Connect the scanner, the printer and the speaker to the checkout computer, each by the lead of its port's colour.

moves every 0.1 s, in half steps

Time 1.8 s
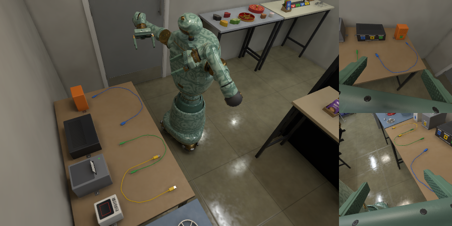C549 R469684554521553418403502476110e448690661 L510666476414551499497497600110e597688442

hold
L503496489502496501500
L504488470506492500500
L511480441511484501500
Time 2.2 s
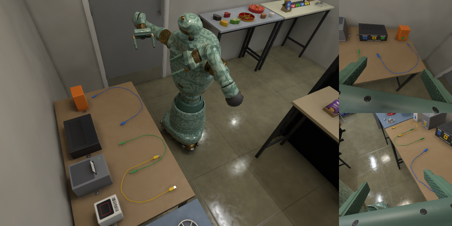C549 R469684554521553418403502476110e448690661 L511665472414551497493494600110e598689442

L516474415518476503500
R502498501 L520476416518474503500
L518482437513480503500
L511488466507488502500
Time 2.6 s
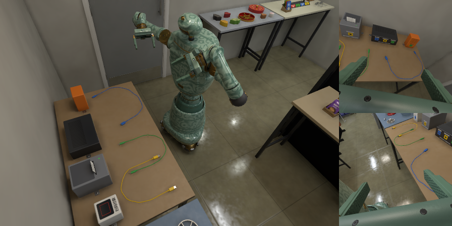C549 R469684554521553418403502476110e448690661 L514661457414549490478483596110e604689443

hold
L499498498
L500500500
hold
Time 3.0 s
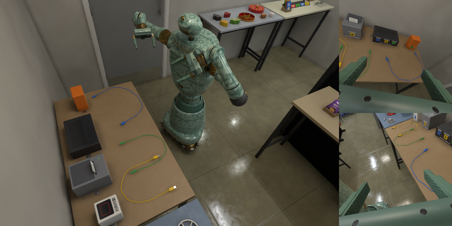C549 R469684554521553418403502476110e448690661 L514660456414549489477482596110e604689443

B501501500
B503504498
B506508496
B509513494
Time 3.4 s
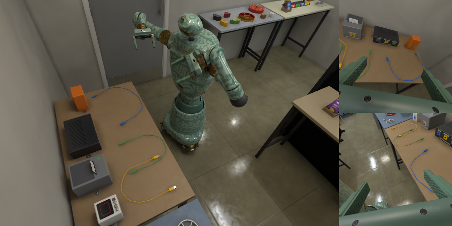C549 R469684552521553418403502477110e449690660 L514660454414549489478482596110e604689441

B512517493
B515521491
B519524489
B521528487
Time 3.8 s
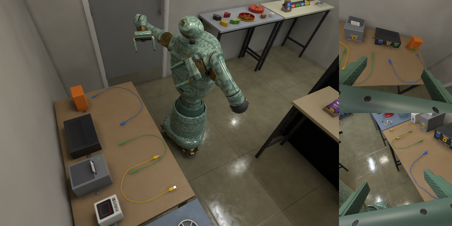C549 R470684543518553417402502479110e452690652 L512660444413549492481482597110e601689430

B523531486
B525534485
B527536484
B529539483
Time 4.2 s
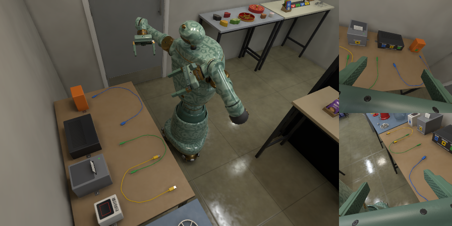C549 R470684530515553417401502484110e457690640 L507660429413549496485482597110e597689412

B531540482
B532542481
B532543481
B532543481
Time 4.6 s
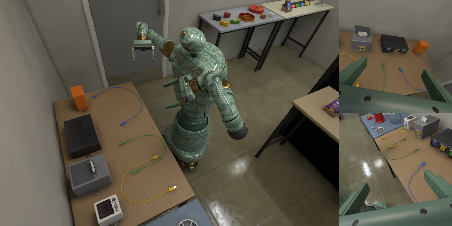C549 R470684513510553416401502489110e463690624 L501660410413549500490482598110e589689389

B533543481
B532542480
B532542481
B531541482
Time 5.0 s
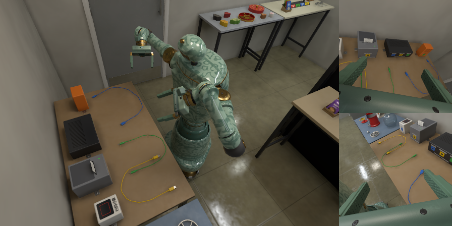C549 R468684499506553416400502494110e467690608 L495661394413549505495482598110e581689366

B530540482
B528537483
B526535484
B524532486
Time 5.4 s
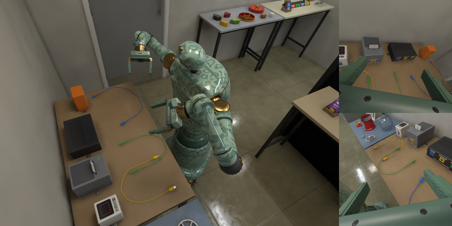C549 R466684482501553415400502499110e470690593 L487660377413549509501482598110e572689346

B522529487
B519526489
B516523490
B514519492
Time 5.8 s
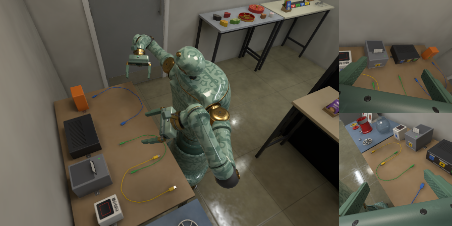C549 R464684472499553415400502503110e472690583 L482660366414549512504482598110e566689332

B511514493
B508510495
B504506497
hold
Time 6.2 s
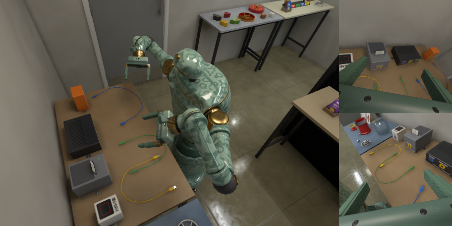C549 R463684469498553415400502504110e473690578 L480661363414549513505482598110e562689326

hold
hold
hold
hold
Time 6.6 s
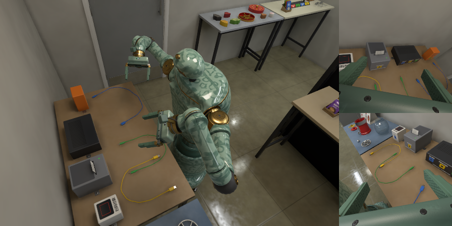C549 R463684469498553415400502504110e473690578 L480660363414549513505482598110e562689326

hold
hold
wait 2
R503496497497500497500
R509490493493498491500
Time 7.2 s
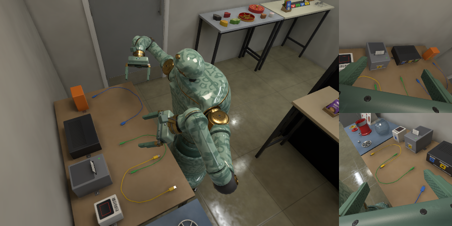C549 R464684469499552415400503504110e473691578 L480660363414549513505482598110e562689326

R515484487488496487500
R522474481482496480500e495508497
R527464476475496472500e493508496
R530454473471494462500e490510494
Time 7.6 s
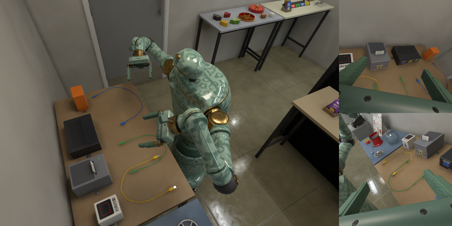C549 R468678465509539408402520499110e472692578 L480660363414549513505482598110e562689326

R532442472466494453500e488516493
R527430476464494446500e484516488
R521420478460494439500e482522488
R510410483457494429500e481522485
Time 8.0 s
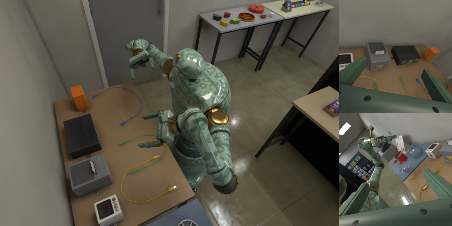C549 R474663460523507403418555485110e469695576 L480660363414549513505482598110e562689326

R494404487457494419500e479524483
R475404492458496410500e478522481
R453412495460496401500e476522480
R429426497464498394500
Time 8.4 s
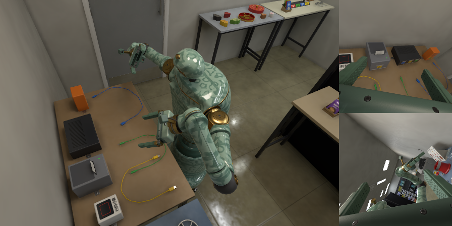C549 R467644458517466408468587462110e465699572 L480660363414549513505482598110e562689326

R406446497469498388500
R390474493474500385500
R382508485479502381500
R380544478487506379500e472518468
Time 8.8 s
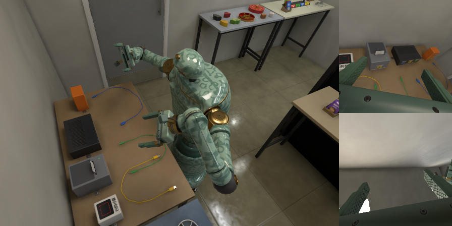C549 R445641456481451415540575447110e460703567 L480660363414549513505482598110e562689326

R388580471496508381500
R403612467505508382500
R426638465512510387500
R453656467520514395500
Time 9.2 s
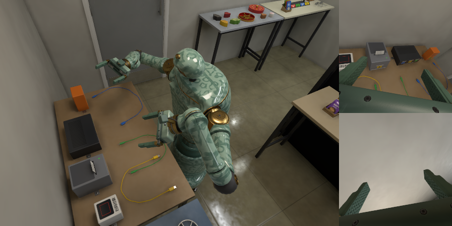C549 R426664449448485416580525446110e454706560 L480660363414549513505482598110e563689326

R480664474529514403500
R506666484536514413500
R524656497541514424500e476502465
R540646508546512433500e477502463
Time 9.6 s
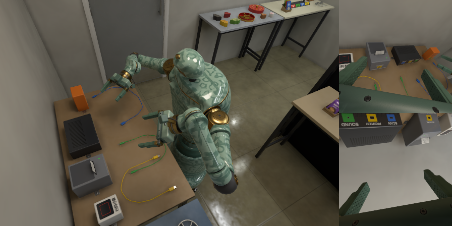C549 R427698446447539425579490439110e449707554 L480660363414549513505482598110e562689326

R549628518548510443500e478498465
R551608527547508454500e480494466
R551592535547506462500e483496469
R546576537544504471500e486496473
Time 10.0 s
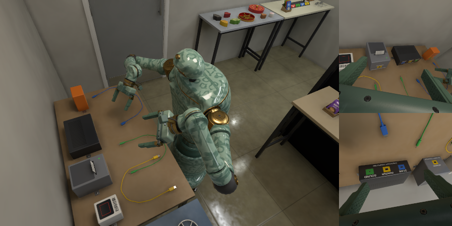C549 R437720451462575446572488431110e446707547 L480660363414549513505482598110e562689326

R541558536540502479500e487494475
R534546534535500484500e488494479
R527532530530498488500e490494480
R522524525525498491500e492496486
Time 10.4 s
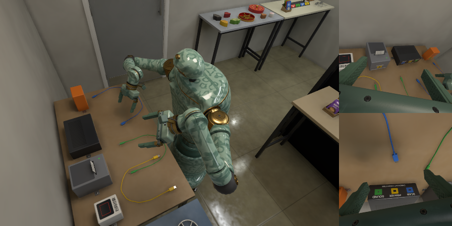C549 R444729458471589466571496430110e443706543 L480660363414549513505482598110e562689326

R516516520519498493500e494498487
R510510512512498497500
R506504507506500498500
hold
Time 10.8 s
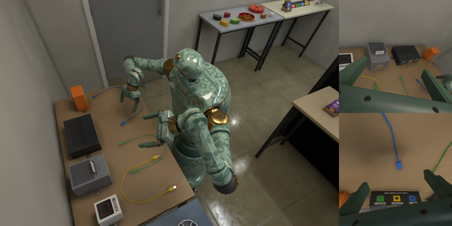C549 R446731460473592472571500430110e443706541 L480660363414549513505482598110e562689326

hold
hold
R496512495500500500460
R492528488500500500460
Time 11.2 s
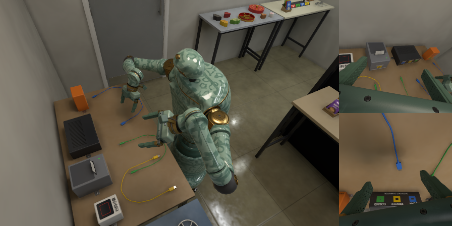C549 R445733459473592473571500430081e443706541 L480660363414549513505482598110e562689326

R488544479500500500460
R484554471500500500467
R481560470
R483562469e510558476
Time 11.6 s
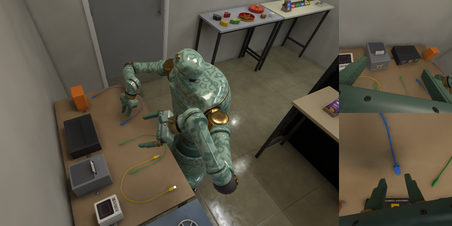C549 R442744453473593473571500430037e443715537 L480660363414549513505482598110e562689326

R484560473
R485556475
R487548483
R490536488
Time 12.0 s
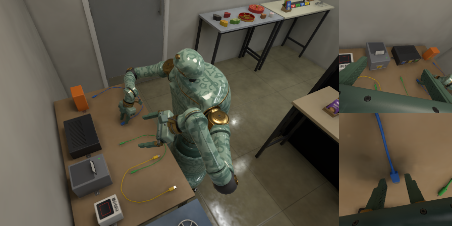C549 R438755449473592473571500430037e446725533 L480660363414549513505482598110e562689326

R494524493
R497514497
hold
R500500500
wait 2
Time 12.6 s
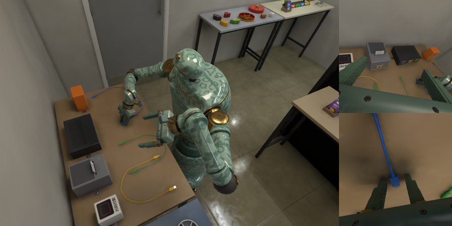C549 R437758448473592472571500430037e447727533 L480660363414549513505482598110e562689326

R500500500500500500463
hold
hold
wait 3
R501490502
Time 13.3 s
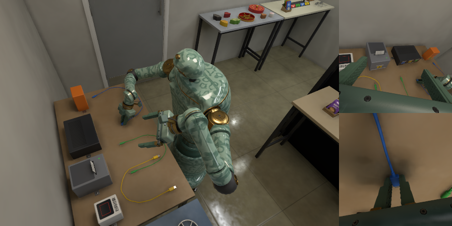C549 R437758448473592472571500430016e447727533 L480660363414549513505482598110e562689326

R500476500
R494446493500506500500
R484424482501512502500
R466424462502520501500
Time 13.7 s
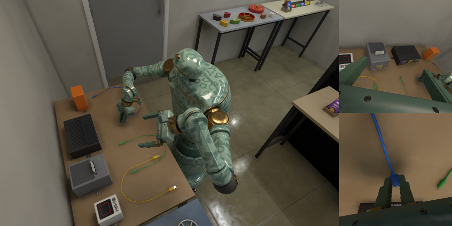C549 R436749446472592474568500427016e443721530 L480660363414549513505482598110e562689326

R451442445502526499500
R435470437500530500500e484478419
R425494438501532502500
R423510447501528502500
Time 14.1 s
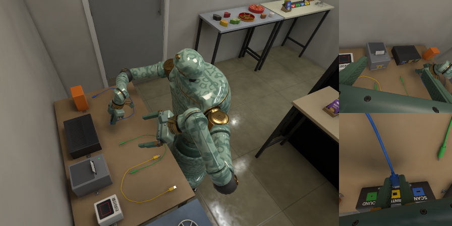C549 R423741434468593482552501415016e439714514 L480660363414549513505482598110e562689326

R430516459501522502500
R451514474499512502500
R474508489499506502500
R491504496
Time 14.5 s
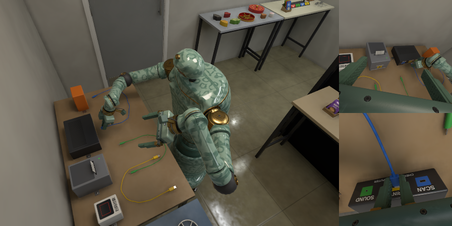C549 R413744428466593485542501409016e439715506 L480660363414549513505482598110e562689326

hold
hold
hold
R505504488
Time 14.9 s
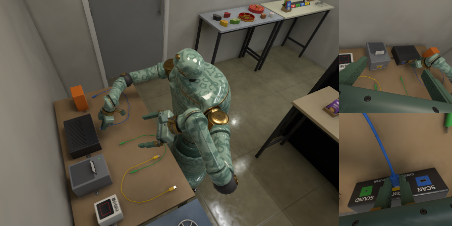C549 R412744428465593485542501409016e439715505 L480660363414549513505482598110e562689326

R509508473498500501500
R513512457496498501500
R515514450
R515516450496498501500
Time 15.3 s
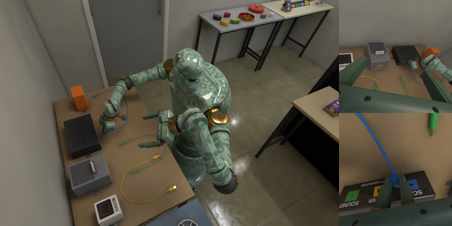C549 R415747419465592484543500410016e440716499 L480660363414549513505482598110e562689326

R512512455
R505508467
R498504480
R491500490
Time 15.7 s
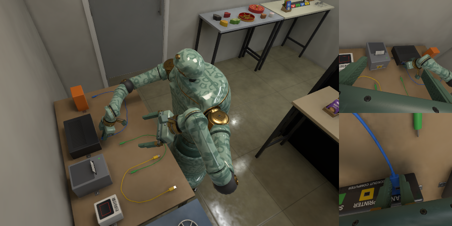C549 R415749413465592483543499410016e442717493 L480660363414549513505482598110e562689326

R490498493
R488498495
R490496494
R493496498
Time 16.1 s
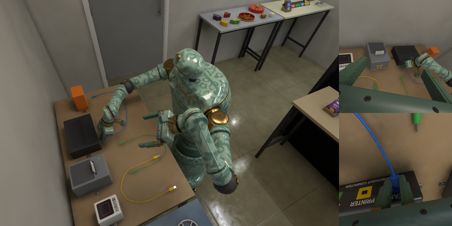C549 R414749412466592483543499410016e442717491 L480660363414549513505482598110e562689326

hold
R496498499
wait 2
R493498498
R488498495
R484498494
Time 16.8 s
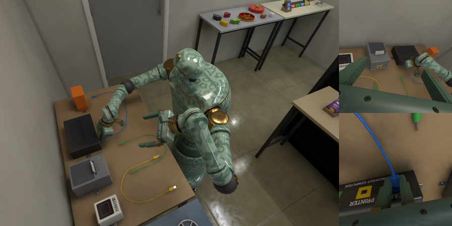C549 R413749411466592483543499410016e442717490 L480660363414549513505482598110e562689326

R483498492
R484498494
R481498493
hold
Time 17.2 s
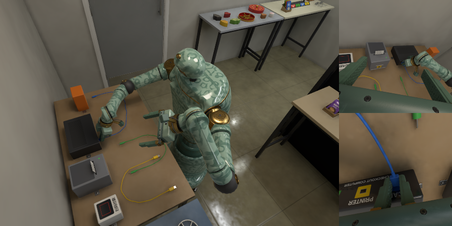C549 R412749411467593483543499410016e443716489 L481660364414549513505482598110e562689326

hold
R489498497
R496498499
R500498500
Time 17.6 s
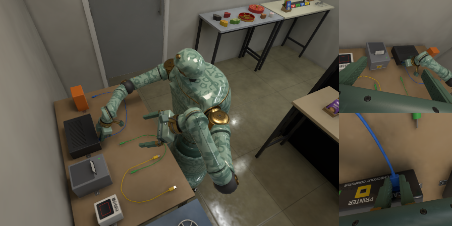C549 R412749411466593483543499410016e442717490 L480660363414549513505482598110e562689326

R502498501
R503498503
hold
hold
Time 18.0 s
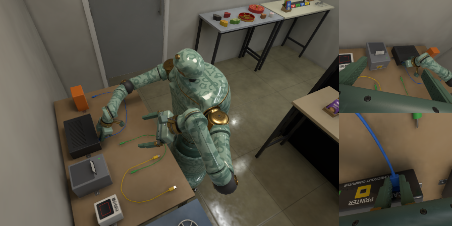C549 R412749411465592482543499410016e442717491 L480660363414549513505482598110e562689326

hold
R502498501500500500520
R500500500
hold
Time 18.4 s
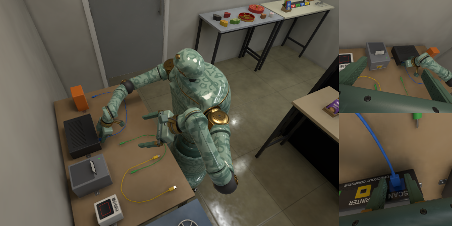C549 R412749411465592482543499410036e442717491 L480660363414549513505482598110e562689326

hold
hold
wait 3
R505484503 L505486503499500502500
R512468507e497492503 L510470506496500507500
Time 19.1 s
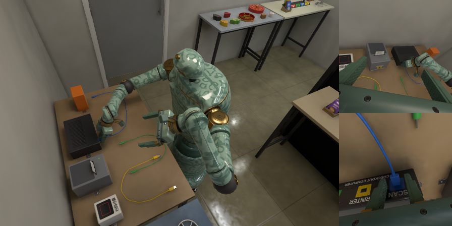C549 R413747411465592482543499410036e442717491 L480659363413548513505483598110e562688326

R524444512 L520450511494500514500
R534430518 L525440514492500517500
R550428523 L522448512492500515500
R564442530 L515464508494500510500
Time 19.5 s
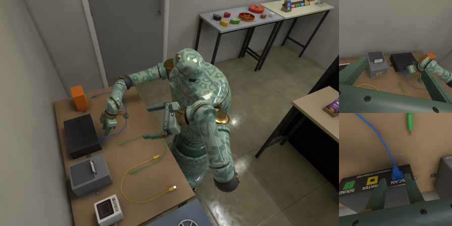C549 R421734415465592482543499410036e440710493 L484649365409540510507489599110e562684326

R572458534 L507482504
R570470534
R556480528
R538488518
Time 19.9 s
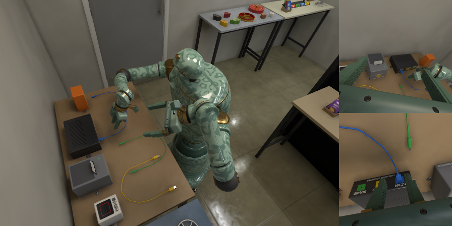C549 R434729422465592482543499410036e437702498 L485647366408539510507489599110e562684326

R521496509
R507498504
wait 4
L502498501
hold
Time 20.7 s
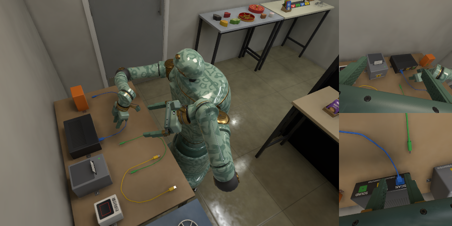C549 R435728422465592483543499410036e437700499 L485647366408539510507489599110e562684326

R500500500498500501500
hold
hold
hold
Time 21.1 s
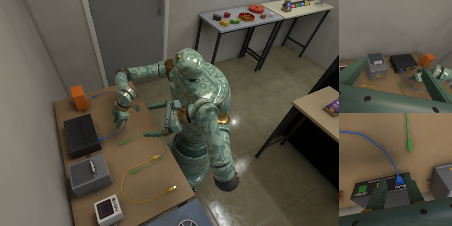C549 R435729422465592482543499410036e437701499 L485647366408539510507489599110e562683326

R502498501 B500503500
B500513498
R502498499 B501526496
B501538495
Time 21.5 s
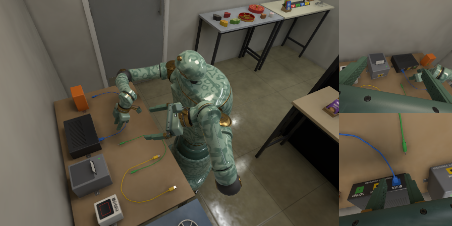C549 R438728417465592482543498410036e440701496 L487647360409539511507489599110e564683322

B502547494
B502551493
B502551493
B501545494
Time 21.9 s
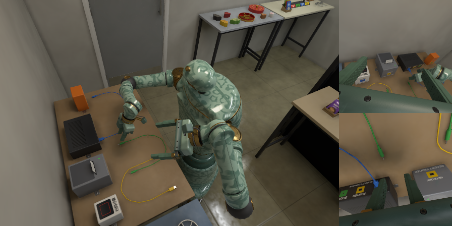C549 R446729400465592483541499409036e448701479 L494647342409539513509489599110e569683304

B501536495
B501523497
hold
hold
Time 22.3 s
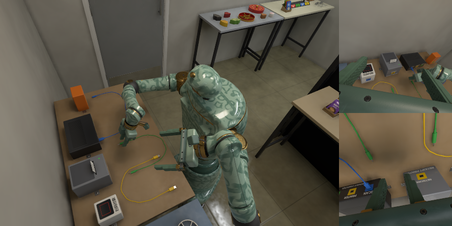C549 R449729394464592483540499408036e453701471 L496647335409539514510489599110e572683294

hold
hold
hold
hold
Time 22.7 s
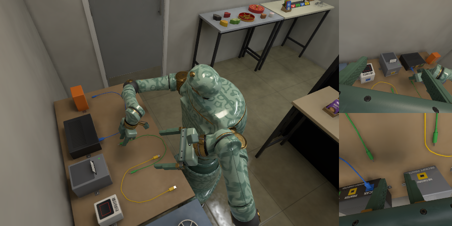C549 R449728394464592483540499408036e453701471 L496647336409539513510489599110e572683294

hold
R507502496
R517508485
R533520464
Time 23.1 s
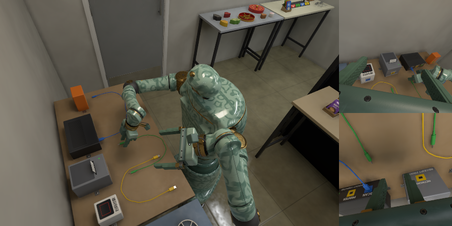C549 R450729393464592483540499408036e453701470 L496647336409539513510489599110e572683294

R551530444
R562540431502498499500e520520424
R561544429e526528422
R551552438502496499500
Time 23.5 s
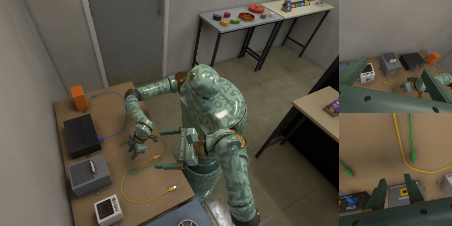C549 R461737380465592484541500409036e457704455 L496647336409539513510489599110e572683294

R534552451
R516540469
R504524486
R499510498
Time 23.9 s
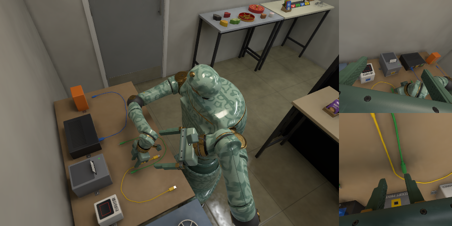C549 R465746372465592484542500409036e461710448 L496647336409539513510489599110e572683294

hold
hold
hold
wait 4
R504506491500498500488
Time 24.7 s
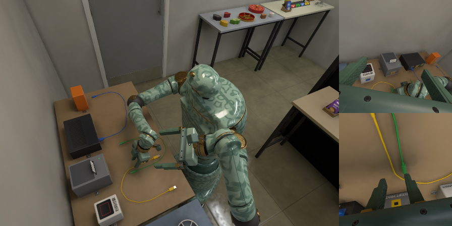C549 R465746372465592484542500409035e461710449 L496647336409539513510489599110e572683294

R505516480
R505532472
R502540470500498500500
R498540478
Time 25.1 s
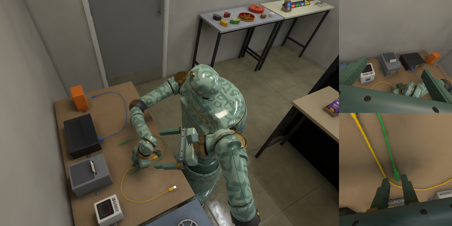C549 R466753366466593484544500410024e464714445 L496647336409539513510489599110e572683294

R493532490e513530496
R493522496
R496512499
R500506500
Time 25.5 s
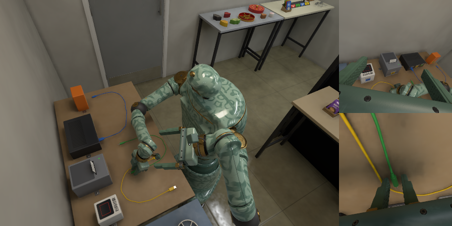C549 R464757365466592483544500410024e466719444 L496647336409539513510489599110e572683294

hold
R500498500
hold
R500498500500500500476
hold
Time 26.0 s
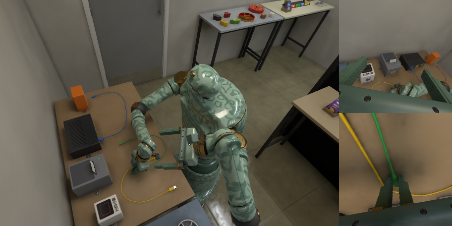C549 R464757365466592483544500410011e466719444 L496647336409539513510489599110e572683294

hold
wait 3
R501488502
R499470504
R492432515
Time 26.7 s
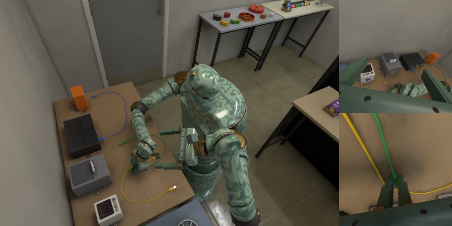C549 R464755366466592483544500410010e465717444 L496647336409539513510489599110e572683294

R481404530
R467414561
R453440592501500498500e457466585
R442472612e462492608
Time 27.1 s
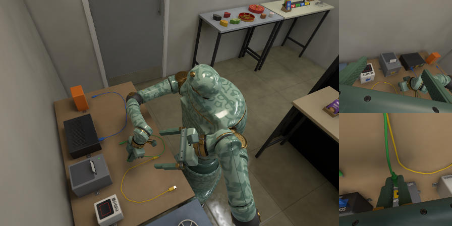C549 R458739377466592483544499410010e458707455 L496647336409539513510489599110e572683294

R440490619e470506616
R440500621502502499500e480512622
R440504621e492516621
R438504621e503514622
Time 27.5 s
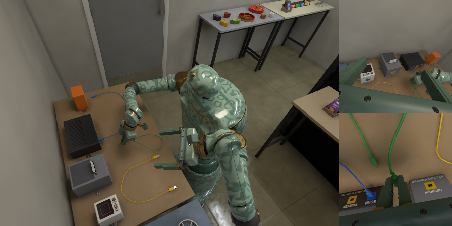C549 R445738401466593483544499410010e453709479 L496647336409539513510489599110e572684294

R440504621e512514619
R438502621502502499500e520512615
R440502621e528510608
R440502621e535506604
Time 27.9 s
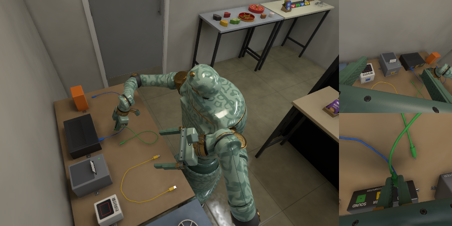C549 R433738426466593483543499410010e457712503 L496647336409539513510489599110e572684294

R440502621502500499500e540502597
R440502619
R439502617
R434504612502502499500
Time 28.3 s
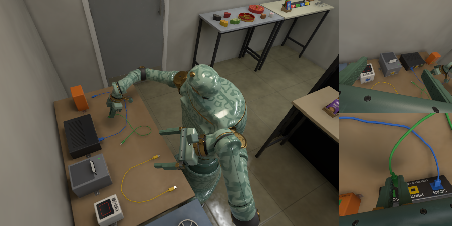C549 R420739450467593483543499410010e466712522 L496647336409539513510489599110e572684294

R426508600
R414516565
R410524527
R432520500
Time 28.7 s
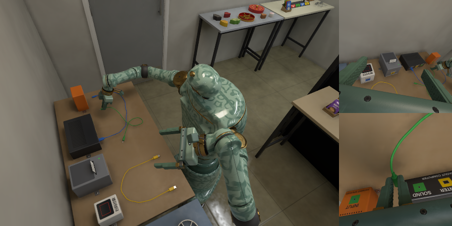C549 R405741465467593484542500409010e468712525 L496647336409539513510489599110e572683294

R462512492
R488502493
hold
hold
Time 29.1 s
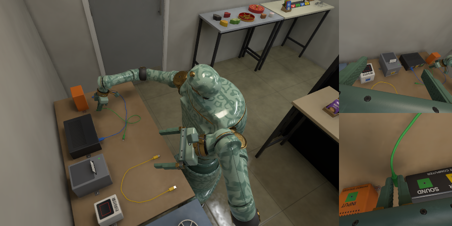C549 R397744464466593485542500409010e466714521 L496647336409539513510489599110e572683294

hold
hold
hold
R500496485498498501500
R501494473496498501500
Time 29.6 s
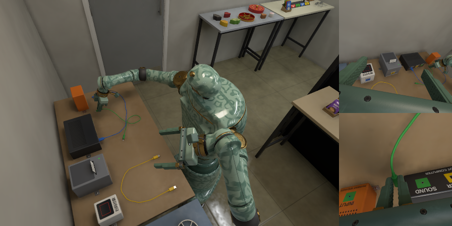C549 R397743462466593483543500410010e466714521 L496647336409539513510489599110e572683294

R499494467
R500494471496498501500
R500496484
hold
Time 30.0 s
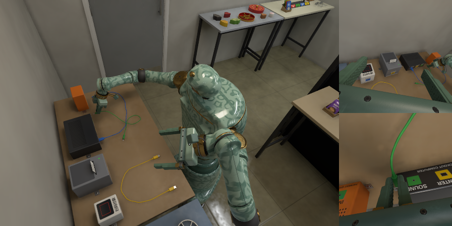C549 R397743457466592481544498410010e464715517 L496647336409539513510489599110e572683294

hold
hold
R506504490
R511512478
R514518467502502499500
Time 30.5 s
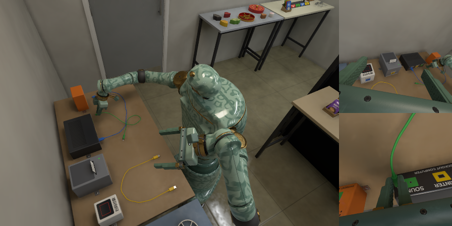C549 R398744454466592482544498410010e464715517 L496647336409539513510489599110e572683294

R515520463
R513516465
R509512475
R501508483
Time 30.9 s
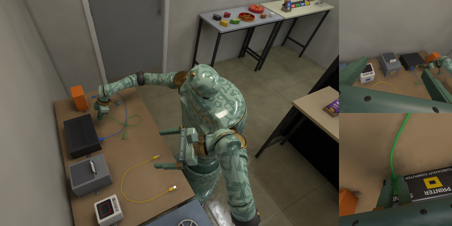C549 R401748448466592482543499410010e463717513 L496647336409539513510489599110e572683294

R495504491
R492500494
R490498494
R490498494
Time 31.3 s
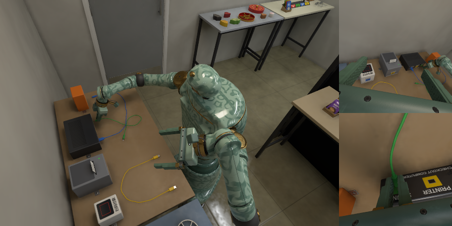C549 R399748446466593482543498410010e462718510 L496647336409539513510489599110e572683294

R491498496
R493498498500500500500
hold
hold
hold
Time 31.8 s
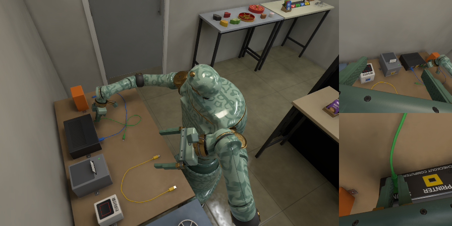C549 R398748446467593483543498410010e461718509 L496647336409539513510489599110e572683294

R493498498
R488498495
R483498492
R481498491
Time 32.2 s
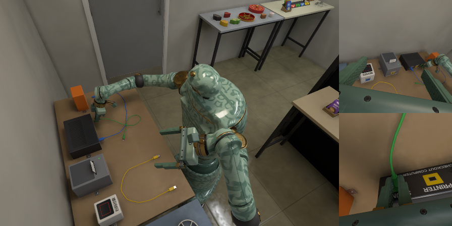C549 R397748445468593483543498410010e460718507 L497647336409539513510489599110e572683294

R479498491
R481496491
R484496494
hold
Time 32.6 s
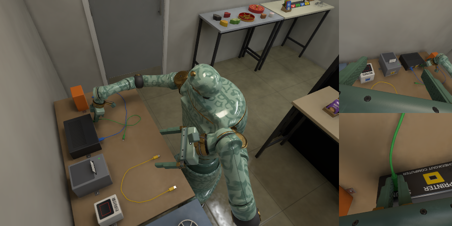C549 R396748445469594484543498410010e460717505 L497647336409539513510489599110e572683294

hold
R491496496
R496496499
R500496500
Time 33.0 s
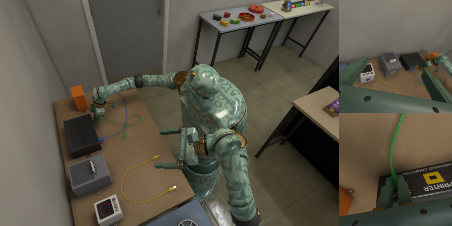C549 R396748445468593483543499410010e460717506 L496647336409539513510489599110e572683294

R504496501
hold
hold
hold
R502496499500500500526
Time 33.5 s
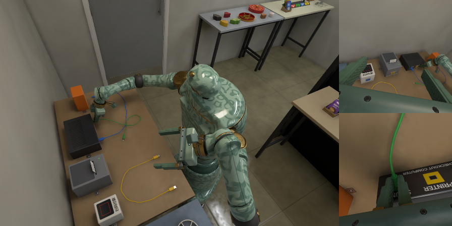C549 R396749445467593483543499410010e460718507 L496647336409539513510489599110e572683294

R500498500
hold
hold
R500500500
hold
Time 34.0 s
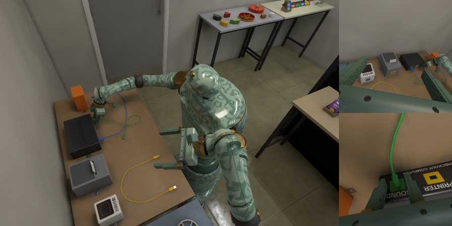C549 R396749445467593483543499410036e460718507 L496647336409539513510489599110e572683294

hold
hold
R504490501
R513478503
R539458499500492500500
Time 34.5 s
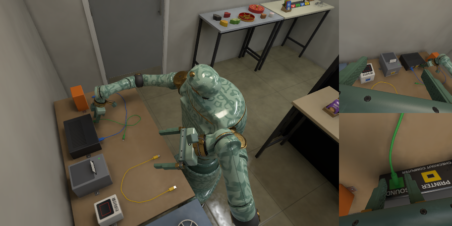C549 R397746445467593483543499410036e460717508 L496647336409539513510489599110e572683294

R567448496500480500500
R587460484498458501500e515494537
R593482476498440501500e517508533
R594498472500428500500
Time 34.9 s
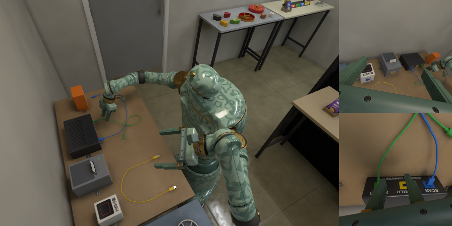C549 R415739441472592472570499428036e463715515 L496647336409539513510489599110e572684294

R589504471500424500500
R591506468498422499500
R591510468498424499500
R582520467498432499500
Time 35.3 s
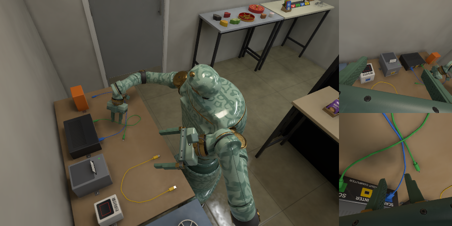C549 R433741435489592461596500474036e466718518 L496647336409539513510489599110e572684294

R572532467499442498500
R547530474499462498500
R523520485499482498500
R507508494500494500500e502514493
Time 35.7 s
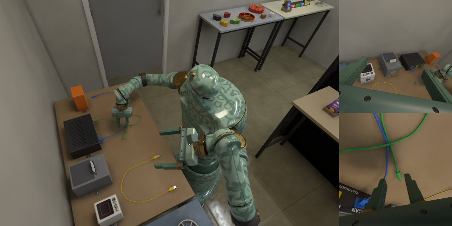C549 R441746430499592460600500496036e466722516 L496647336409539513510489599110e572683294

R502504499
hold
hold
R501506489498500501496
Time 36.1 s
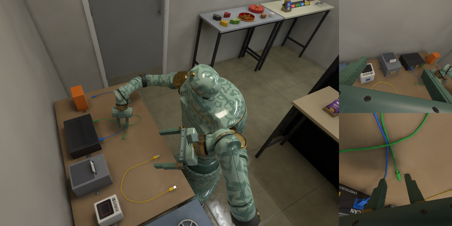C549 R441746430499592460600500497035e466723515 L496647336409539513510489599110e572683294

R504516476
R505530465
R504538462
R504538470
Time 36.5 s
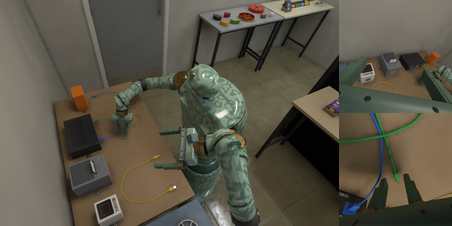C549 R442753423499591459600500497032e466728510 L496647336409539513510489599110e572683294

R503532481
R501522489
R500514494
hold
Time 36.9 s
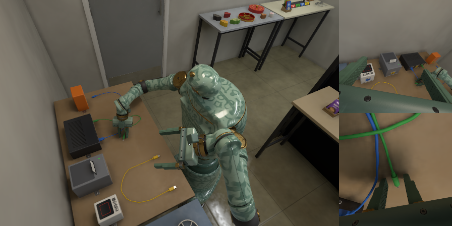C549 R442757421499591459600500497032e467731508 L496647336409539513510489599110e572683294

hold
hold
R500498500500500500468
hold
hold
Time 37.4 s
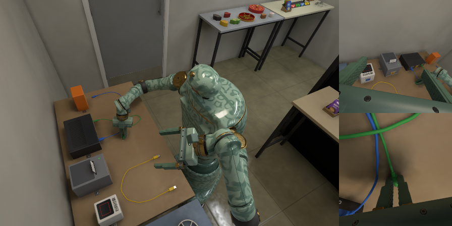C549 R442757421499591459600500497010e467731508 L496647336409539513510489599110e572683294

hold
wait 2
R501488502
R499470504
R492434515500508500500
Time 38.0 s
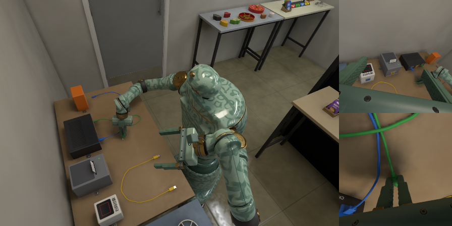C549 R441753421498591459600500497010e466730508 L496647336409539513510489599110e572683294

R481406530500516500500
R461414563500522500500e495444541
R447442592500528500500e513456561
R437474609501534498500e526466572
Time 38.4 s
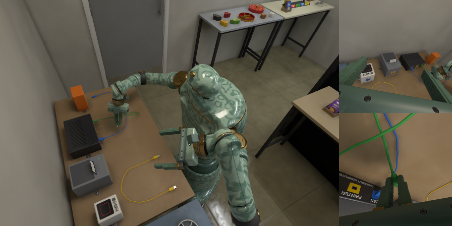C549 R433738436491591460598500479010e465719516 L496647336409539513510489599110e572683294

R433492616502536499500e534474571
R433500616502538499500
R433502616502540501500
R433502616502542499500
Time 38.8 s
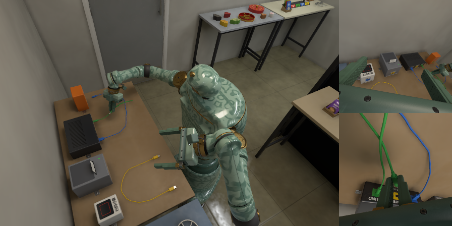C549 R419738460482592464588499453010e472713530 L496647336409539513510489599110e572684294

R433502616502544499500
R433502616502544499500
R435502616504542501500
R433500618504540501500
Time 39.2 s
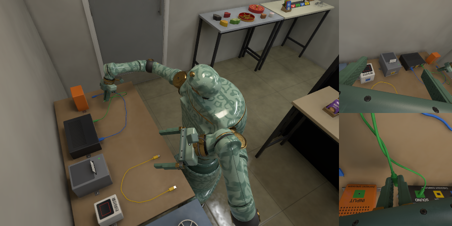C549 R404739484473592472570499429010e478708537 L496647336409539513510489599110e572684294

R433502616502540501500
R425504612502538499500
R418508600502534499500
R408518563502528501500
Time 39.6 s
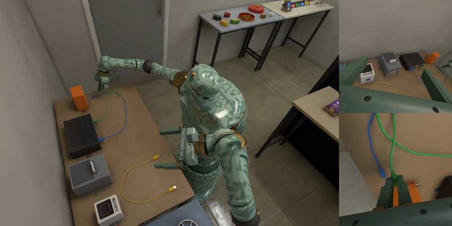C549 R388740506468593480550498413010e475708535 L496647336409539513510489599110e572683294

R405526524502522501500
R431520499502514501500
R462510490
hold
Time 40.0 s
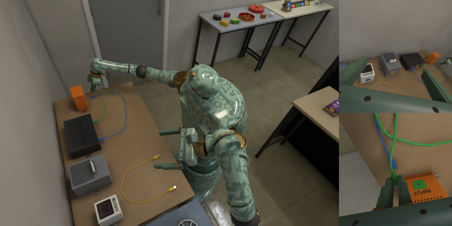C549 R376744507466593484542499409010e466710522 L496647336409539513510489599110e572683294

R496500495
hold
R499500498500500500500
hold
hold
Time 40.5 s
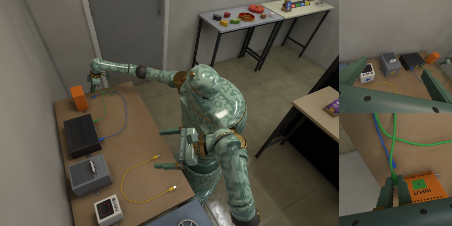C549 R376744507466593484542500409010e465710521 L496647336409539513510489599110e572683294

R502502485
R505508472
R505514459499500502500
R505516453497498503500
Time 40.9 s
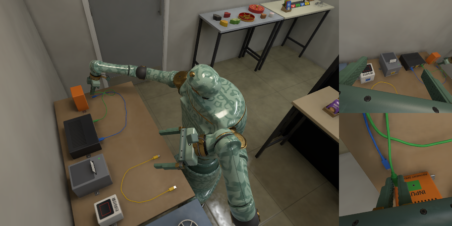C549 R376746502465592484542500409010e465712521 L496647336409539513510489599110e572683294

R505514453497498503500
R503512460
R499506473
R494502485
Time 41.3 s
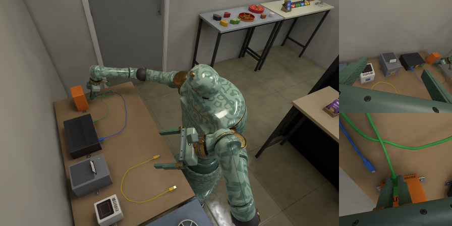C549 R377749494464592482543499410010e465714520 L496647336409539513510489599110e572683294

R492498492
R490498493
R490498494
R491498496
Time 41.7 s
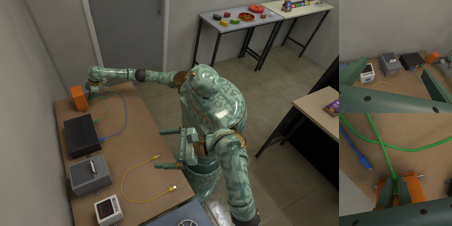C549 R375749492465592482543499410010e464714517 L496647336409539513510489599110e572683294

R493498498
hold
R498498499499500502500
hold
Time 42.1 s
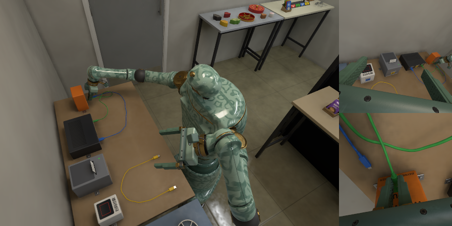C549 R374749492465592482543499410010e463714516 L496647336409539513510489599110e572683294

R498498499
R493498498
R488498495
R483498492
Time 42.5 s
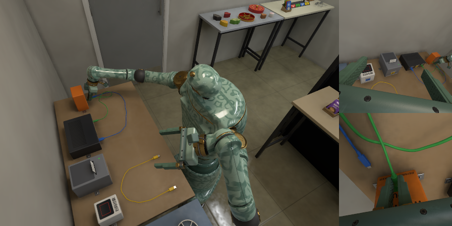C549 R373749491465592482543499410010e462713514 L496647336409539513510489599110e572683294

R478498489
R476498490
R478498489
R483496492
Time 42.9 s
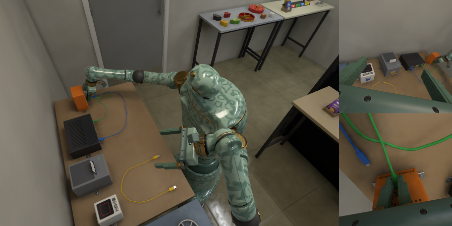C549 R372749491466593483543499410010e460712511 L497647336409539513510489599110e572683294

hold
hold
R491496496
R498496499
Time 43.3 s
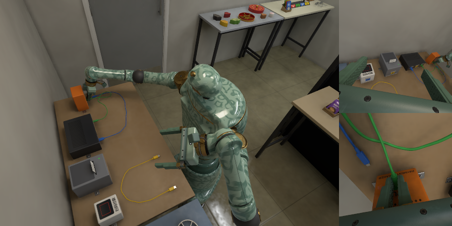C549 R372749491466593483543499410010e460712511 L497647336409539513510489599110e572683294

R500496500
R504496501
hold
hold
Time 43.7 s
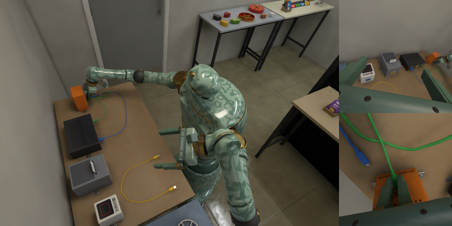C549 R372749491464592482543499410010e462713514 L496647336409539513510489599110e572683294

hold
R502496499500500500526
R499498498
hold
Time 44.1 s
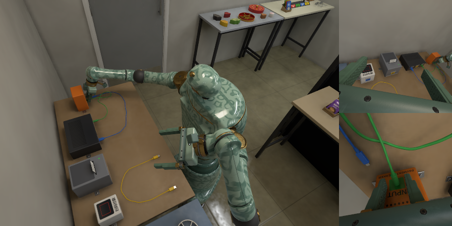C549 R372749490464592482543499410036e462713513 L496647336409539513510489599110e572683294

hold
hold
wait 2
R505490503
R511480511
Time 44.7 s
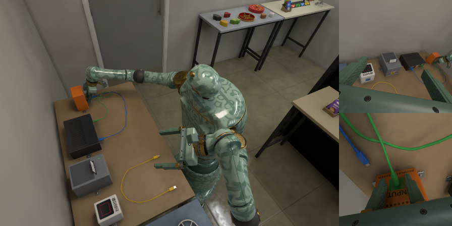C549 R372748491464592482543499410036e462713514 L496647336409539513510489599110e572684294

R525468539500496500500
R537468564500490500500
R535486582500484500500
R528510579500480500500
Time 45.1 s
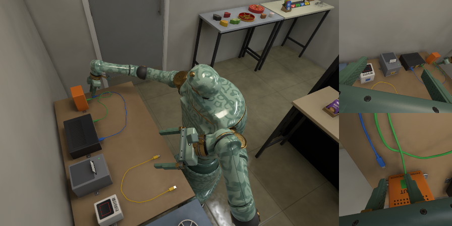C549 R378743502465592480548500412036e467712523 L496647336409539513510489599110e572683294

R518518557500486500500
R509512531
R503504512502498499500
hold
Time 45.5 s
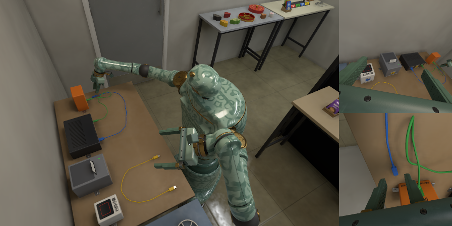C549 R380746510466592478554500416036e470712527 L496647336409539513510489599110e572684294

R502498499
hold
hold
R495510497500500500497
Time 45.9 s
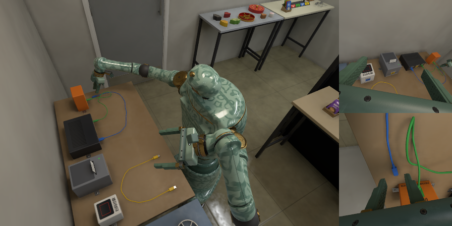C549 R380746510466592479554500416036e470712527 L496647336409539513510489599110e572683294

R490524494
R486536494
R486540494500500500500
R488534493
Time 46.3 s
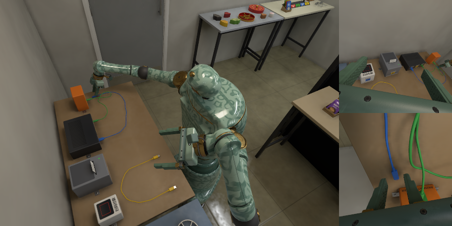C549 R378753509467592478554500416033e468714524 L496647336409539513510489599110e572683294

R492528492
R495518495
R497512497500500500500
hold
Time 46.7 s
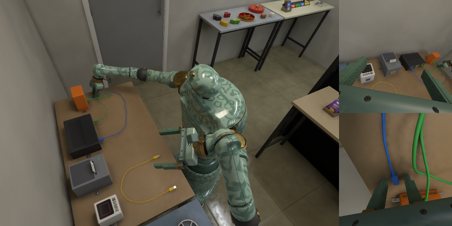C549 R376757508467592478554500416033e467715521 L496647336409539513510489599110e572683294

R500500500
hold
hold
R500498500500500500467
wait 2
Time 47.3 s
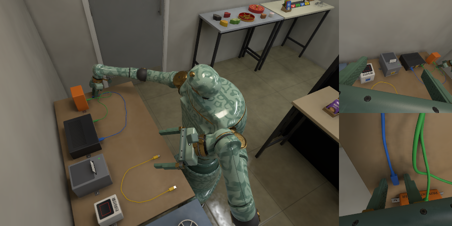C549 R376758508467592478554500416033e466715521 L496647336409539513510489599110e572683294

hold
hold
hold
hold
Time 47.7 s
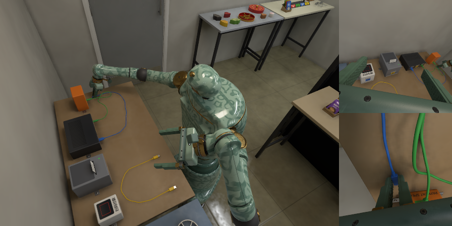C549 R376758507467592478554500416012e466715521 L496647336409539513510489599110e572683294

hold
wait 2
R510488506
R519472509
R531450514
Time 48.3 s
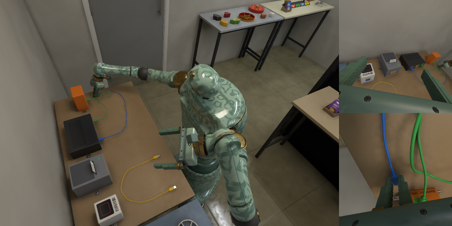C549 R377755508466592479554500416012e468715524 L496647336409539513510489599110e572684294

R541436520
R546430523
R543432521
R533448516
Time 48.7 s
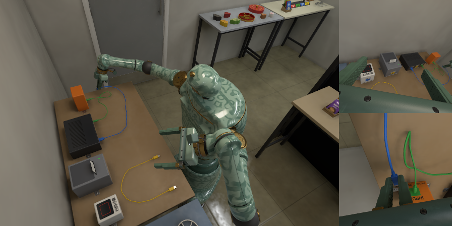C549 R387740513466592479554500416012e474710533 L496647336409539513510489599110e572683294

R522466511
R510484506
hold
R502498499
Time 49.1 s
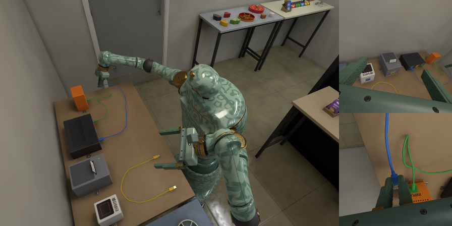C549 R389738514467592478554500416012e476708536 L496647336409539513510489599110e572684294

hold
hold
B500501500
B500508500
B500520500
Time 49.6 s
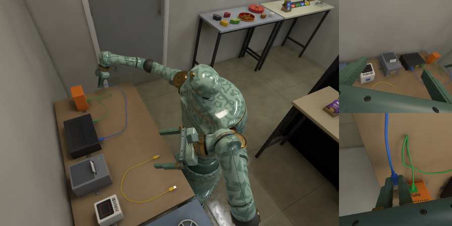C549 R389738513467592478554499416012e477707535 L496647336409539513510489599110e573683293

B501535500
B501547499
B501555499
B501556499
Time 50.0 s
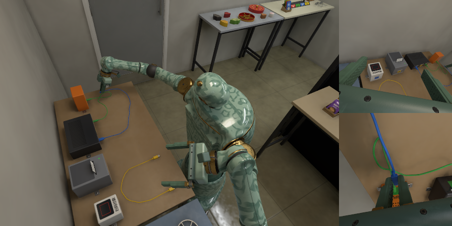C549 R397738497467592478554500416012e484707519 L503647319409539513510489599110e579683277

B501554499
B501546499
B500535500
B500521500
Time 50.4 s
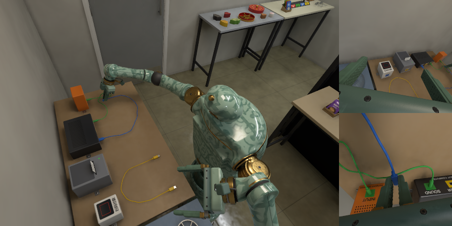C549 R405737479467592479554500416012e492707502 L511647300409539514510489599110e587684259

hold
hold
hold
hold
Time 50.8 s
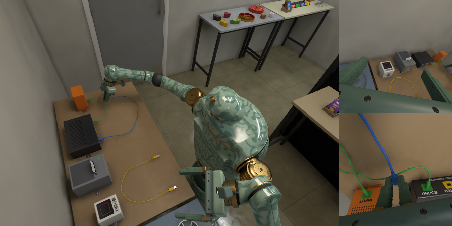C549 R405738478467592478554499416012e493707500 L512647300409539514510489599110e588684258

hold
hold
hold
R506500490
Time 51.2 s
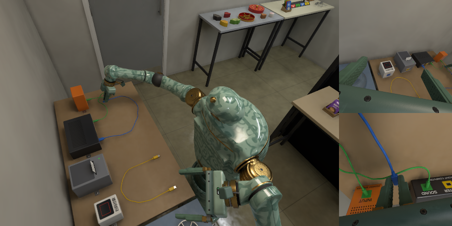C549 R405738478467592478554500416012e493707500 L512647300409539514510489599110e588683258

R513498473
R527498441
R541498410
R550502390500502500500
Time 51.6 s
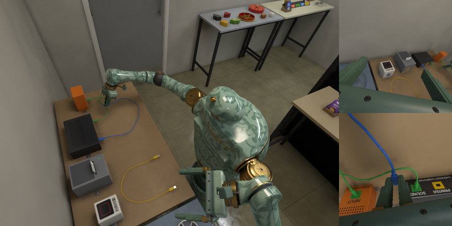C549 R409737469466592479554500416012e495707502 L512647300409539514510489599110e588683258

R553500384
R552500382500502500500
R553500384499502498500
R553500384499502498500
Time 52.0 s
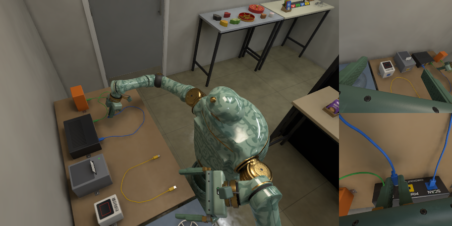C549 R421738443466592480552500415012e493709499 L512647300409539514510489599110e588683258

R551500384500504500500
R551500384
R551500384500502500500
R551498384498502501500
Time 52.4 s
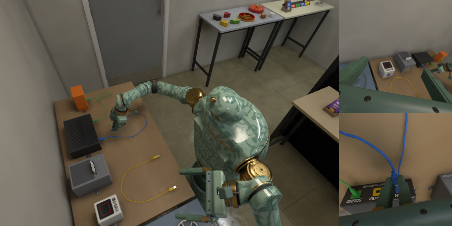C549 R432738419466592481550500414012e485713488 L512647300409539514510489599110e588683258

R551498384498504501500
R553498384
R553500384500504500500e461506405
R553500384e466504400
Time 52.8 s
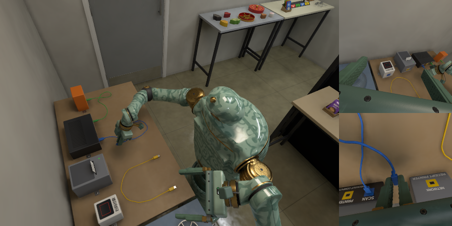C549 R443738395466592482548500412012e476715471 L512647300409539514510489599110e588683258

R551500384500504500500e471498396
R551498386e477492394
R551498386498504501500e484488390
R553500385e494488388
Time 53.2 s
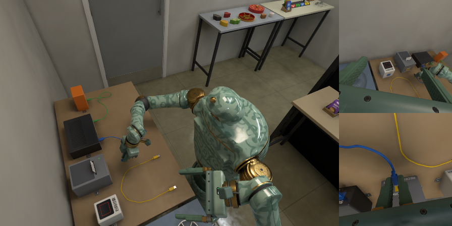C549 R453738371466592483546501411012e471713448 L512647300409539514510489599110e588683258

R551500384498502499500e503488385
R542502382499502498500e513492384
R525506383e524498385
R493516394498502501500
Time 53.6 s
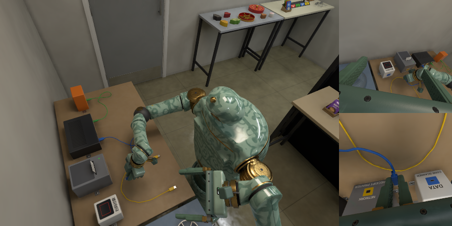C549 R461739349466593484544501410012e473711424 L512647300409539514510489599110e588683258

R466522414
R461520451498500501500
R471512479
R486504496
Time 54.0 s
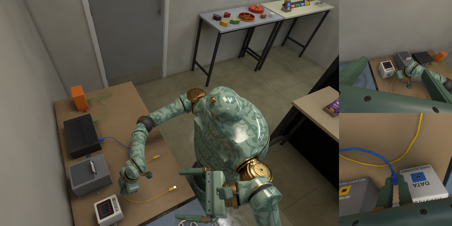C549 R456742334466593484543501410012e478713412 L512647299409539514510489599110e588683258

hold
hold
R504506491
R510510476
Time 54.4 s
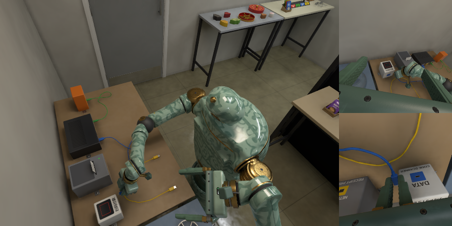C549 R455744332466593484544500410012e478713412 L512647300409539514510489599110e588683258

R519516464498500501500
R522516459
R520516461
R516514467498500501500
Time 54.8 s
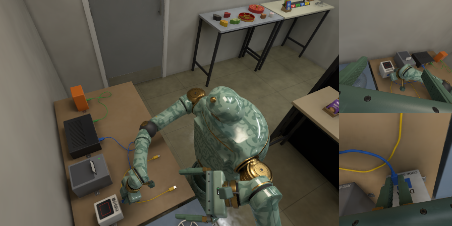C549 R459747324466592483544500410012e482714405 L512647300409539514510489599110e588683258

R506510478
R498504486
R492500492
R490498494
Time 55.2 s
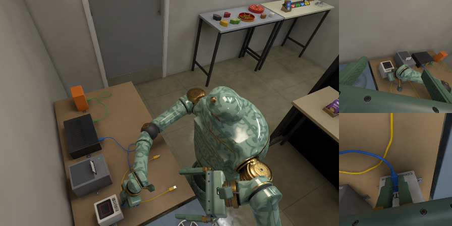C549 R458748321466592483544499410012e484714402 L512647300409539514510489599110e588683258

R488496495
R488496495
hold
hold
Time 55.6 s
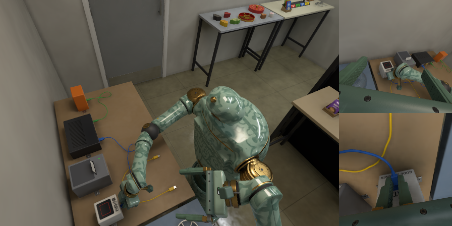C549 R457748320467593483544499410012e485713401 L512647300409539514510489599110e588683258

hold
R489498497
R484498496
R484496494
R479496493
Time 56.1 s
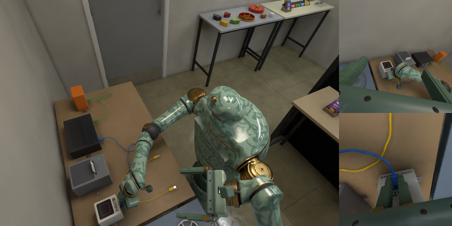C549 R457748320467593483544499410012e485712400 L513647300409539514510489599110e588683258

hold
R479498493
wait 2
R486498496
R492498500
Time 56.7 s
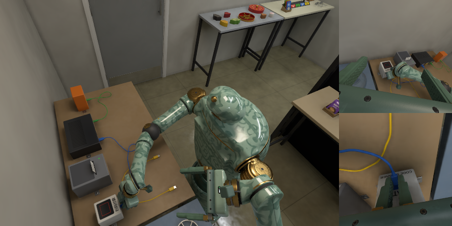C549 R457748320468593484544499410012e485712399 L513647300409539514510489599110e588683258

R498498501
R501498504
hold
hold
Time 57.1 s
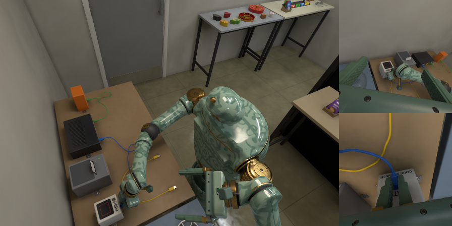C549 R457748320466592482544499410012e484713401 L512647299409539514510489599110e588683257

hold
R501498502500500500524
R498500501
hold
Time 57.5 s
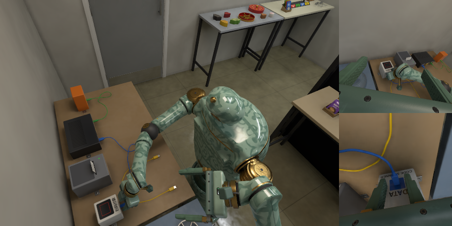C549 R457748320466592482544499410036e484713401 L512647300409539514510489599110e588683258

hold
hold
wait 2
R505488503
R511474511501498502500
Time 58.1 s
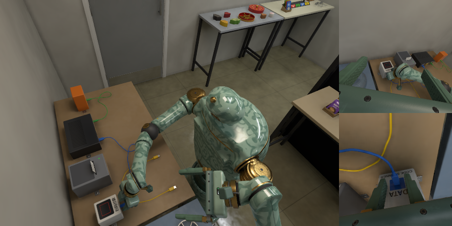C549 R457748320466592482544499410036e484713401 L512647300409539514510489599110e588683258

R524458533501484502500
R536450556500464500500
R538462568499440498500
R534480569501422498500
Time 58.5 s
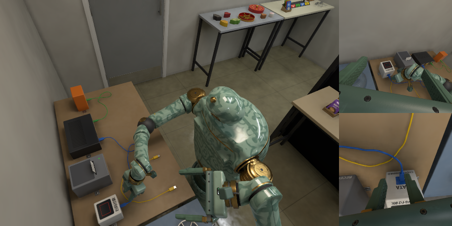C549 R463739330470592474564499423036e478714413 L512647300409539514510489599110e588684258

R530496564503412497500
R529502560503408497500e491542573
R528504556501406498500e498540561
R526504557501406498500e501532554
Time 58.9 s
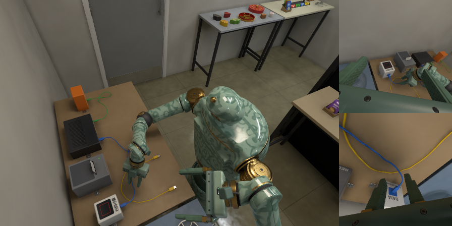C549 R469739342491592462597500476036e475722428 L512647300409539514510489599110e588684258

R526502557501406498500e500520544
R526502557501406498500e500514535
R526502555499406498500e497506528
R524502558499406498500e496498524
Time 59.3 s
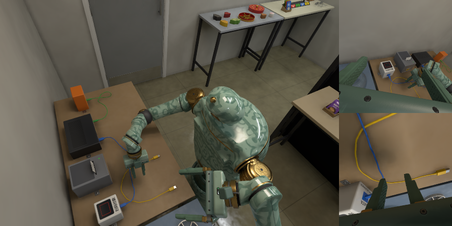C549 R474739354516592465591500541036e475725436 L512647300409539514510489599110e588684258

R523502560501406498500e495492520
R524502562501406498500e489478520
R522502564501406498500e481456530
R521500567499406498500e479438535
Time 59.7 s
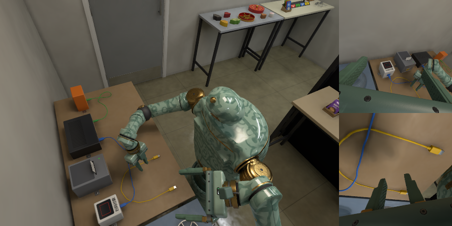C549 R479740366534592482547500588036e473721441 L512647300409539514510489599110e588684258

R522502571499408498500e481434536
R525506574499410498500e484438533
R524516572501414498500e490450530
R523524566501424498500e493464527
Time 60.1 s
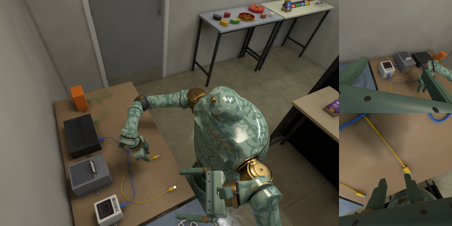C549 R483741379538592502492501600036e470709449 L512647300409539514510489599110e588683258

R519524547502448499500e497482518
R513520523500472500500e500494508
R506510507500488500500
hold
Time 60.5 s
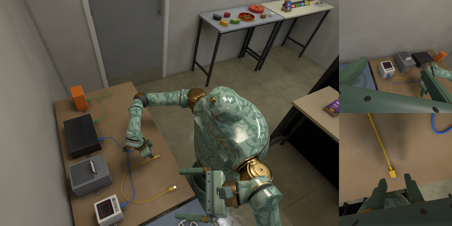C549 R486746387535592515460500592036e470706451 L512647300409539514510489599110e588683258

hold
hold
R508510498500500500500
R516522498500498500500
R522534498500496500500
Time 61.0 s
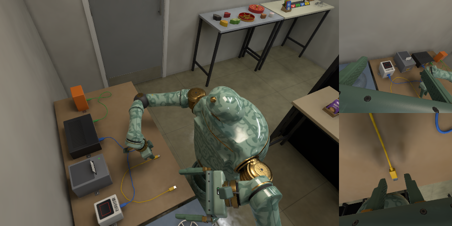C549 R488749387535592516459500591036e470708450 L512647300409539514510489599110e588683258

R523540500500496500500
R521538502
R516530506
R510520506
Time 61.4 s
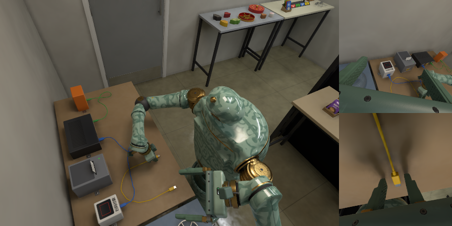C549 R492756387535592517457500590036e471714450 L512647300409539514510489599110e588683258

R505512503
R502506501
hold
hold
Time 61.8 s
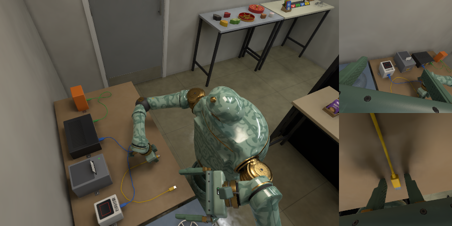C549 R492758387535592516457500590036e472716451 L512647300409539514510489599110e588683258

hold
R500498500500500500464
hold
hold
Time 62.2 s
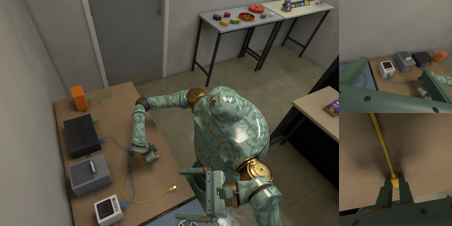C549 R492758387535592516457500590014e472716451 L512647300409539514510489599110e588683258

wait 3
R502488501
R501470502500504500500
R491436507500520500500
R478412517500540500500
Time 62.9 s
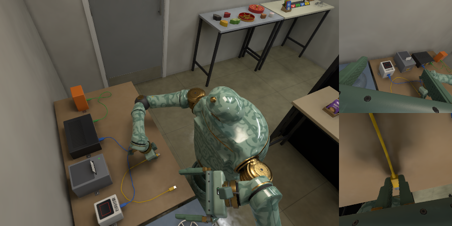C549 R492754388535592516460500591014e471711452 L512647300409539514510489599110e588683258

R458416535500558500500
R443440549502570499500
R431468559502578499500
R428488562502582499500
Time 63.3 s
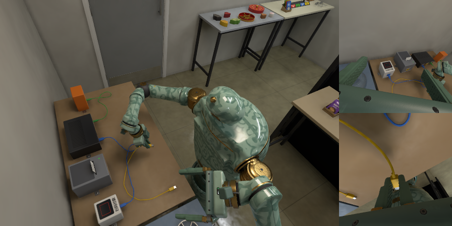C549 R481738397539592497509500600014e473701469 L512647300409539514510489599110e588683258

R429500559501584502500
R429502557501586502500
R430502555502586501500
R430502555502586501500
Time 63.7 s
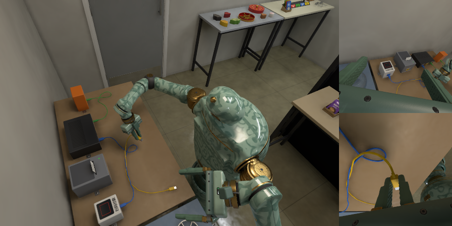C549 R465739409530592475565499576014e481700487 L512647300409539514510489599110e588683258

R430502555501586502500
R428500555501588502500
R429500557501588502500
R429500557501586502500
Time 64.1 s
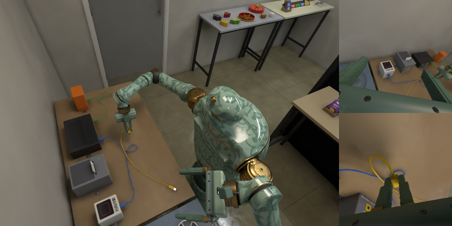C549 R450739420510592462597499523014e490698498 L512647300409539514510489599110e588683258

R427502560502586501500
R426502562502586501500
R423502567501586502500
R421502568501584502500
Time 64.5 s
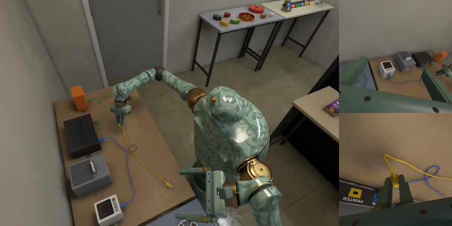C549 R434739433486592464592499462014e495697503 L512647300409539514510489599110e588683258

R413504562502582501500
R404510552502578501500
R400518528503570503500
R406522505503558503500
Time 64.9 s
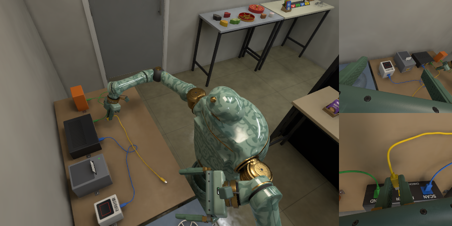C549 R415741444470592476558498419014e491698499 L512647300409539514510489599110e588683258

R434516494501538504500
R464508491501518502500
R488502495501506502500
hold
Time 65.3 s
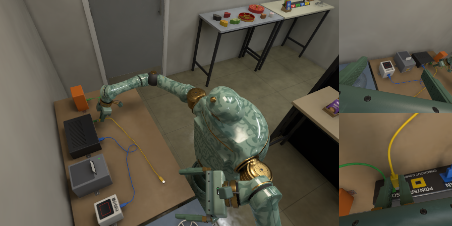C549 R405744443465592483542499409014e485700493 L512647300409539514510489599110e588683258

R501500498
hold
hold
hold
R505504488
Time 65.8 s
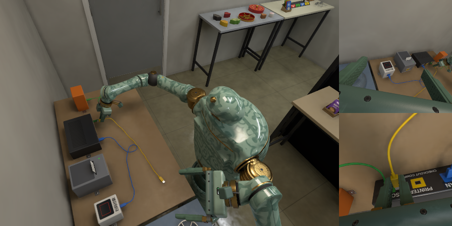C549 R406744442465592483543499410014e485700492 L512647300409539514510489599110e588683258

R507508473
R510514460498500501500
R510516456497500503500
R509516458
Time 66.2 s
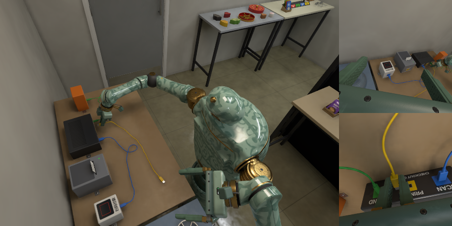C549 R407747435464592482543499410014e484701491 L512647300409539514510489599110e588683258

R505512465
R499506475498500501500
R496502485
R492500494
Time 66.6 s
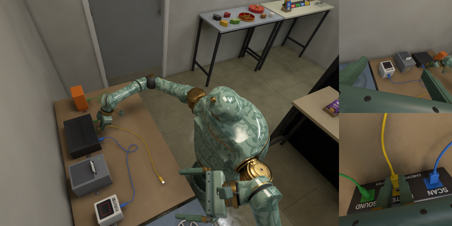C549 R407749430464591481543498410014e482702488 L512647300409539514510489599110e588683258

R490498494
R490498494
R490498494
hold
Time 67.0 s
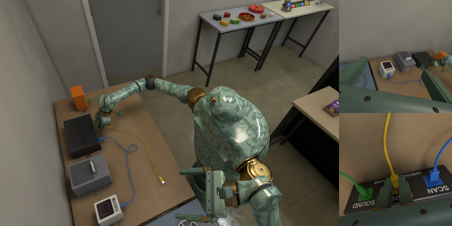C549 R405749429464591481543498410014e481703486 L512647300409539514510489599110e588683258

hold
hold
R491498496
R486498494
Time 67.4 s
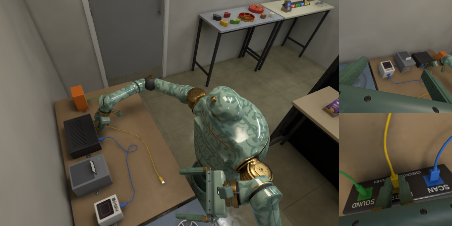C549 R405749428464592481543498410014e481703485 L512647300409539514510489599110e588683258

R483498492
R481498491
R478498489
R479498491e493494490
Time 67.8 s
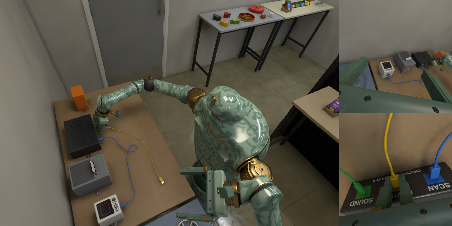C549 R403749428466592482543498410014e479703483 L513647300409539514510489599110e588683258

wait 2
R483498492
hold
R483498492
R488498495
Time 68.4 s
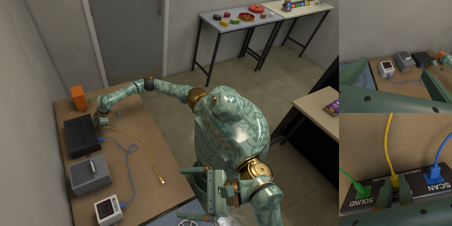C549 R403749428466592482543498410014e479702483 L513647300409539514510489599110e588683258

R496498499
R500498500
R504498501
hold
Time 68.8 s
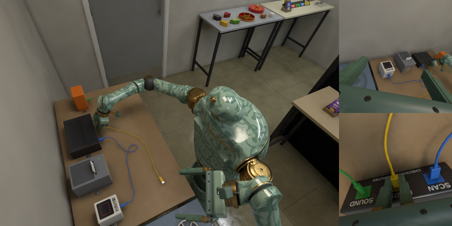C549 R403749428464591481543498410014e480702484 L512647300409539514510489599110e588683257

hold
hold
R502498499500500500522
R501498498
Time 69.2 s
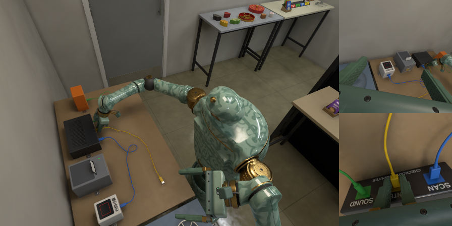C549 R403749428464591481542498409033e480702484 L512647300409539514510489599110e588683258

hold
hold
R501500502
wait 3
R505488503
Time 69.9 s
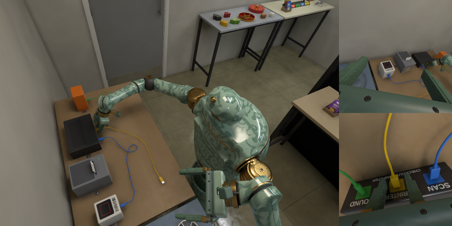C549 R403749428464591481542498409036e480702484 L512647300409539514510489599110e588683258

R515476500500498500500
R544456488500492500500
R574444469500484500500
R593458447500472500500
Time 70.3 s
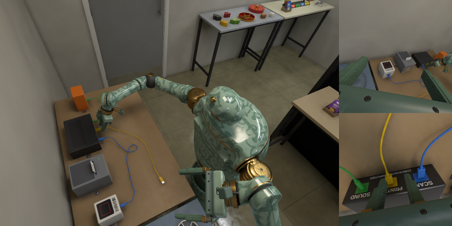C549 R409743426464591480546498411036e482699488 L512647300409539514510489599110e588683258

R602480428500460500500
R604498419499450498500
R604500417499444498500
R604502417499438498500
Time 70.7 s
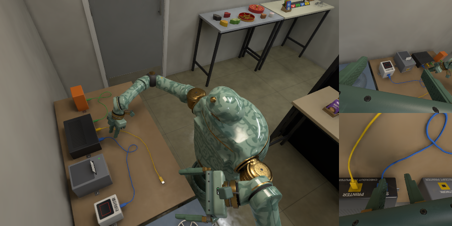C549 R430739412471591471569499428036e483699490 L512647300409539514510489599110e588683258

R606500418499434498500
R605502421499434498500
R603502421499434498500
R603502421499432498500e473504454
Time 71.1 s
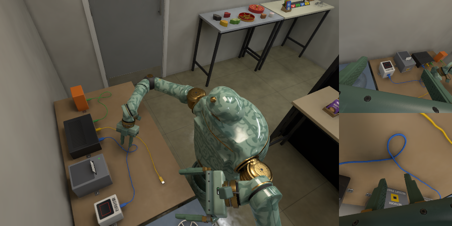C549 R454739394488591461596500471036e480701484 L512647300409539514510489599110e588683258

R603500423499432498500
R603500423499434498500
R603500423499438498500
R605502423499442498500
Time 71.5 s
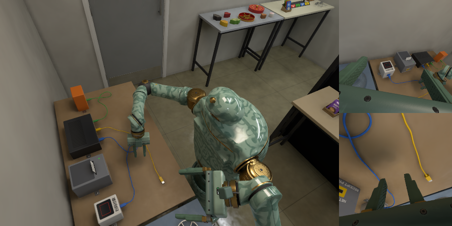C549 R472739380505591460599500512036e473703471 L512647300409539514510489599110e587684258

R604504425500448500500
R593516430498456501500
R578526439498464501500
R551526459499478498500
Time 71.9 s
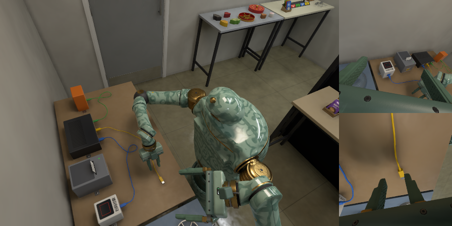C549 R494743363520592465587500549036e470706453 L512647300409539514510489599110e588684258

R523518479499490498500
R507510494498496501500
hold
hold
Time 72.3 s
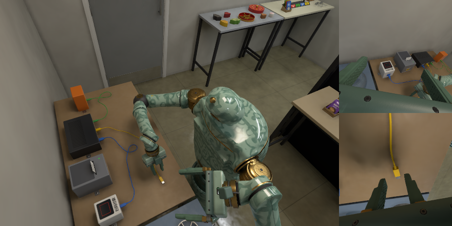C549 R497746360521591465585500553036e470708449 L512647300409539514510489599110e588684258

hold
R505510495
R509522489
R515536486
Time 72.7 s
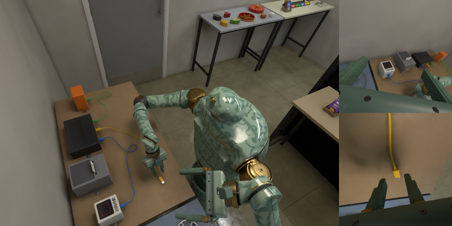C549 R498749359521591465585500553036e470710448 L512647300409539514510489599110e588684258

R516542483
R512538484
R509530489
R507520494
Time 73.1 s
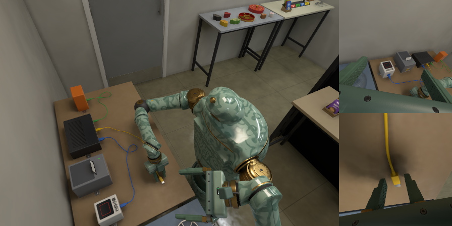C549 R500756356521591465585500553036e471715445 L512647300409539514510489599110e588684258

R505512496
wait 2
R500500500
hold
R500500500500500500464
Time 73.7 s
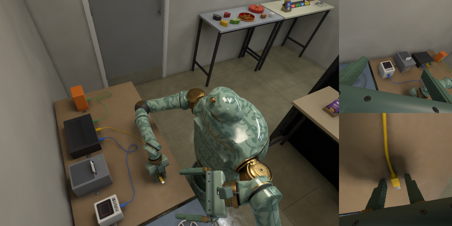C549 R501758355521591465585500553036e471716445 L512647300409539514510489599110e588684258

hold
hold
hold
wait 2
R500486500
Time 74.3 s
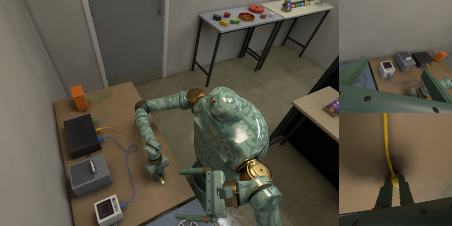C549 R501757355522591465585500553014e471716445 L512647300409539514510489599110e588684258

R499470502500502500500
R489438505500516500500
R474414511500532500500
R447416525500550500500
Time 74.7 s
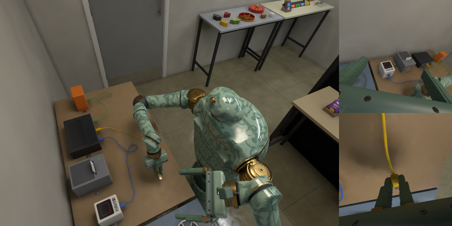C549 R497744357516591462592500539014e469708446 L512647300409539514510489599110e588684258

R424438540500562500500
R410468548500572500500
R404488550502576499500
R406500549502576501500e510488551
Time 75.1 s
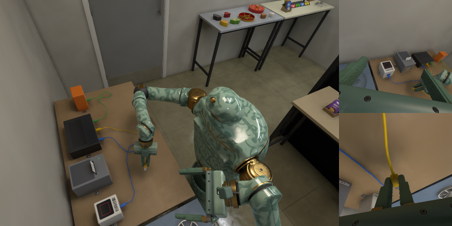C549 R478738367496591460599499489014e470699459 L512647300409539514510489599110e588684258

R406502551502578501500
R407504553501578502500
R407504553501576502500
R400508544501576502500
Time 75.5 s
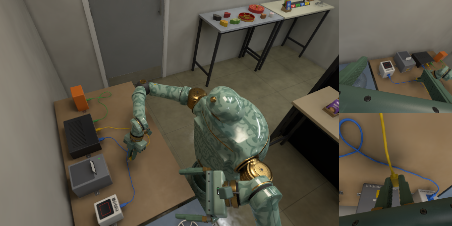C549 R458739377476592468579499438014e472696467 L512647300409539514510489599110e588683258

R397510533501572502500
R398518514502562501500
R408520497501550502500
R437518489501532502500
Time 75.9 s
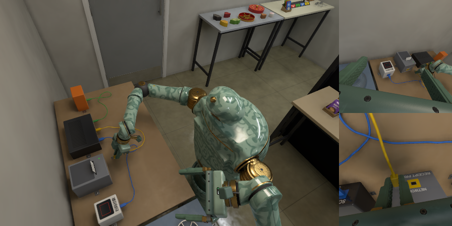C549 R438743379465592481546499411014e471696463 L512647300409539514510489599110e588683258

R468510490501516502500
R490502494
R498500499
hold
hold
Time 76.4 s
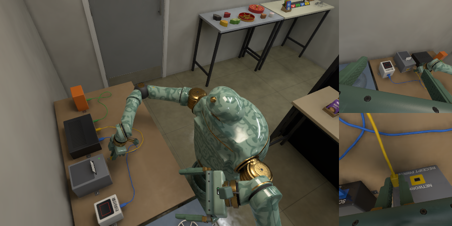C549 R435744378464592482543500410014e470696459 L512647300409539514510489599110e588683258

hold
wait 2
R504500499
hold
hold
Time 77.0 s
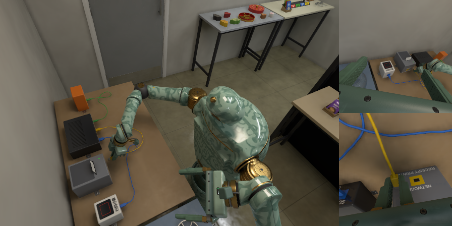C549 R436744378464592482543500410014e470696459 L512647300409539514510489599110e588683258

hold
R505504488
R510508476498500501500
R515514465
R516518460496500501500
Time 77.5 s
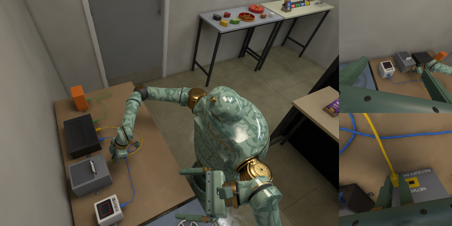C549 R437745374464591482543499410014e469697456 L512647300409539514510489599110e588683258

R513516463
R510512468
R502506479
R497502488
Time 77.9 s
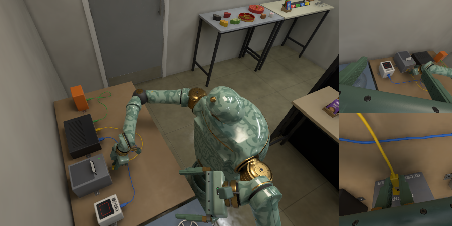C549 R439748367464591481543498410014e469699450 L512647300409539514510489599110e588683258

R492500494
R490498494
R488498495
R491498496
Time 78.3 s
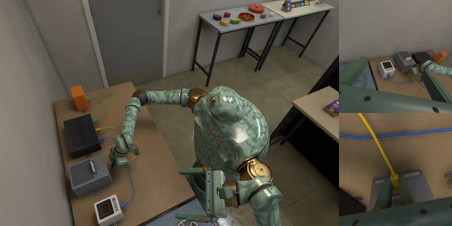C549 R437749366464591481543498410014e469700448 L512647300409539514510489599110e588683258

R493498498
hold
hold
R491498496
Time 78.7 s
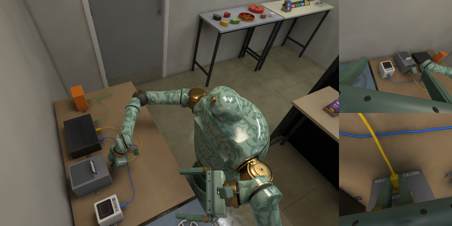C549 R437749366464591481543498410014e469700448 L512647300409539514510489599110e588683258

R486498494
R483498492
R479498491
R476498490499500502500
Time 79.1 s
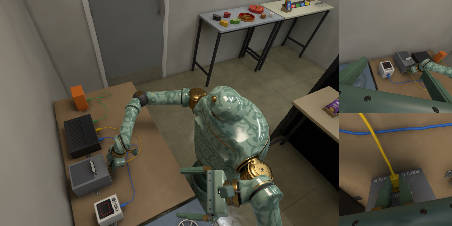C549 R435749365466592481543498410014e469700447 L513647300409539514510489599110e588683258

R476498490
R479498491
hold
hold
hold
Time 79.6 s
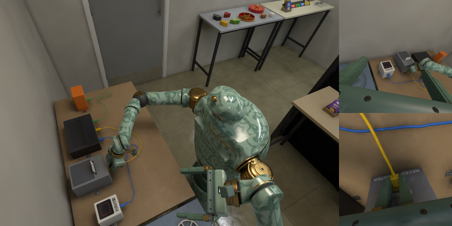C549 R435749365466592482543498410014e469700446 L513647300409539514510489599110e588683258

R488498495
R494498500
R500498500
R502498501
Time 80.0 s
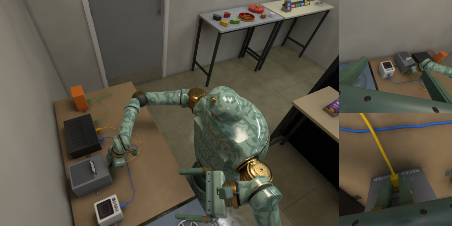C549 R435749365465592481543498410014e469700447 L512647299409539514510489599110e588683257

R504498501
hold
hold
R502498499500500500522
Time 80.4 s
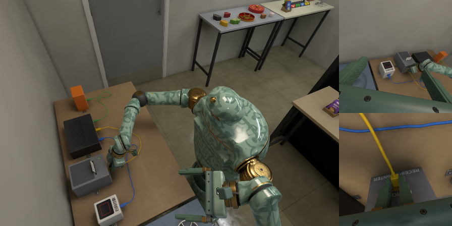C549 R435749365464591481543498410014e469700447 L512647299409539514510489599110e588683257

R500498500
R500498500
hold
hold
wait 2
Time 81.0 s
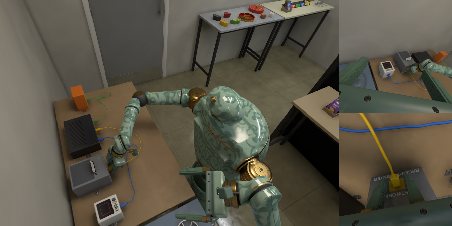C549 R435749365464591481543498410036e469700447 L512647300409539514510489599110e588683258

R505488503500500500526
R512472507
R527440515
R544412523
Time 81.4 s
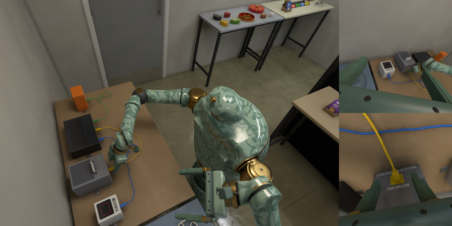C549 R439740367464591481543498410062e469696449 L512647300409539514510489599110e588683258

R563404532
R579410538500500500500
R585426543
R580440540
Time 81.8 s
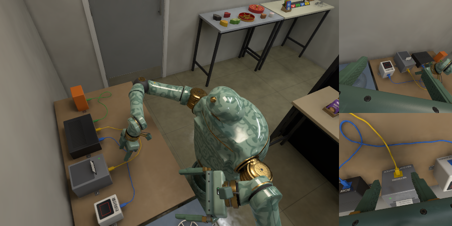C549 R455723375464591480543498410062e470684457 L512647300409539514510489599110e588683258

R556462528
R531480516
R512492507
hold
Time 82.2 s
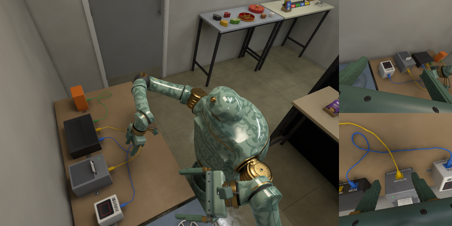C549 R461720378464591481543498410062e471679460 L512647300409539514510489599110e588683258

hold
hold
hold
hold
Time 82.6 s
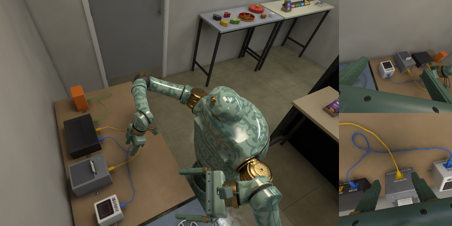C549 R461720378464591481543498410062e471679460 L512647300409539514510489599110e588683258

hold
hold
hold
hold
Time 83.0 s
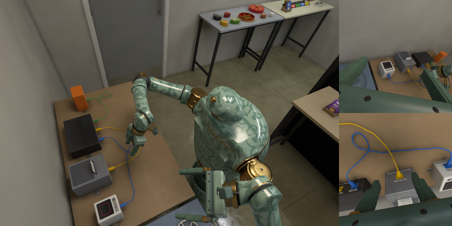C549 R461720378464591481543498410062e471679460 L512647300409539514510489599110e588683258

done
